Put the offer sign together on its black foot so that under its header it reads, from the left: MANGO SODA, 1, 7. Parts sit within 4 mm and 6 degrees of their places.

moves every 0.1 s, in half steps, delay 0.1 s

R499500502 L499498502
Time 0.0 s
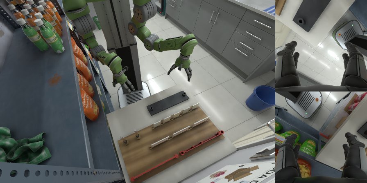C556 R457674377503600501584498447126t518426647i518574647m482574647r482426647e413640434 L558674397496600492413500549126t518574647i518426647m482426647r482574647e512642454

hold
hold
R497498501
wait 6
R499494502 L497494501
R499480502e500482500 L497480501e500482500
R499468502e500470500 L497468501e500470500
R497466501e500466500 L499466504e500466500
R497478503e500478500 L499478504e500478500
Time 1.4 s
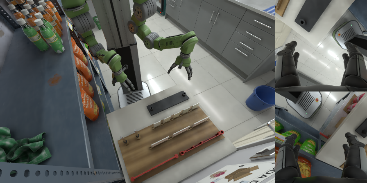C556 R457670377503600501584498447126t518426647i518574647m482574647r482426647e413637434 L558670397496600492413500549126t518574647i518426647m482426647r482574647e512638454

hold
hold
hold
hold
hold
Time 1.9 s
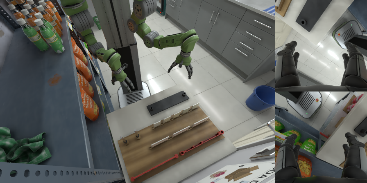C556 R457668377503600501585498447126t518426647i518574647m482574647r482426647e413634434 L558668397496600492413500549126t518574647i518426647m482426647r482574647e512636454

R493504508 L501496496499504496500t500494500i500506500m500506500r500494500
R488510517 L504494489501510490500t500489500i500511500m500511500r500489500
R480520527 L509490480504518482500t500488500i500512500m500512500r500488500
R473528535 L512484472505526474500t500491500i500511500m500511500r500489500
R466536543 L518476462506532466500t500493500i500511500m500511500r500489500
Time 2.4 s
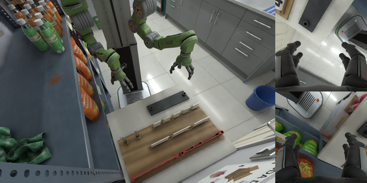C556 R455670379503600501584498447126t518426647i518574647m482574647r482426647e411636437 L559667394501600493417505555112t518564647i518436647m482436647r482564647e512636452

R459540549 L520468456507534462500t500495500i500511500m500511500r500489500
R458542553e460526558 L521462452506536460500t500495500i500511500m500511500r500489500e500498483
R457544555 L521460452506536458500t500494500i500511499m500511499r500489499
R459544556 L522456450505534457500t500493500i500511494m500511494r500489494
R460544554 L522452450505534457500t500492500i500512490m500512490r500488490
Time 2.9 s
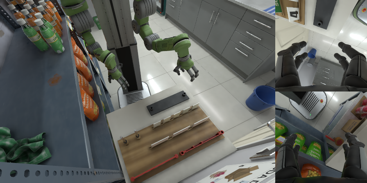C556 R444682393503600500584497447126t518426647i518574647m482574647r482426647e401644451 L566658382535593494445525580083t518553647i518454646m482454646r482546646e512636446

R458544553 L520450450505532457500t500491498i500513485m500513485r500487485
R457544555 L517448451505532457500t500491495i500510489m500510489r500490489
R457544555 L515444450505530457500t500491491i500503493m500503493r500497493
R460544554 L515442452505530457500t500491489i500502498m500502498r500498498
R460544554 L512438453505530455500t500489490i500502499m500502499r500498499
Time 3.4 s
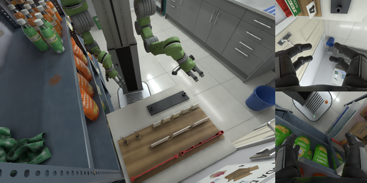C556 R434693406503600500585498447126t518426647i518574647m482574647r482426647e391649466 L572645368564575485481535592053t518539640i518469631m482469631r482531631e511637441

R460544554 L510438455505528455500t500490499i500510497m500510497r500490497
R457544555 L505436455505528455500t500504504i500501500m500501500r500499500
R457544555 L503434456505526455500t500503500i500498500m500498500r500502500
R460542554 L498434459505526455500t500500494
R462542552 L496432458505526455500t500496494i500497501m500497501r500503501
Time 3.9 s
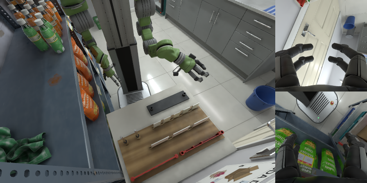C556 R423704420503600501585498447126t518426647i518574647m482574647r482426647e382647483 L575628356583547470517529594046t518534636i518472630m482472630r482528630e509639438

R465536545 L491432459506526453500t500497496
R471530539 L487434459506524453500
R479522529 L482438462506524453500
R487514519 L479438463507524451500
R493506508 L474440465508522452500
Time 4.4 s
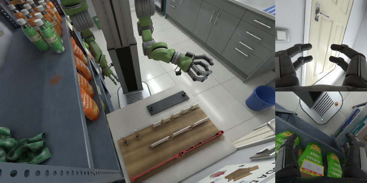C556 R416713430503600501584498447126t518426647i518574647m482574647r482426647e378640496 L572610344587515453546510588044t518530631i518470631m482470631r482530631e507641437

R497502503 L468442465508522452500
L461446465508522452500e495504513
L458450468508522452500
L453452471508522452500
L449458471509520450500
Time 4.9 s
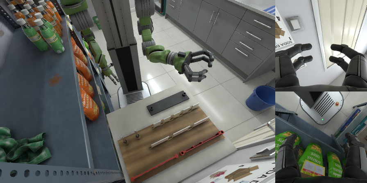C556 R415713430503600501584498447126t518426647i518574647m482574647r482426647e379639497 L563596335578487439559483579044t518530631i518470631m482470631r482530631e506643439

L444462472509520450500
L440468472508522452500
L437474475510522453500
L433480479511520451500
L428486481509520450500
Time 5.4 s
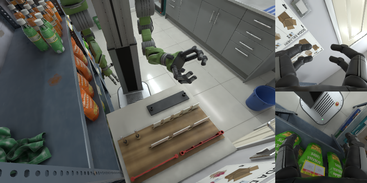C556 R415713430503600501584498447126t518426647i518574647m482574647r482426647e379639497 L548586327555464425558451566044t518530631i518470631m482470631r482530631e505645442

L426492482508522452500
L425498484510522453500
L424504488510522453500
L422512492510522453500
L422516494510522455500
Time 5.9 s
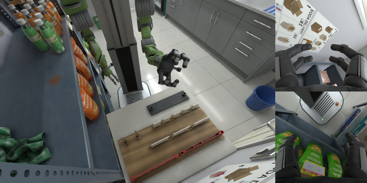C556 R415713430503600501584498447126t518426647i518574647m482574647r482426647e379639497 L525584322520455413539422549044t518530631i518470631m482470631r482530631e505642446

L423522496510522455500
L422526498510522455500e498474516
L423532502510524455500e500488513
L424536505509524457500e500500506
L427544508509524457500e501510504
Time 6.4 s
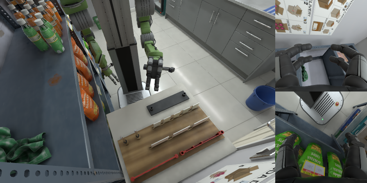C556 R415713430503600501585498447126t518426647i518574647m482574647r482426647e379639497 L503590321485461409512408537044t518530631i518470631m482470631r482530631e504636451

Re500504500 L428544511509524457500e500518500
Re500498500 L431546516509524457500e501518498
L432548518509524457500e500510500
Re500496500 L435554522507524456500e500508500
L438554525507524456500e499510497
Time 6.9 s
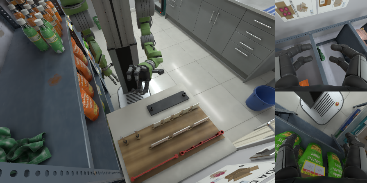C556 R415713430503600501585498447126t518426647i518574647m482574647r482426647e379639497 L484603325456479413483406531044t518530631i518470631m482470631r482530631e504639452

L441556528507526456500
L445558529509526457500
L450558533506526458500
L454558535506526458500
L459558538507528456500
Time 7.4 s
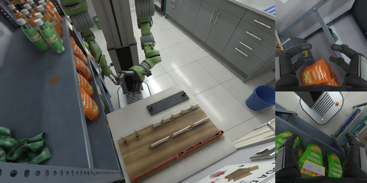C556 R415713430503600501584498447126t518426647i518574647m482574647r482426647e379639497 L470617332436503423457415532044t518530631i518470631m482470631r482530631e504640452

Re500498500 L463558540505528455500e499500491
Re500496500 L468558542505528455500e500506489
L473556541503528455500
L479552541503530455500
L483550543503530455500
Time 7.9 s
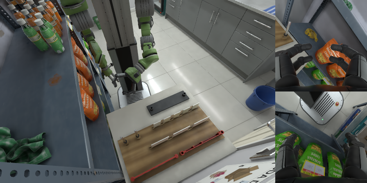C556 R415713430503600501585498447126t518426647i518574647m482574647r482426647e379639497 L460635343427536442435438543044t518530631i518470631m482470631r482530631e503640451

Re500498500 L489546543503530455500e495498483
L492542542502530452500e494502481
L500534536500530451500
L503530533498528453500
L508522531498530453500e491492482
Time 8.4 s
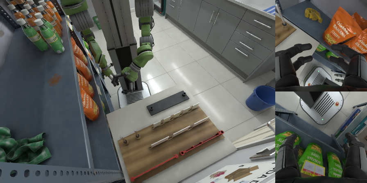C556 R415713430503600501585498447126t518426647i518574647m482574647r482426647e379639497 L458646354436566460428467561044t518530631i518470631m482470631r482530631e502639448

Re500502500 L509516529496528452500e488494479
L510506520494526458500e488490481
L510500514496522464500e490486486
L509498510497516473500e492490487
L507496505498510482500e493496489
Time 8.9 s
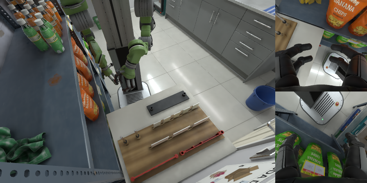C556 R415713430503600501585498447126t518426647i518574647m482574647r482426647e379639497 L461650360456584469437496577044t518530631i518470631m482470631r482530631e499637445

L503498503499504491500
hold
hold
hold
B503502503
B511507511
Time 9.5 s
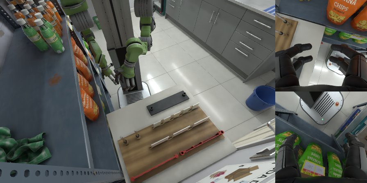C556 R415713430503600501585498447126t518426647i518574647m482574647r482426647e379639497 L462650360460587469439500579044t518530631i518470631m482470631r482530631e499637443

B523516523
B534524535
B543531544
B549536550
B552538553
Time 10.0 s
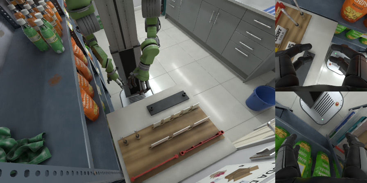C556 R433713414503600501590498456126t518426647i518574647m482574647r482426647e388639479 L487650350464587465430500572044t518530631i518470631m482470631r482530631e513637437

B551537553
B546534549
B539529542
B530522532
B519513520
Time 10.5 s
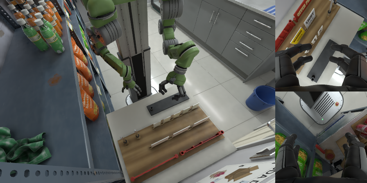C556 R467713393502600502596498472126t518426647i518574647m482574647r482426647e411639450 L532650339470587460419499559044t518530631i518470631m482470631r482530631e541637430

hold
hold
hold
hold
hold
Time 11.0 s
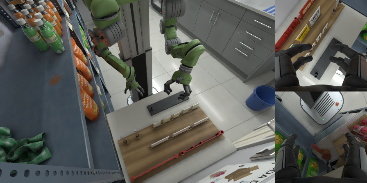C556 R471713391503600502597498474126t518426647i518574647m482574647r482426647e416638444 L536649339471587459418500557044t518530631i518470631m482470631r482530631e547637429

hold
hold
hold
hold
hold
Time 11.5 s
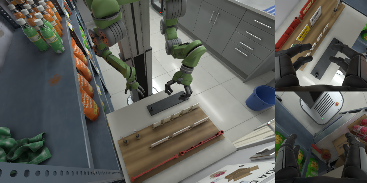C556 R471713391502600502597498474126t518426647i518574647m482574647r482426647e416639444 L537650338471587459418500557044t518530631i518470631m482470631r482530631e547637428

L486498491
L472500477
L448500461
L432498446
L420498438
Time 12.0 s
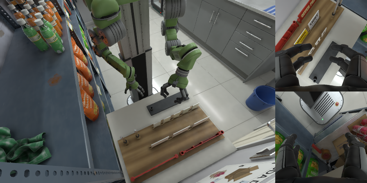C556 R471713391502600501597498474126t518426647i518574647m482574647r482426647e416639444 L531650334471587459418500557044t518530631i518470631m482470631r482530631e546636425

L413498435
L411498435
L411496433e463486436
L413496433
L413496435
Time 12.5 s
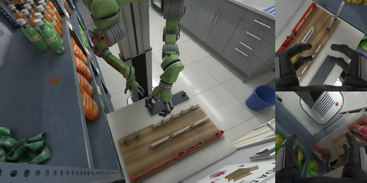C556 R471713391502600501597498474126t518426647i518574647m482574647r482426647e416639444 L507650315472587460418500557044t518530631i518470631m482470631r482530631e538631409

L413496435
L413498435
L416496437
L424496444
L443496459
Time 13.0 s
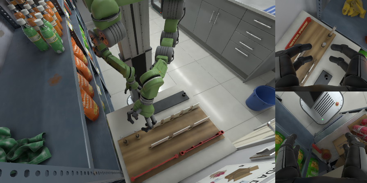C556 R471713391502600502597498474126t518426647i518574647m482574647r482426647e416640444 L485649298472587460418499557044t518530631i518470631m482470631r482530631e526622393

L464498475
L483498488
hold
hold
hold
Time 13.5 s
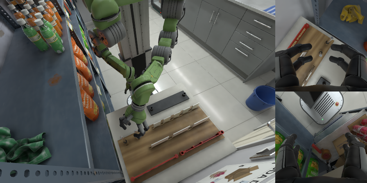C556 R471713391502600502597498474126t518426647i518574647m482574647r482426647e416640444 L478649292471587459418500557044t518530631i518470631m482470631r482530631e521617387

hold
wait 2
L502498505
hold
L503496503
hold
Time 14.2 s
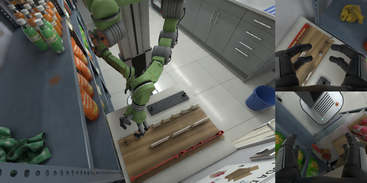C556 R471713391503600502597498474126t518426647i518574647m482574647r482426647e416640444 L478649293471587459418500557044t518530631i518470631m482470631r482530631e522617388

hold
hold
L498516499t500494500i500505500m500505500r500495500
L497534497498502499500
L497556497i500505500m500505500r500495500
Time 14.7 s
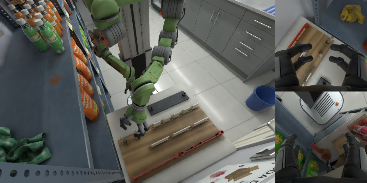C556 R471713391503600502597498474126t518426647i518574647m482574647r482426647e416640444 L478651292471587459418500557040t518528631i518472631m482472631r482528631e522617387

L498568499t500497500i500505500m500505500r500495500
L501578503i500505500m500505500r500495500
L501574503500500500500t500498500i500505500m500505500r500495500
L503560503t500498500i500505500m500505500r500495500
L501542503t500497500i500505500m500505500r500495500
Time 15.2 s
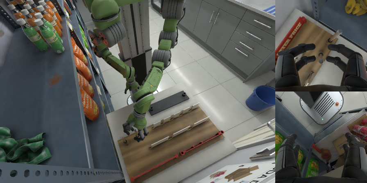C556 R471713391503600502597498474126t518426647i518574647m482574647r482426647e416640444 L477669291472587459418500558028t518523631i518479631m482479631r482521631e522625389

L501522503t500497500i500505500m500505500r500495500
L501508503t500496500i500505500m500505500r500495500
Lt500496500i500505500m500505500r500495500
Lt500496500i500505500m500505500r500495500
Lt500496500i500505500m500505500r500495500
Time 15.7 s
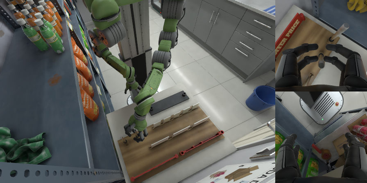C556 R471713391503600502597498474126t518426647i518574647m482574647r482426647e416640444 L477673291471587459418500558017t518518631i518485631m482485631r482515631e522627389

Lt500496500i500505500m500505500r500495500
Lt500496500i500505500m500500499r500500499
Lt500495500i500505500
Lt500495500i500505500
Lt500495500
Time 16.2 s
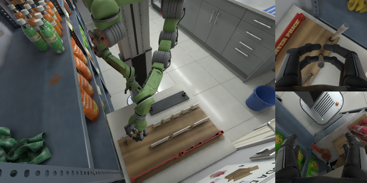C556 R471713391503600502597498474126t518426647i518574647m482574647r482426647e416640444 L477673291471587459418500558002t518511631i518493631m482487631r482513631e522627389

Lt500496500
Lt500495500
Lt500499498i500503498m500502499r500498499
Lt500499498i500505497m500503498r500497498
Lt500499498i500506497m500505499r500495499
Lm500504499r500496499
hold
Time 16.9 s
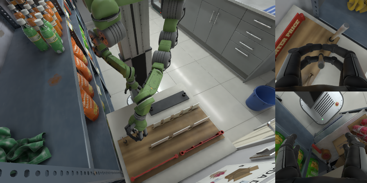C556 R471713391503600502597498474126t518426647i518574647m482574647r482426647e416640444 L477673291471587459418500558000t518508631i518496631m482488630r482512630e522627389

L501496503
L501484503
L501466503i500503497
L501442503i500503497
L505430510i500503498
L523436531t500499498
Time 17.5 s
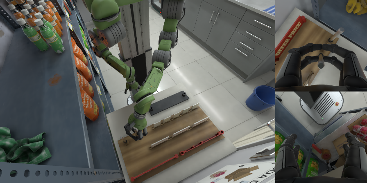C556 R471713391503600502597498474126t518426647i518574647m482574647r482426647e416640444 L477669291471587459418500558000t518508631i518496631m482488631r482512631e522625389

L544458556
L559480572t500499499
L563492580
L566500583
L564502582
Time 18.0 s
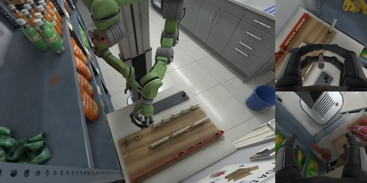C556 R471713391503600502597498474126t518426647i518574647m482574647r482426647e416640444 L488658305471586458418501558000t518509630i518496630m482488631r482512631e529629400

L564502582
L565502580
L563506575
L557512567
L543516547
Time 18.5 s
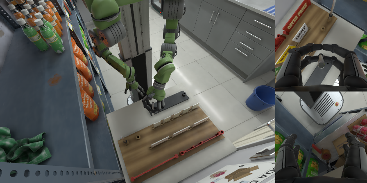C556 R471713391503600502597498474126t518426647i518574647m482574647r482426647e416640444 L503658323471586458418501558000t518509630i518496630m482488631r482512631e538637419

L529516527i500502498
L515512512
hold
hold
hold
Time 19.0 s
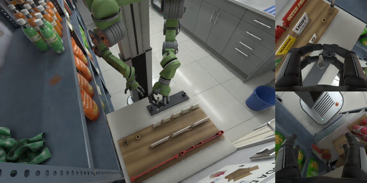C556 R471713391503600502597498474126t518426647i518574647m482574647r482426647e416640444 L511661332471586459418500558000t518509630i518496630m482488631r482512631e541639426

L501498503t500499499
hold
hold
hold
hold
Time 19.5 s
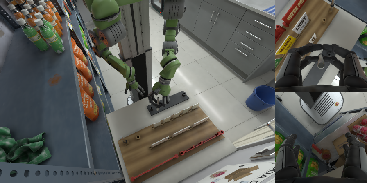C556 R471713391502600502597498474126t518426647i518574647m482574647r482426647e416640444 L511661332471587459418500558000t518509630i518496630m482488631r482512631e540639426

L487500512
L474502525
L463506534
L463510534
L471512528
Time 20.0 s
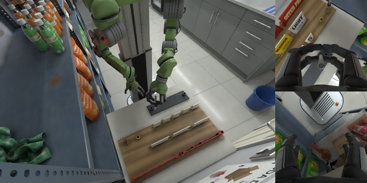C556 R471713391502600502597498474126t518426647i518574647m482574647r482426647e416640444 L506661335472587459418501558000t518509630i518496630m482488631r482512631e540640429

L483512517
L493512508
L499512502
L502514501
L502514501
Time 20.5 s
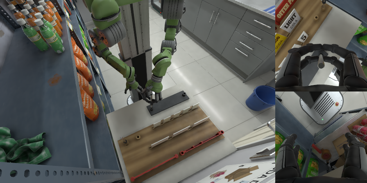C556 R471713391503600502597498474126t518426647i518574647m482574647r482426647e416640444 L501665339472587459418501558000t518509630i518496630m482488631r482512631e540641433

L501518503
L501522503
L499528502
L500528500
L502518501
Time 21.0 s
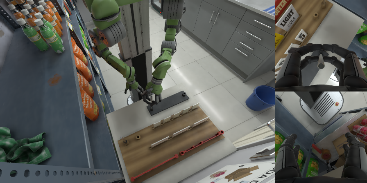C556 R471713391503600502597498474126t518426647i518574647m482574647r482426647e416640444 L501670340472587459418500558000t518509630i518496630m482488631r482512631e540643434

hold
L502500501
hold
Li500502499
L500498500t500504500i500496500m500499499r500501499
Lt500513501i500484501m500491500r500509500
Lt500518502i500477501m500486500r500514500
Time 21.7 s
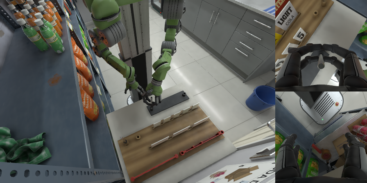C556 R471713391503600502597498474126t518426647i518574647m482574647r482426647e416640444 L501673339471587459418500558000t518509630i518495630m482488631r482512631e540644435

L502498501t500516502i500480501m500487500r500513500
Lt500509501
L501496503t500503500
L501482503i500499500
L502464501t500498499
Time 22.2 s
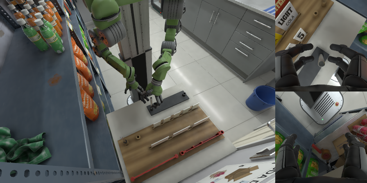C556 R471713391503600502597498474126t518426647i518574647m482574647r482426647e416640444 L501672339471587459418500558040t518529632i518472631m482474631r482526630e540644435

L500436500
L498414499t500499499e490472473
L493404491e484472456
L483410477e476470441
L463442449e468470427
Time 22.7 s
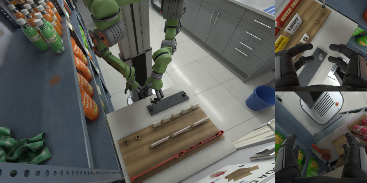C556 R471713391502600502597498474126t518426647i518574647m482574647r482426647e416640444 L501655339471586459418501558039t518527631i518472631m482473630r482527630e538638429

L444476425e462472421
L433496415e458474421
L433498413e456472425
L433500413e456470427
Re501500503 L434500415e458468428
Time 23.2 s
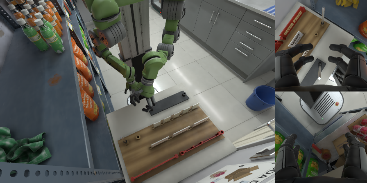C556 R471713391502600501597498474126t518426647i518574647m482574647r482426647e416640444 L489648323472587460418500558039t518527631i518472631m482473630r482527630e529630409

L434500417
L434498415
L433500415
L434500415
L439508421
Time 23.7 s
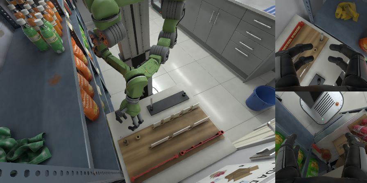C556 R471713391502600501597498474126t518426647i518574647m482574647r482426647e416640444 L470648298472587461418500558039t518527631i518472631m482473630r482527630e518618390

L446514430
L467524456
L487528483
L499522497
hold
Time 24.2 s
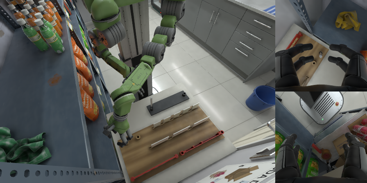C556 R471713390502600502597498474126t518426647i518574647m482574647r482426647e416640444 L459652284472587460418500558039t518527631i518472631m482473630r482527630e510604378

L501500503
hold
hold
hold
Re503488499 L501512503t500497500i500503500m500503500r500497500e500496500
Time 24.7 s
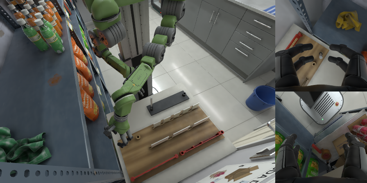C556 R471713391503600502597498474126t518426647i518574647m482574647r482426647e416640444 L459653283471587459418500558039t518527631i518472631m482473630r482527630e510605378

L503526503t500495500i500505500m500505500r500495500
L502546505i500505500
L502560505t500497500i500505500m500505500r500495500
L501564503t500498500i500505500m500505500r500495500
L501560503t500498500i500505500m500505500r500495500
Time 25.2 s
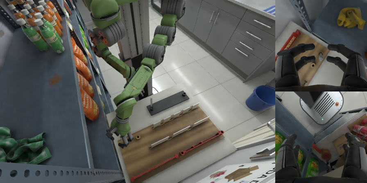C556 R471713391502600502597498474126t518426647i518574647m482574647r482426647e416639444 L459661284472587459418500558030t518523631i518477631m482477630r482523630e510608379

L501548503t500497500i500505500m500505500r500495500
L501532503t500497500i500505500m500505500r500495500
L501514503t500496500i500505500m500505500r500495500
Lt500496500i500505500m500505500r500495500
Lt500496500i500505500m500505500r500495500
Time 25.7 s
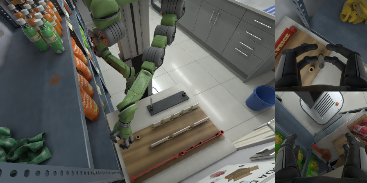C556 R471713391503600502597498474126t518426647i518574647m482574647r482426647e416639444 L459673283472587459418500558019t518519631i518484631m482484630r482516630e510610378

Lt500496500i500505500m500505500r500495500
Lt500496500i500506500m500499500r500501500
Lt500495500i500506500m500499500r500501500
Lt500495499i500506499m500499499r500501499
Lt500495499
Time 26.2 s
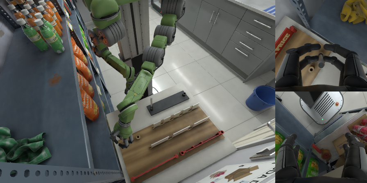C556 R471713391503600502597498474126t518426647i518574647m482574647r482426647e416639444 L459674284471587459418500558004t518512631i518492631m482487631r482513631e510611378

Lt500496500i500502500
Lt500496500i500501500
Lt500496500
Lt500500499i500503498m500503499r500497499
Lt500500498i500505497m500504498r500496498
Lt500499498i500506497m500504498r500496498
hold
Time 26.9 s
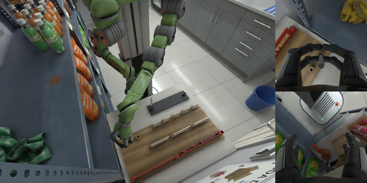C556 R471713391503600502597498474126t518426647i518574647m482574647r482426647e416639444 L459674284471587459418500558000t518508631i518495631m482488630r482512630e510611378

L501494503i500504498
L501480503
L501462503
L501438504
L506422508
L523418519i500503498
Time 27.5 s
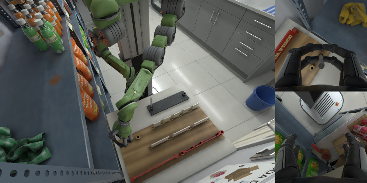C556 R471713391503600502597498474126t518426647i518574647m482574647r482426647e416639444 L459667283471587459418500558000t518508631i518496631m482488630r482512630e510609379

L546430533
L567456549t500498499e540546542
L583482559e548560549
L592498564e552562552
L594500565t500499499
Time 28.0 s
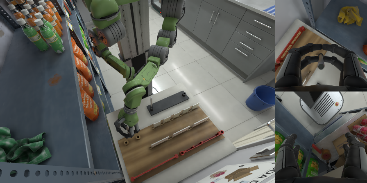C556 R471713391503600502597498474126t518426647i518574647m482574647r482426647e416639444 L471653292471586458418501558000t518508631i518496631m482488630r482512630e518617388

L594502565
L592502564
L592504564i500502498
L592502564
L592502564
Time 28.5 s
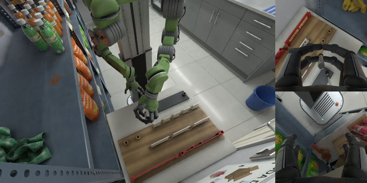C556 R471713391503600502597498474126t518426647i518574647m482574647r482426647e417638444 L494653308471586458418501558000t518509631i518496630m482488630r482512630e532629403

L592502564
L592502564e537520558
L592502564e533518556
L592502564e531514556
L592502564e528510554
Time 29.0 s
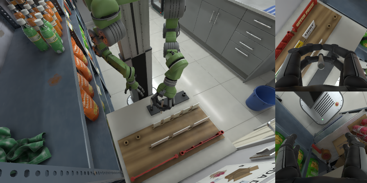C556 R471713391503600502597498474126t518426647i518574647m482574647r482426647e416639444 L518653325471586458418501558000t518509630i518496630m482488630r482512630e542635419

L594502565e524508553
Re498498499 L592504564e521516543
L592504564503502499500e518514540
L593504562e515508537
L591504562
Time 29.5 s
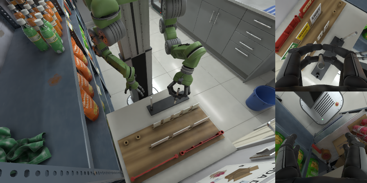C556 R471713391503600502597498474126t518426647i518574647m482574647r482426647e416638444 L541653341471586458419501558000t518509630i518496630m482488630r482512630e548638432

L588508558
L580514549e507502524
L571522538e508508513
L561528526e506510506
Re500500500 L551530518e508510503
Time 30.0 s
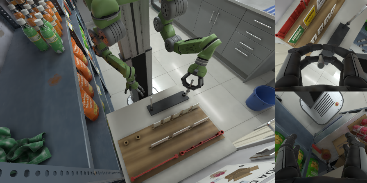C556 R471713391503600502597498474126t518426647i518574647m482574647r482426647e416639444 L560655354471586459419501558000t518509630i518496630m482488630r482512630e550639440

L540526512
L531520509
L515512505
L506504502
hold
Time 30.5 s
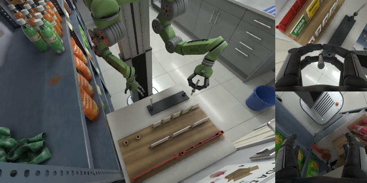C556 R471713391502600502597498474126t518426647i518574647m482574647r482426647e416639444 L571661357471587459419500558000t518509630i518496630m482488630r482512630e551641440

hold
hold
hold
L498500499
hold
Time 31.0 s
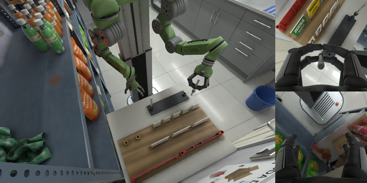C556 R471713391502600502597498474126t518426647i518574647m482574647r482426647e416639444 L572662357471587459419500558000t518509630i518496630m482488630r482512630e551641440

hold
hold
L485500512
L471502522
L462504531
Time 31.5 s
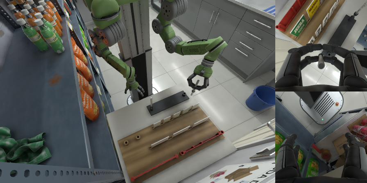C556 R471713391502600502597498474126t518426647i518574647m482574647r482426647e416639444 L570662358471587459419500558000t518509630i518496630m482488630r482512630e550641441

L459508532
L467510527
L479512516
L492512506
L498512499
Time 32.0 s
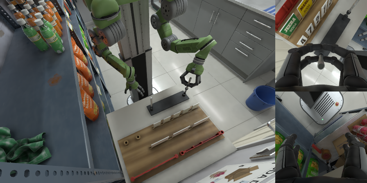C556 R471713391502600502597498474126t518426647i518574647m482574647r482426647e416639444 L562663364472587459419501558000t518509630i518496630m482488630r482512630e545643449

L501514498
L500514500
L499518502
L501524503
L502528501
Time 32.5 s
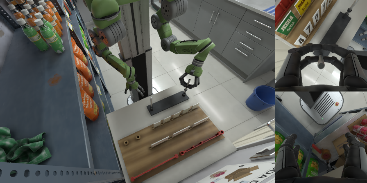C556 R471713391502600502597498474126t518426647i518574647m482574647r482426647e416639444 L562667364471587459419500558000t518509630i518496630m482488630r482512630e544645450

L500528500
L500518500
hold
L500500500
hold
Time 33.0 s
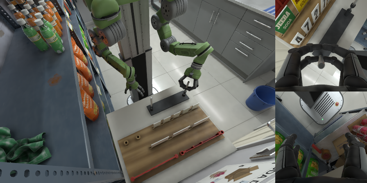C556 R471713391502600502597498474126t518426647i518574647m482574647r482426647e416639444 L562673365471587459419500558000t518509630i518496630m482488630r482512630e543647451

Lt500499499m500503499r500497499
Lt500504500i500496500m500499500r500501500
L502498501t500512501i500485501m500492500r500508500
Lt500518502i500478501m500487501r500513501
L500498500t500515501i500481500m500488500r500512500
hold
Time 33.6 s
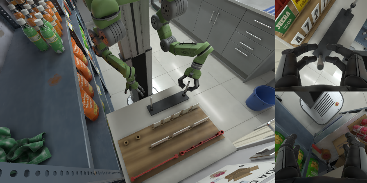C556 R471713391502600502597498474126t518426647i518574647m482574647r482426647e416639444 L562673365471587459419500558026t518522632i518481631m482479631r482521631e543647451

L500496500i500495500
L500484500
L500464500t500499499i500500501e505490493
L500436500i500501500e510480482
L503416499i500501500
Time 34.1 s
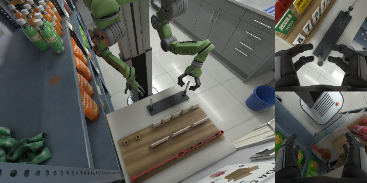C556 R471713391502600502597498474126t518426647i518574647m482574647r482426647e416639444 L562668365471587459419501558038t518527631i518473631m482474630r482526630e544646451

L512410489
L526422480
L552462461e536472445
L572506447e545496438
Re500502500 L583530438e553510434
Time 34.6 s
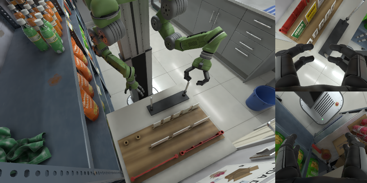C556 R471713391503600501597498474126t518426647i518574647m482574647r482426647e416638444 L569651359471587460419500558037t518527631i518474631m482474630r482526630e550636441

L587534435e554508436
Re500500500 L587536435498500499500e556508437
Re500500500 L584536436e555508439
Re500496500 L583532438e557504440
L583534438
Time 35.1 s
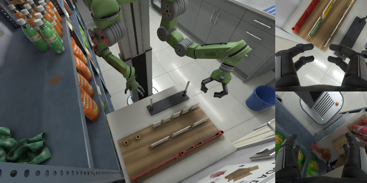C556 R471713391502600502597498474126t518426647i518574647m482574647r482426647e416639444 L591660343470587460419499559037t518527631i518474631m482474630r482526630e564637424

L583534438
L584536436
L583534438
L583534438
L580532441
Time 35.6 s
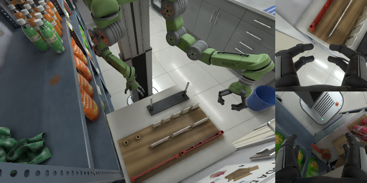C556 R471713391502600502597498474126t518426647i518574647m482574647r482426647e416638444 L612669326469587461420498559037t518527631i518474631m482474630r482526630e580633409

L572530447
L554522460
L536514475
L517506489
L505502498499500497500
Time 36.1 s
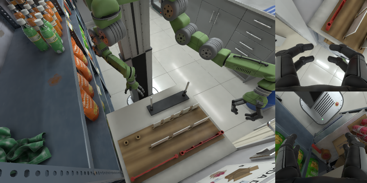C556 R471713391502600502597498474126t518426647i518574647m482574647r482426647e416638444 L626674316469586460419499559037t518527631i518474631m482474630r482526630e592622398

hold
hold
B500501499
B499504493
B497510480
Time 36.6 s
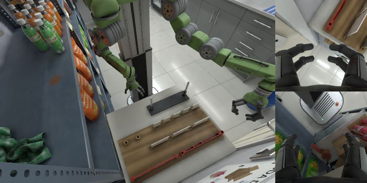C556 R471713391502600502597498474126t518426647i518574647m482574647r482426647e416638444 L627675315470587460420500559037t518527631i518474631m482474630r482526630e593622397

B494518464
B492526450
B491533440
B491537431
B490540425
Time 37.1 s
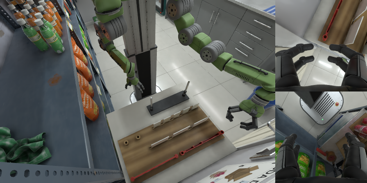C556 R472713403503600501591498459126t518426647i518574647m482574647r482426647e425638462 L613675304464587465430500571037t518527631i518474631m482474630r482526630e593622391

B490540423
B490540424
B491537429
B491533437
B492527448
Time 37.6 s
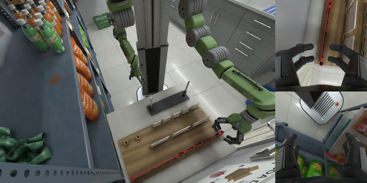C556 R479713423503600500577498437126t518426647i518574647m482574647r482426647e448638492 L589675290456587476451500587037t518527631i518474631m482474630r482526630e592622379

B494521460
B496513475
B498506489
hold
hold
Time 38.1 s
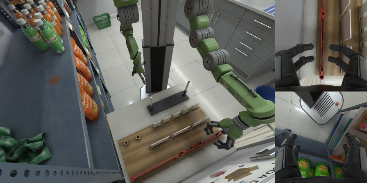C556 R483713430503600500570498429126t518426647i518574647m482574647r482426647e462638504 L579675286454587480460500592037t518527631i518474631m482474630r482526630e591622374

hold
hold
hold
hold
hold
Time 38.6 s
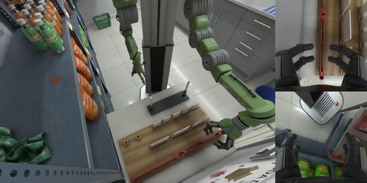C556 R482713430503600500570498429126t518426647i518574647m482574647r482426647e462638504 L579675286454587480460500592037t518527631i518474631m482474630r482526630e591622374

hold
hold
hold
L501512504t500497500i500503500m500502500r500498500
L502530505t500495500i500505500m500505500r500495500
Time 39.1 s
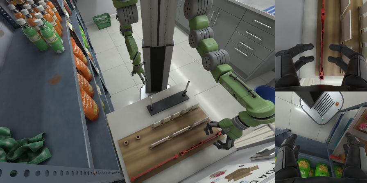C556 R482713430503600500570498429126t518426647i518574647m482574647r482426647e462638504 L579675286454587480460500592037t518527631i518474631m482474630r482526630e591622374

L504550506i500505500
L503560503t500497500i500505500m500505500r500495500
L501568504t500498500i500505500m500505500r500495500
L499566502t500498500i500505500m500505500r500495500
L499554502t500497500i500505500m500505500r500495500
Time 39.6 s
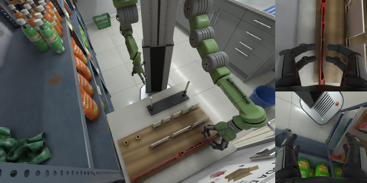C556 R482713430503600500570498429126t518426647i518574647m482574647r482426647e462638504 L579690287454587481461499592024t518521631i518481631m482481630r482519630e591625374

L499536502t500496500i500505500m500505500r500495500
L499516502t500496500i500505500m500505500r500495500
L499504502500500500500t500496500i500505500m500505500r500495500
L499498502t500496500i500505500m500505501r500496501
Lt500496500i500505500m500505501r500496501
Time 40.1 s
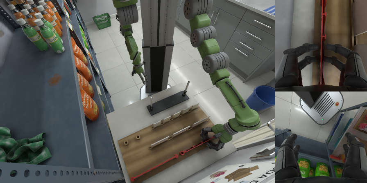C556 R482713430503600500570498429126t518426647i518574647m482574647r482426647e462638504 L579696287454587481461499592013t518516631i518487631m482487630r482513630e591625372

Lt500496500i500505500m500505500r500495500
Lt500496500i500505500m500506500r500495500
Lt500495500i500502500m500502500r500495500
Lt500495500i500500499m500500499r500500499
Lt500495500r500500499
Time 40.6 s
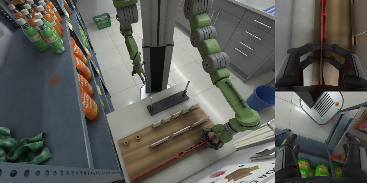C556 R482713430503600500570498429126t518426647i518574647m482574647r482426647e462638504 L579696287454587481460499592001t518509631i518492632m482492632r482508631e591625372

Lt500500499i500504498m500505497r500497498
Lt500499498i500508496m500509496r500493497
L499496502t500497496i500512494m500512494r500490495
L499482502i500510495m500510495
L499460502t500495497i500508496
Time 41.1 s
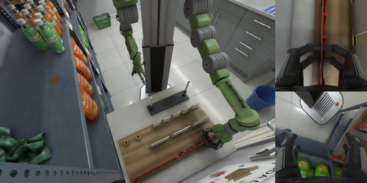C556 R482713430503600500570498429126t518426647i518574647m482574647r482426647e462638504 L579696287454587481461499592000t518509630i518494630m482493631r482508630e591625372

L499434504
L498414506t500496497i500507496m500508495r500492496
L493404513t500495497i500508495m500509495r500491495
L488402523
L478408539e488504528
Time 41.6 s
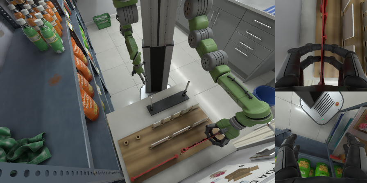C556 R482713430503600500570498429126t518426647i518574647m482574647r482426647e462638504 L579678288454587480460500592000t518509630i518494631m482494631r482508630e591624375

L471414553
L461428569
L454440581
L449454590501504503500
L446464593
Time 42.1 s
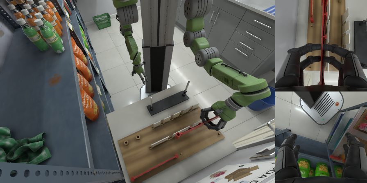C556 R482713430503600500570498429126t518426647i518574647m482574647r482426647e462638504 L570659304455587479460501592000t518509630i518494631m482494631r482508630e586628387

L445470597
L445470597
L444470599
L444470599504504501500
L445474597e480506569
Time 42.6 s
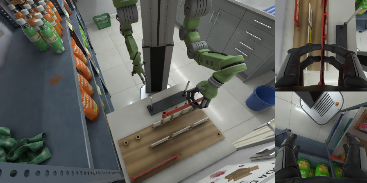C556 R482713430503600500570498429126t518426647i518574647m482574647r482426647e462638503 L556651328454586479461501592000t518509630i518494631m482494631r482508630e579631408

Re499504502 L448478592e485520560
Re500500500 L456490584e487526555
L464502572e491518556
Re500498500 L474514555e495516545
L482516538
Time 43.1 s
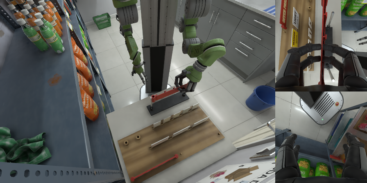C556 R482713430503600500570498429126t518426647i518574647m482574647r482426647e462639504 L544648349454586480462501592000t518509630i518494631m482494631r482508630e575636425

L491510520
hold
hold
hold
hold
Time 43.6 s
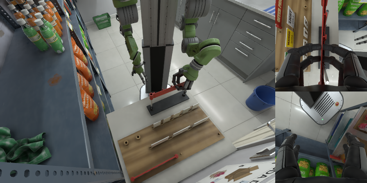C556 R482713430503600500570498429126t518426647i518574647m482574647r482426647e462638504 L542650353453586481462500593000t518509630i518494631m482494631r482508630e575638429

L499502515500498500500
L500506525
L499514527500496500500
L499518521
L500522511
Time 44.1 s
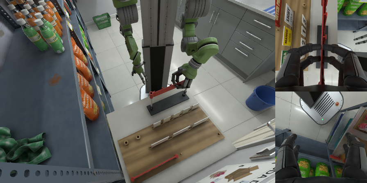C556 R482713430503600500570498429126t518426647i518574647m482574647r482426647e462638504 L542652357454586480460500592000t518509630i518494631m482494631r482508630e575639433

L501522503
L500524500
L500530500
L500546500
L500562500
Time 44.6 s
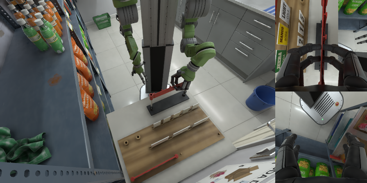C556 R482713430503600500570498429126t518426647i518574647m482574647r482426647e462638504 L542659358454587480460500592000t518509630i518494631m482494631r482508630e575643436

L499572502
Re501500498 L502572501e500540517
L502566501
L502556501
L502544501
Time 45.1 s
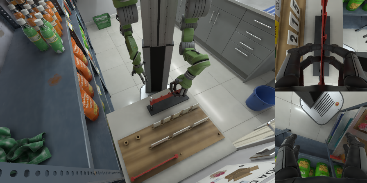C556 R482713430503600500570498429126t518426647i518574647m482574647r482426647e462638503 L542677358454587481460499592000t518509630i518494631m482494631r482508630e575652440

L500530500
L500516500
hold
L501502503
hold
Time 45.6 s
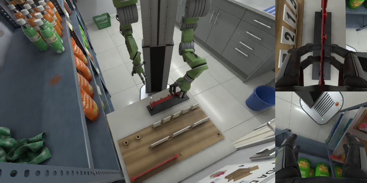C556 R482713430503600500570498429126t518426647i518574647m482574647r482426647e462638504 L542682358454586480460500592000t518509630i518494631m482494631r482508630e575654442

hold
L500500500i500507497m500508496r500492497
Lt500498498i500503498m500504498r500496498
Lt500501500i500500499m500500501r500499500
L500498500i500499500m500499500r500501500
L500484500t500502500i500498500m500498500r500502500
L500464500t500502500i500498500m500498500r500503500
L500434500t500504499i500496499m500496499r500504499
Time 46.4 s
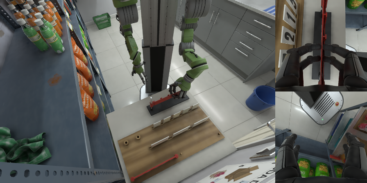C556 R482713430503600500570498429126t518426647i518574647m482574647r482426647e462638504 L542681358454587481460499592002t518510631i518492631m482492632r482509631e575654442

L500412500t500509500i500489499m500489499r500509499
L500396500t500509500i500488500m500488499r500510500
L501394496
L501416473e497456448
L502448448
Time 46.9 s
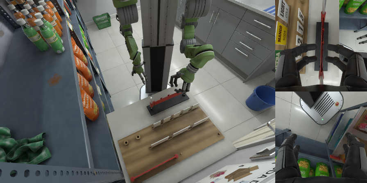C556 R482713430503600500570498429126t518426647i518574647m482574647r482426647e462638504 L542659358454586480460500592023t518520630i518481631m482481630r482519630e575644436

L501490420501500498500
L502526403
L502542397501500498500
L503544395
L502544397
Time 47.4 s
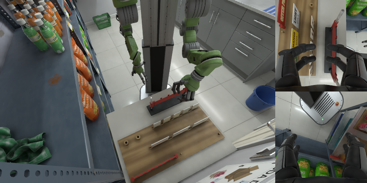C556 R482713430503600500570498429126t518426647i518574647m482574647r482426647e462638504 L543657338455587482461499592026t518521630i518479631m482479630r482521631e574640417

Re499500502 L504544398497498497500e496506420
L504544398
L504544399
L503548408496498499500
L505550421
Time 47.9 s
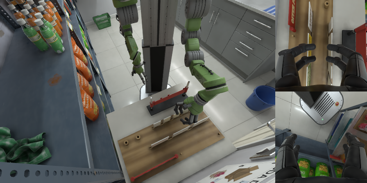C556 R482713430503600500570498429126t518426647i518574647m482574647r482426647e462638504 L543668312456588483461498592026t518521630i518479631m482479630r482521631e573638395

L503546450
L503538480
L501522498496500499500
L501510503
hold
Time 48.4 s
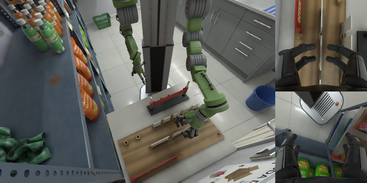C556 R482713430503600500570498429126t518426647i518574647m482574647r482426647e462638504 L543678300456588482461499592026t518521630i518479631m482479630r482521631e573637387

hold
hold
L501510503t500494500i500505500m500505500r500495500
L501520503
L501534503i500505500m500505500r500495500
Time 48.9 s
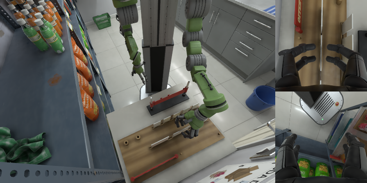C556 R482713430503600500570498429126t518426647i518574647m482574647r482426647e462638504 L544679300457588482461500592024t518520630i518480631m482479630r482520631e573637387

L501542503t500497500i500505500m500505500r500495500
L501538503i500505500m500505500r500495500
L501526503t500498500i500505500m500505500r500495500
L501512503t500497500i500505500m500505500r500495500
Lt500497500i500505500m500505500r500495500
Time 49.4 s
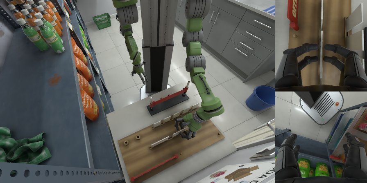C556 R482713430503600500570498429126t518426647i518574647m482574647r482426647e462638504 L544688300457588482461500592010t518514630i518488631m482487631r482513631e573640388

Lt500496500i500505500m500505500r500495500
Lt500496500i500505500m500505500r500495500
Lt500496500i500501500m500501500r500500499
Lt500500499i500502499m500502499r500498499
Lt500499498i500505496m500505496r500494496
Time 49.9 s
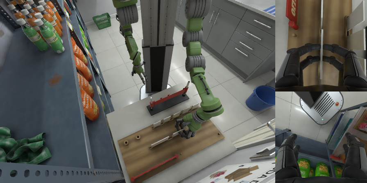C556 R482713430503600500570498429126t518426647i518574647m482574647r482426647e462638504 L544689300457588482461500592001t518509631i518492632m482492631r482509632e573640388

Lt500497497i500509494m500508495r500491495
Lt500495497i500509494m500509495r500490494
L499496502i500508496m500508496r500491495
L501480503t500496498
L501460503
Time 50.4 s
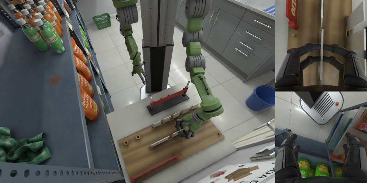C556 R482713430503600500570498429126t518426647i518574647m482574647r482426647e462638504 L544689300457588482461500592000t518509630i518493630m482493630r482508631e573640388

L502434501
L499414502
L500404506
L500404517e500472494
L503412539e503486510
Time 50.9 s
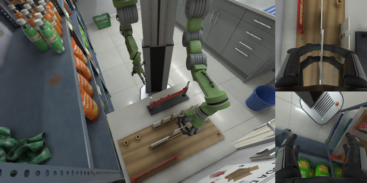C556 R482713430503600500570498429126t518426647i518574647m482574647r482426647e462638504 L544672300457588481460500592000t518509630i518494630m482493630r482508631e573635387

Re500500500 L507424564501500503500e505494534
L509446588501502504500
L511466606501502504500
L511478614501502504500
L512482617501502504500
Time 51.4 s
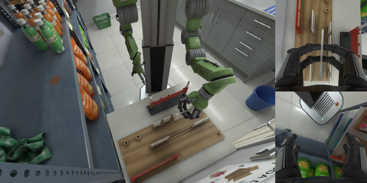C556 R482713430503600500570498429126t518426647i518574647m482574647r482426647e462638504 L545656314455587480460501592000t518509630i518494630m482493630r482508631e575635399

L512486617501502504500
L511488614501502504500
L508492609502502505500e503512592
L505498601502502505500
L499512574
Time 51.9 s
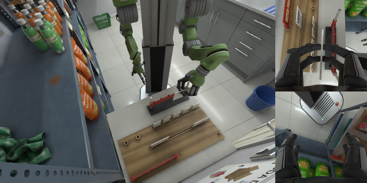C556 R482713430503600500570498429126t518426647i518574647m482574647r482426647e462639504 L548651344452585478461502592000t518509630i518494630m482493630r482508631e576639425

L495520545
L495518520
hold
hold
L500500500
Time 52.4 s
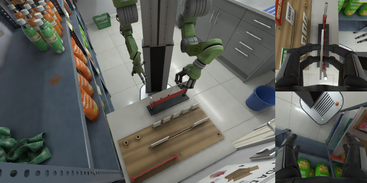C556 R482713430503600500570498429126t518426647i518574647m482574647r482426647e462639504 L548654357451584479461501592000t518509630i518494630m482493630r482508631e576642436

hold
L499500502
hold
hold
L497508508502498501500
L495518515502496501500
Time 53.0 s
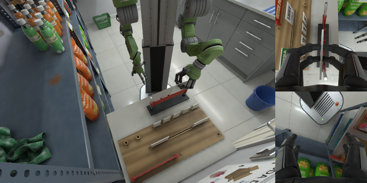C556 R482713430503600500570498429126t518426647i518574647m482574647r482426647e462639504 L547654357451584479461500592000t518509630i518494630m482493630r482508631e576642435

L493526521502496501500
L493530521
L495530513
L499526504
L501516496
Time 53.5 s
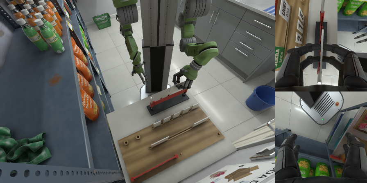C556 R482713430503600500570498429126t518426647i518574647m482574647r482426647e462639504 L546660361451584479459499591000t518509630i518494630m482493630r482508631e575645441

L504508495
L506502496
L508502501
L508502503
L507502505
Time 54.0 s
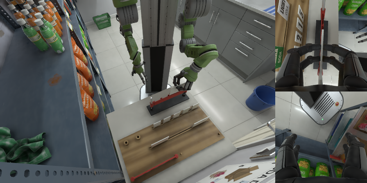C556 R482713430503600500570498429126t518426647i518574647m482574647r482426647e462639504 L547663361451584479459499591000t518509630i518494630m482493630r482508631e575646441

L504508501
L500518500501500496500
L494528500503500492500
L492532499503500491500
L494532500503500491500
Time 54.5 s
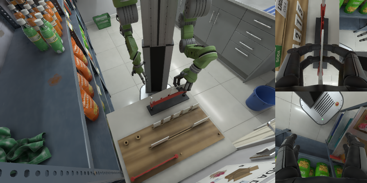C556 R482713430503600500570498429126t518426647i518574647m482574647r482426647e462639504 L547666361453586480459499591000t518509630i518494630m482493630r482508631e575648442

L496528499
L500522500
L500516500501500498500
hold
L500502500
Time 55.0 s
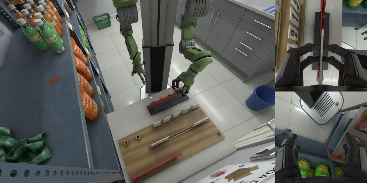C556 R482713430503600500570498429126t518426647i518574647m482574647r482426647e462639504 L546673361457588482459499591000t518509630i518494630m482493630r482508631e575650442

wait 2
Lt500498499i500504498m500504498r500495498
L500500500t500501500i500501500m500501500r500499500
Li500499500m500499500r500501500
L500496500t500502500i500498500m500498500r500502500
L500482500t500502500i500497500m500497500r500502500e500498494
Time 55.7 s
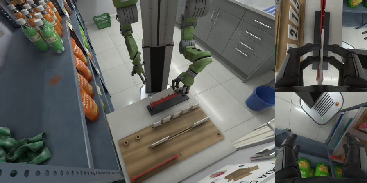C556 R482713430503600500570498429126t518426647i518574647m482574647r482426647e462639504 L546673361457588482459499591001t518511630i518493631m482492630r482509631e575650442

L500460500t500503500i500497500m500497500r500503500e501490485
L500430500t500508500i500490500m500491500r500508500
L499410497t500509501i500488500m500489500r500510500
L491416482t500506500m500491500
L480436461501500496500t500503500
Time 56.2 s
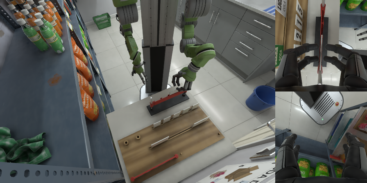C556 R482713430503600500570498429126t518426647i518574647m482574647r482426647e462638504 L546660361457588481459499591018t518518631i518484631m482484631r482516631e575644439

L468482436502500494500
L460526416503500492500
L457552406503502492500
Re500498500 L455556406503502492500r500500499e476520413
L454556407501500492500
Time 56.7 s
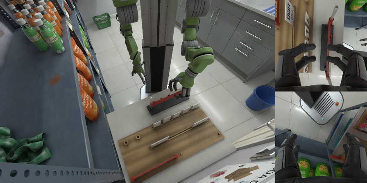C556 R482713430503600500570498429126t518426647i518574647m482574647r482426647e462638504 L538658344462591485460499592026t518521631i518479631m482479631r482521631e572639420

L455554410499500491500
L459554418498500493500
L466556429498500493500
L478552454
L490544480
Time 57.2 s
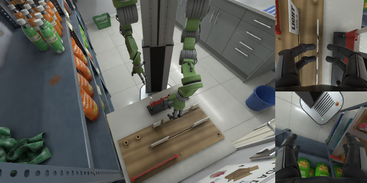C556 R482713430503600500570498429126t518426647i518574647m482574647r482426647e462638504 L528671324467594488461498592026t518521631i518479631m482479631r482521630e565640400

L499526497
hold
hold
hold
hold
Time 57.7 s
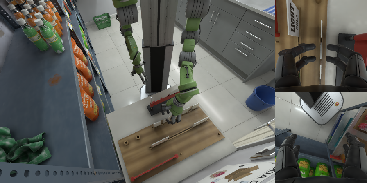C556 R482713430503600500570498429126t518426647i518574647m482574647r482426647e462638504 L526678320469594487461500592026t518521631i518479631m482479631r482521630e564642399

L502512501t500495500i500505500m500505500r500495500
L503524503
L503536503i500505500m500505500
L501542503t500497500i500506500m500505500r500495500
L501538503i500505500m500505500r500495500
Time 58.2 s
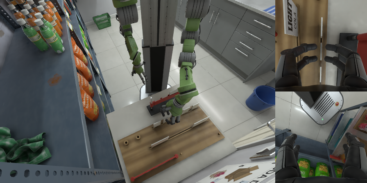C556 R482713430503600500570498429126t518426647i518574647m482574647r482426647e462638503 L526683320469594487461500592017t518517631i518483631m482483631r482516630e564643400

L501528503t500497500i500506499m500505500
Lt500497500i500506499m500505500r500495500
L499504502t500496500i500505500m500505500r500495500
Lt500496500i500505500m500505500r500495500
Lt500496500i500505500m500505500r500495500
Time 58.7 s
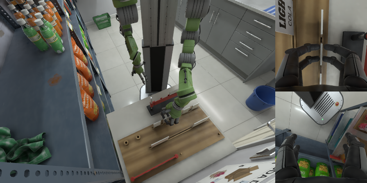C556 R482713430503600500570498429126t518426647i518574647m482574647r482426647e462638503 L526689320469594486461500592005t518512631i518491630m482490631r482510630e565645401

Lt500496500i500501500m500500499r500501500
Lt500500499i500502498m500502498r500498498
Lt500498497i500505496m500506496r500494496
Lt500497497i500509495m500509495r500491495
Lt500495497
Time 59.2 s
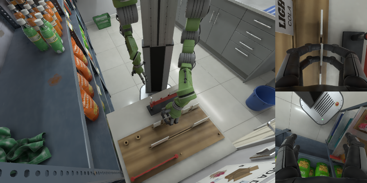C556 R482713430503600500570498429126t518426647i518574647m482574647r482426647e462638503 L526689320469594486461500592001t518510631i518492631m482492631r482509631e565646402

L502494501
L501480503
L501462503t500496498r500491496
L501438503
L501418503e495474483
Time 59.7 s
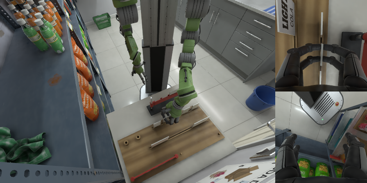C556 R482713430503600500570498429126t518426647i518574647m482574647r482426647e462638503 L526686320469594486460500592000t518509630i518494630m482493630r482508630e564644401

L501408504
L501408509
L505408527501500504500
L508416549500500506500
L513434577497502509500
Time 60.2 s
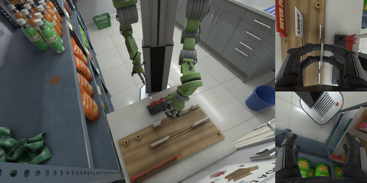C556 R482713430503600500570498429126t518426647i518574647m482574647r482426647e462638504 L526664322468594486460500592000t518509630i518494630m482493630r482508630e564636399

L514452594496502511500
L513470600497502514500e523516585
L511484595498502512500e522520582
Re500500500 L503504571e514522562
L498518542501500503500
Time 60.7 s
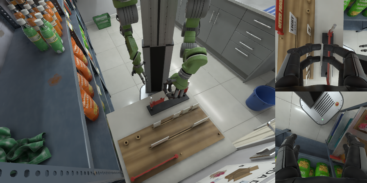C556 R482713430503600500570498429126t518426647i518574647m482574647r482426647e462639504 L529652341459590482461501592000t518509630i518494630m482493630r482508630e569638418

L496516518
L498508506
hold
hold
hold
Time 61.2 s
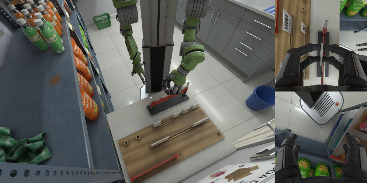C556 R482713430503600500570498429126t518426647i518574647m482574647r482426647e462639504 L529654349458589482461500592000t518509630i518494630m482493630r482508630e570641423

L497508509504498501500
L493518514504496501500
L491526518
L493530519
L497530514
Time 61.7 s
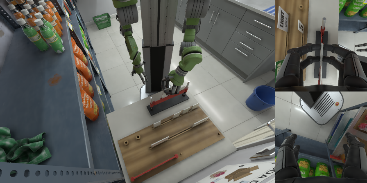C556 R482713430503600500570498429126t518426647i518574647m482574647r482426647e462639504 L527658352457589482459498591000t518509630i518494630m482493630r482508630e571642426

L500526506
L503516499
L504508495
L506504496
L508502501
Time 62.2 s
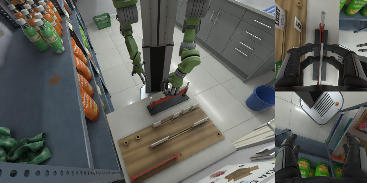C556 R482713430503600500570498429126t518426647i518574647m482574647r482426647e462639504 L527663353457589483459498591000t518509630i518494630m482493630r482508630e571645428

L508500503
L508502503
L504508501501500498500
L497516501504500495500
L492526499506500489500
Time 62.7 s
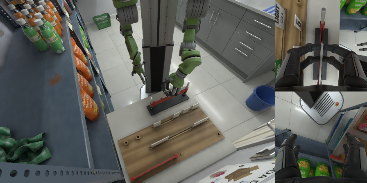C556 R482713430503600500570498429126t518426647i518574647m482574647r482426647e462639504 L529664353458589483459498591000t518509630i518494630m482493630r482508630e572646429

L490532499506500483500
L490532499505500485500
L494528500503500491500
L497522501
L500514500r500491495
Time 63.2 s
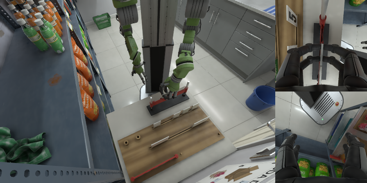C556 R482713430503600500570498429126t518426647i518574647m482574647r482426647e462639504 L527672353468594487459498591000t518509630i518494630m482493630r482508630e569646427

hold
hold
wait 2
Lt500497498i500506496m500507496r500492495
Lt500499499i500503498m500503498r500497498
Lt500501500i500499500m500499500r500501500
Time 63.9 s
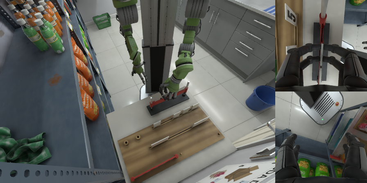C556 R482713430503600500570498429126t518426647i518574647m482574647r482426647e462639504 L527674353468594487459498591000t518510630i518494630m482492630r482508630e570647427

L500496500t500501500
L500482500t500502500i500498500m500498500r500502500
L500464500t500502500i500498500m500498500r500502500
L502440501t500505500i500495500m500495500r500505500e496474482
L502420501t500509500i500488500m500489500r500510500
L510410495i500488500r500510500
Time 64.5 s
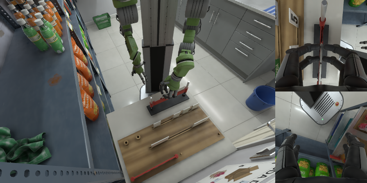C556 R482713430503600500570498429126t518426647i518574647m482574647r482426647e462638504 L527667353468594487459498591006t518513630i518491631m482489631r482511631e569644425

L521420488499500502500
L545468474499500504500i500496500
L565524461497500508500
L577554455495500507500
L578558453495500509500
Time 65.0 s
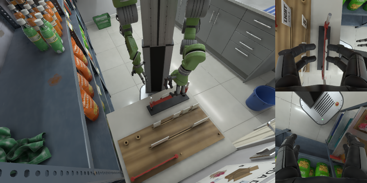C556 R482713430503600500570498429126t518426647i518574647m482574647r482426647e462638504 L534655348465593486459498591026t518521630i518479631m482480631r482521631e570636421

L578560453495502509500
L575560456493502508500
L566560462494500506500
L556560469494500504500
L535552480
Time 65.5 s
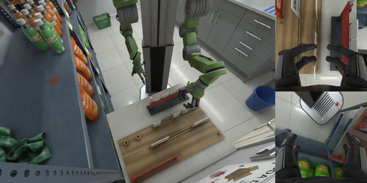C556 R482713430503600500570498429126t518426647i518574647m482574647r482426647e462638504 L552668337458589483461499592026t518521630i518479631m482479631r482521631e576645418

L515538493
L503520499
hold
L499500502
hold
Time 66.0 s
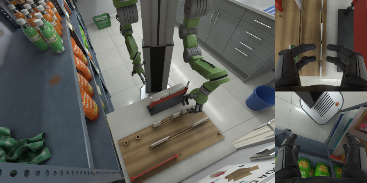C556 R482713430503600500570498429126t518426647i518574647m482574647r482426647e462638504 L558678333457588482461500592026t518521630i518479631m482479631r482521631e578648417

hold
L499500502
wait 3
L499498502
hold
hold
L499500502
hold
L499506502t500493500i500505500m500505500r500495500
L500514500
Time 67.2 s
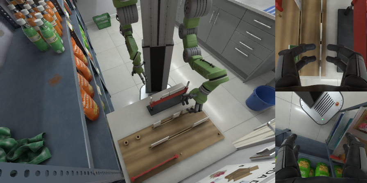C556 R482713430503600500570498429126t518426647i518574647m482574647r482426647e462638504 L558678334457588481461500592026t518521630i518479631m482479631r482521631e578648418

L500528500i500505500m500505500r500495500
L500540500t500497500i500505500m500505500r500495500
L499542502i500505500m500505500r500495500
L499532502t500498500i500505500m500505500r500495500
L500520500t500497500i500505500m500505500r500495500
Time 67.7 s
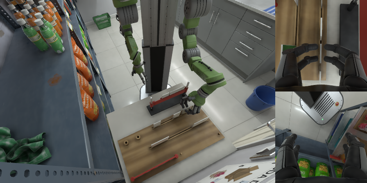C556 R482713430503600500570498429126t518426647i518574647m482574647r482426647e462638504 L558686334457588482461500592011t518514630i518486631m482486631r482514631e578651419

Lt500497500i500505500m500505500r500495500
Lt500496500i500505500m500505500r500495500
Lt500496500i500505500m500505500r500495500
Lt500499500i500502500m500500499r500500499
Lt500500498i500503497m500504497r500496497
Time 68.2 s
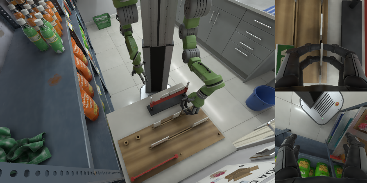C556 R482713430503600500570498429126t518426647i518574647m482574647r482426647e462638504 L558689333457588481461500592001t518509631i518492631m482492632r482509632e577652419

Lt500498497i500506495m500507495r500493495
Lt500495497i500508495m500509495r500491495
Li500507496
Lt500496498
L501490503
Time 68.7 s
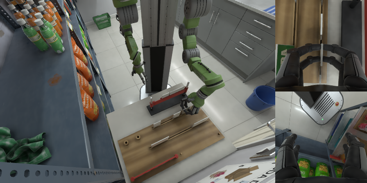C556 R482713430503600500570498429126t518426647i518574647m482574647r482426647e462638504 L558689333457588481461500592000t518509630i518493630m482493630r482508630e577652419

L501472503
L499448502
L499426502
L497412501502500501500
L493404502501500503500
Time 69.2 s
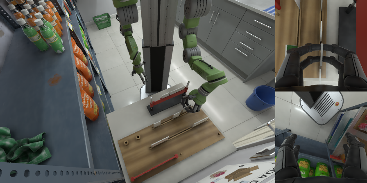C556 R482713430503600500570498429126t518426647i518574647m482574647r482426647e462638503 L558679334457588481460501592000t518509630i518493630m482493630r482508630e578648418

L477408505
L454416509499500504500
L430432513498502506500e484478498
L409452519497502508500e477494505
L397470521497502509500e476504508
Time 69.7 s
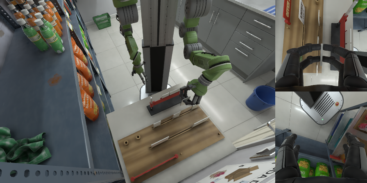C556 R482713430503600500570498429126t518426647i518574647m482574647r482426647e462638503 L549657335455587480460500592000t518509630i518493630m482493630r482508630e576639416

Re500500500 L393478522496500511500e474510508
L395482522496502511500
L400488524497502509500
L423500526497502508500
L453512526498500506500
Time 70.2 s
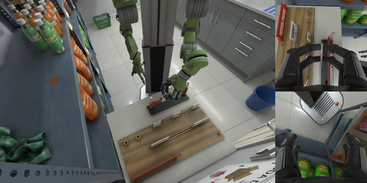C556 R482713430503600500570498429126t518426647i518574647m482574647r482426647e462639504 L522652340448583478461500592000t518509630i518493630m482493630r482508630e569641418

L480516521
L496512511
hold
hold
hold
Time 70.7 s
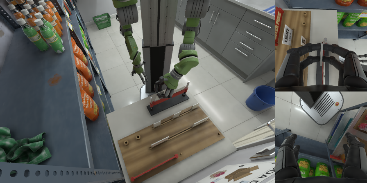C556 R482713430503600500570498429126t518426647i518574647m482574647r482426647e462639504 L516654344447581477461500592000t518509630i518493630m482493630r482508630e568643421

hold
hold
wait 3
L498508506502498501500
L493516513
L491524520502498501500
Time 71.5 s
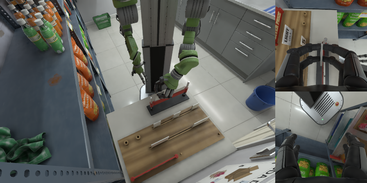C556 R482713430503600500570498429126t518426647i518574647m482574647r482426647e462639504 L515655344446581478461500592000t518509630i518493630m482493630r482508630e568643421

L493528521
L497530514
L500526506
L503518499
L504508495
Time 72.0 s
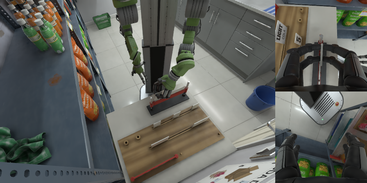C556 R482713430503600500570498429126t518426647i518574647m482574647r482426647e462639504 L514662348447582478460499592000t518509630i518493630m482493630r482508630e569647426

L506504496
L509500499
L509500503
L508502503
L501510503501500498500
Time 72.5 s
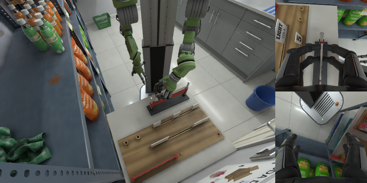C556 R482713430503600500570498429126t518426647i518574647m482574647r482426647e462639504 L515663347446581478460499592000t518509630i518493630m482493630r482508630e570647426

L497518501502500494500
L494526500505500487500
L492530497508500484500
L490530499507500486500
L494528500503500491500
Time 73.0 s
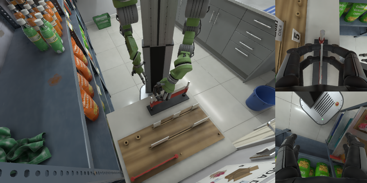C556 R482713430503600500570498429126t518426647i518574647m482574647r482426647e462639504 L515667347451585480460499592000t518509630i518493630m482493630r482508630e568647425

L497520501
L502514501501500498500
L502508501
hold
hold
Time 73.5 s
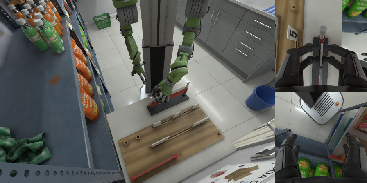C556 R482713430503600500570498429126t518426647i518574647m482574647r482426647e462639504 L514673347457588483460499592000t518509630i518493630m482493630r482508630e567647424

Lt500498499i500503498m500504498r500496498
L500498500t500500499i500501500m500501500r500499500
Lt500501500i500499500m500499500r500501500
L500496500t500502500i500498500m500498500r500502500
L502482501t500502500i500498500m500498500r500502500e497500497
L502462501t500503500i500497500m500497500r500503500e495492490
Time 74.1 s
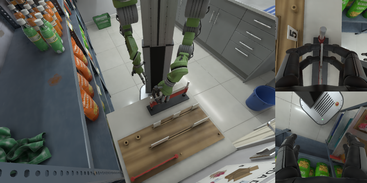C556 R482713430503600500570498429126t518426647i518574647m482574647r482426647e462639504 L514673347457589483460499592003t518511630i518492630m482491631r482510631e567647424

L502432501t500508500i500490500m500491500r500509500
L503410499t500513501i500485500m500486500r500513500
L515406488499500502500t500513501i500484501m500485500r500514500
L530420475499498502500i500489500m500489500r500510500
L554462455499496502500t500504500
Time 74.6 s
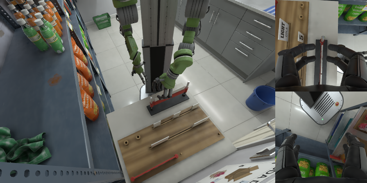C556 R482713430503600500570498429126t518426647i518574647m482574647r482426647e462639504 L515656346456588482460499592029t518523631i518479630m482479631r482522631e566640419

L573504439499494504500
L582528429496494505500i500499500
Re500498500 L585530428496494505500e525518464
L584528430496494505500
L584528430496494505500
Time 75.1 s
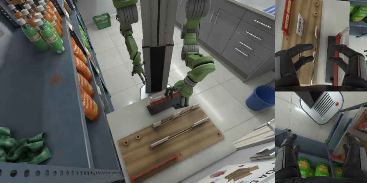C556 R482713430503600500570498429126t518426647i518574647m482574647r482426647e462638504 L534656329454586479456499590038t518527631i518473630m482473631r482527631e571638411

L584530430494494504500
L584530430494494504500
L582528429494494504500
L582528429495494502500
L584528430495492502500
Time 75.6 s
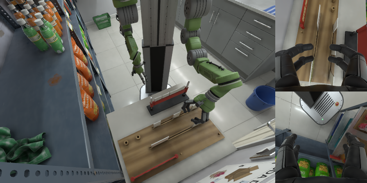C556 R482713430503600500570498429126t518426647i518574647m482574647r482426647e462638504 L554662313451583475452499588038t518527631i518473630m482473631r482527631e579638400

L584528430494492504500
L582528429494494504500
L582528431495494502500
L578528434495492502500
L572524441495492502500
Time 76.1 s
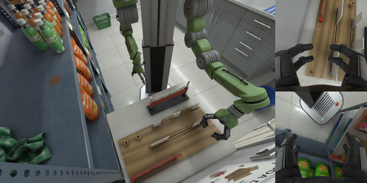C556 R482713430503600500570498429126t518426647i518574647m482574647r482426647e462638504 L575670294449581470448499586038t518527631i518473630m482473631r482527631e589633387

L555518454
L536510470496496501500
L515506486
hold
hold
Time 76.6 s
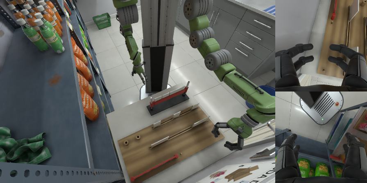C556 R483713430503600500570498429126t518426647i518574647m482574647r482426647e462638504 L588674283448579466445499584038t518527631i518473630m482473631r482527631e596626378

hold
hold
L500498500
B502497498
B506488493
B513475486
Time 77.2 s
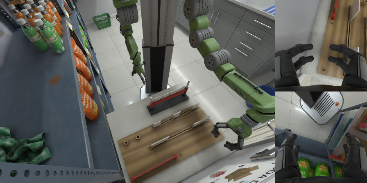C556 R482713430503600500570498429126t518426647i518574647m482574647r482426647e462638503 L587674283448579466445500584038t518527631i518473630m482473631r482527631e596626378

B519462479
B524452473
B526445469
B527443468
B526445469
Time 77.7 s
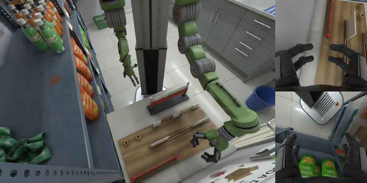C556 R460713424503600500565498424126t518426647i518574647m482574647r482426647e446638500 L552674270446579470452500588038t518527631i518473630m482473631r482527631e568626364

L508496507 B524451472
B520461477
B514473484
B507486492
hold
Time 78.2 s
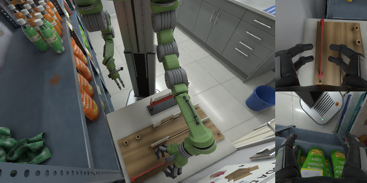C556 R432713420504600500557498418126t518426647i518574647m482574647r482426647e425638497 L510674258444579475460500592038t518527631i518473630m482473631r482527631e536626351

hold
hold
hold
hold
hold
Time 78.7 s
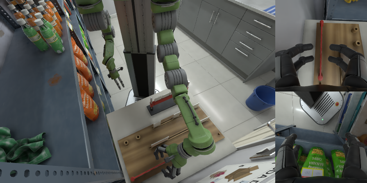C556 R432713421503600500557498418126t518426647i518574647m482574647r482426647e424638497 L511674258443579475460500592038t518527631i518473630m482473631r482527631e535626350

hold
hold
hold
hold
hold
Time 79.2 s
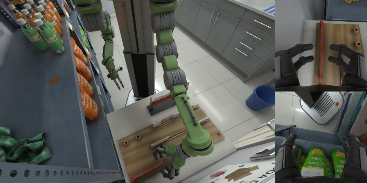C556 R431713420503600500557498418126t518426647i518574647m482574647r482426647e424638497 L510674258444579475460500592038t518527631i518473630m482473631r482527631e535626350

hold
hold
hold
hold
L501512503t500496500i500503500m500503500r500496500
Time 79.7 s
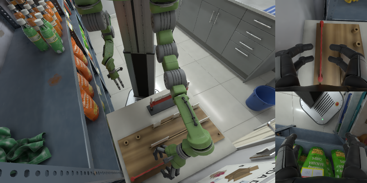C556 R431713420503600500557498418126t518426647i518574647m482574647r482426647e424638497 L510674258443579475460500592038t518527631i518473630m482473631r482527631e535626350

L501530503t500494500i500505500m500505500r500495500
L501550503m500505500r500495500
L499564502i500505500m500505500r500495500
L499568502i500505500m500505500r500495500
L499566502t500499500i500505500m500505500r500495500
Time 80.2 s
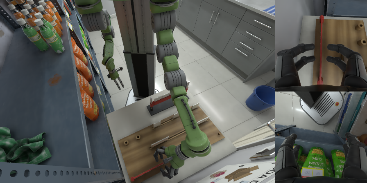C556 R431713420503600500557498418126t518426647i518574647m482574647r482426647e424638497 L510684258443579476460500592028t518522631i518478630m482478631r482522631e535628349

L499554502t500498500i500505500m500505500r500495500
L501538504t500497500i500505500m500505500r500495500
L499516502t500496500i500505500m500505500r500495500
Lt500496500i500505500m500505500r500495500
L499498502t500496500i500505500m500505500r500495500
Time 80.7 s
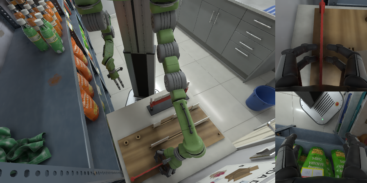C556 R431713420503600500557498418126t518426647i518574647m482574647r482426647e424638497 L510696258443579476460500592019t518519631i518484630m482484631r482515631e535629348

Lt500496500i500505500m500505500r500495500
Lt500496500i500505500m500505500r500495500
Lt500496500i500505500m500505500r500495500
Lt500495500i500499500m500500499r500500499
Lt500495500i500499500m500499499r500500499
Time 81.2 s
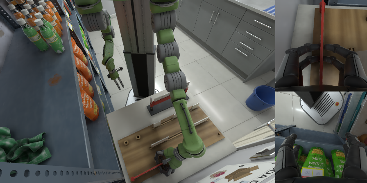C556 R431713420503600500557498418126t518426647i518574647m482574647r482426647e424638497 L510696258443579475460500592005t518512631i518491631m482491631r482510632e535629348

Lt500500499i500502499m500503498r500497498
Lt500499498i500507497m500507497r500493497
Lt500498497i500511495m500510495r500491495
L499494502t500495497i500510495m500510495r500490495
L499482502
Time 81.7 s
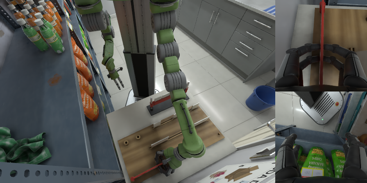C556 R431713420503600500557498418126t518426647i518574647m482574647r482426647e424638497 L510696258443579475460500592002t518510630i518492630m482492630r482509631e535629348

L499462502i500508496
L499438502
L499420502i500508495
L501410504
L499406504
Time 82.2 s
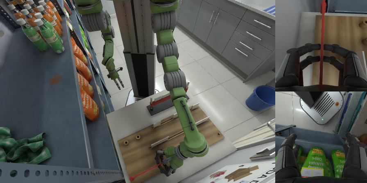C556 R431713420503600500557498418126t518426647i518574647m482574647r482426647e424638497 L510685258444579475460500592001t518510630i518493631m482492630r482509631e535629350

L498406506
L495406509501504503500
L489410524502506501500
L482412538500508500500e493490514
L470428560500510500500
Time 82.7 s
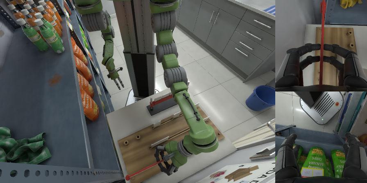C556 R431713420503600500557498418126t518426647i518574647m482574647r482426647e424638497 L509662260443579476461500592001t518510630i518493630m482492630r482509631e534623351

L461446575502512501500
L454468588502516501500
L452484595502518501500
L453494598503518503500
L452498600503518503500
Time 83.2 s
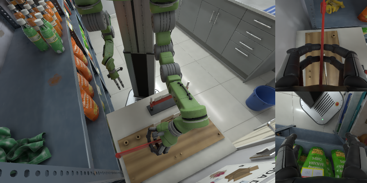C556 R431713420503600500557498418126t518426647i518574647m482574647r482426647e424638497 L500650279442579481471501596001t518510630i518493630m482492630r482509631e530627363

L454500600502518501500
L455500603502516501500
L459500604502514501500e485520571
L461500605504514501500e488520570
L465500604504514501500
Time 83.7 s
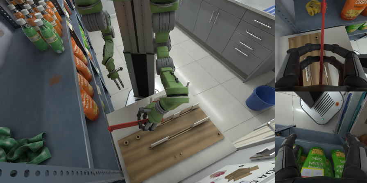C556 R431713420503600500557498418126t518426647i518574647m482574647r482426647e424639497 L489650302440579488482501598001t518510630i518493630m482492630r482509631e526633382

L468500603504514501500
L471502600502512501500
Re500498500 L472500592502512501500e497518563
L479500571e499516546
L486502546504506501500e500508530
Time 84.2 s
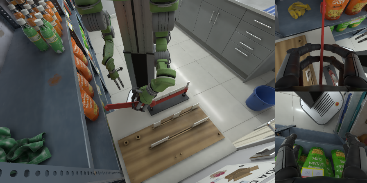C556 R431713421503600500557498418126t518426647i518574647m482574647r482426647e424639497 L480650330439579494492501600001t518510630i518493630m482492630r482509631e524637401

L494502523
hold
hold
L500500500
B500500501
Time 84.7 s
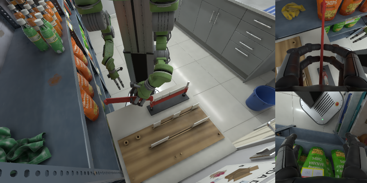C556 R431713421503600500557498418126t518426647i518574647m482574647r482426647e424638497 L478650336438579497495500600001t518510630i518493630m482492630r482509631e524638405

B498505509
B493514525
B488523542
B483531557
B480536566
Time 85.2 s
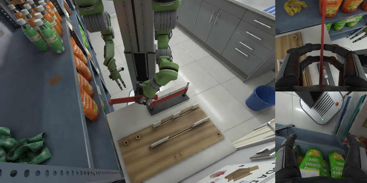C556 R435713419504600500561498421126t518426647i518574647m482574647r482426647e426638494 L485650337439579495491499600001t518510630i518493630m482492630r482509631e532638409

B479538569
B480536566
B483532559
B487524546
B492515529
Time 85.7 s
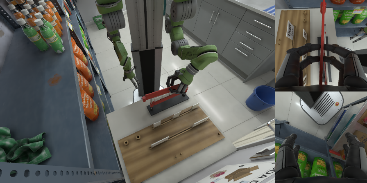C556 R466713418502600500578498438126t518426647i518574647m482574647r482426647e436638488 L536650351441578479466499594001t518510630i518493630m482492630r482509631e559638429

hold
hold
hold
hold
Lt500495497i500509494m500508496r500491496
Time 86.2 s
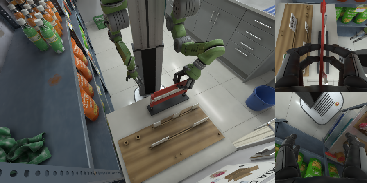C556 R471713418503600501582498442126t518426647i518574647m482574647r482426647e439638487 L544650355443579476462500592001t518510630i518493630m482492630r482509631e563638434

hold
hold
hold
hold
hold
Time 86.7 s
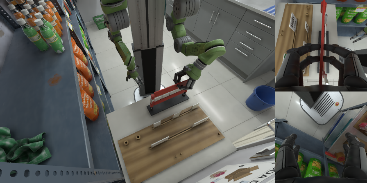C556 R471713418503600501582498442126t518426647i518574647m482574647r482426647e438638487 L544650354443579477462500592001t518510630i518493630m482492631r482509631e563638434

hold
hold
hold
hold
L499500502
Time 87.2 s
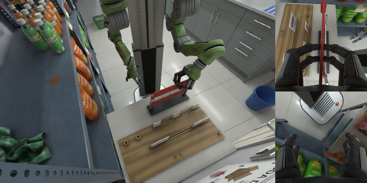C556 R471713418503600501582498442126t518426647i518574647m482574647r482426647e438638487 L544650354443579477462500592001t518510630i518493630m482492631r482509631e563638434

L493500513500498500500
L488502521500496500500
L488508523500496500500
L491516520500496500500
L496520511
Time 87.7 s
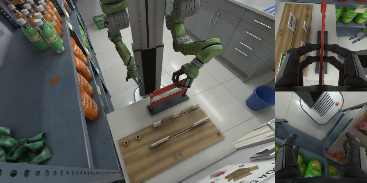C556 R471713418503600501582498442126t518426647i518574647m482574647r482426647e438638487 L542650357443579475460500592001t518510630i518493630m482492631r482509631e562639438

L499522504
L500524500
L500524500
L502526501
L500524500
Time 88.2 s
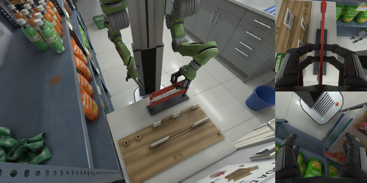C556 R471713418503600501582498442126t518426647i518574647m482574647r482426647e438638487 L541656359444579475459500591001t518510630i518493630m482492631r482509631e562643441

L500516500
hold
hold
Lt500496498i500507496m500507497r500493497
L500496500t500499499i500502499m500502499r500498499
Lt500501500i500499500m500499500r500501500
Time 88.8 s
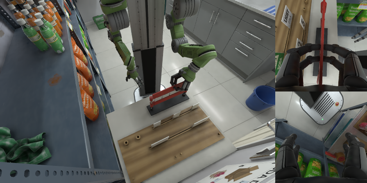C556 R471713418503600501582498442126t518426647i518574647m482574647r482426647e438638487 L541660359444579475459500591001t518510630i518493630m482492631r482509631e561644442

L500496500t500501500m500499500
L501486503t500502500i500498500m500498500r500502500
L502468501t500502500i500498500m500498500r500502500
L503446497t500506499i500492499m500493499r500507499
L508430488t500510500i500488499m500489499r500511499e508468465
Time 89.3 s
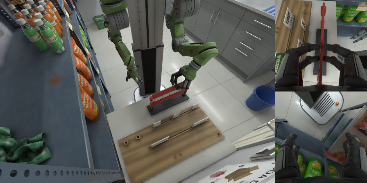C556 R471713418503600501582498442126t518426647i518574647m482574647r482426647e438638487 L541657359444579475459500591006t518513631i518490631m482489631r482511632e562643441

L526436463t500515501i500484499m500484499r500515499e518470438
Re500498500 L543450439t500516503i500482502m500482501r500517501e524470421
Re500502500 L554460426e529466417
Re500506500 L559462428t500505501e532462422
Re500506500 L560462438t500501499e532458433
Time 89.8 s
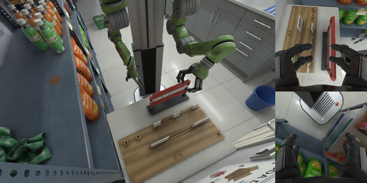C556 R471713418503600501582498442126t518426647i518574647m482574647r482426647e438638487 L550641346444579475459499591047t518533633i518469632m482469631r482531632e566634426

L555462452
L541468468
L528478480
L513488492
L505496498
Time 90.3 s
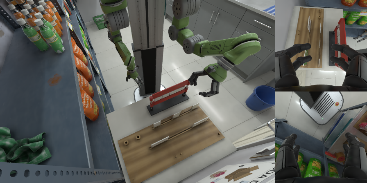C556 R471713418503600501582498442126t518426647i518574647m482574647r482426647e438639487 L562634336444579475459499591049t518533632i518467632m482467631r482533632e573624414

hold
L499500502
hold
hold
hold
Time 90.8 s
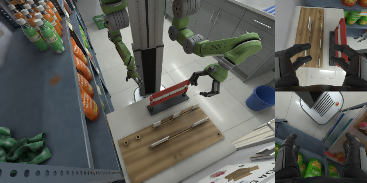C556 R471713418503600501582498442126t518426647i518574647m482574647r482426647e438639487 L562634336444579475459500591049t518533632i518467632m482467631r482533632e573624413

hold
hold
hold
hold
hold
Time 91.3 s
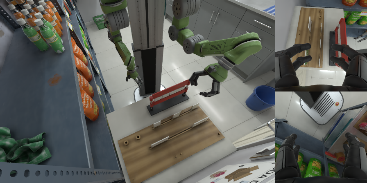C556 R471713418503600501582498442126t518426647i518574647m482574647r482426647e438639487 L562634336444579475459500591049t518533632i518467632m482467631r482533632e573624413

done
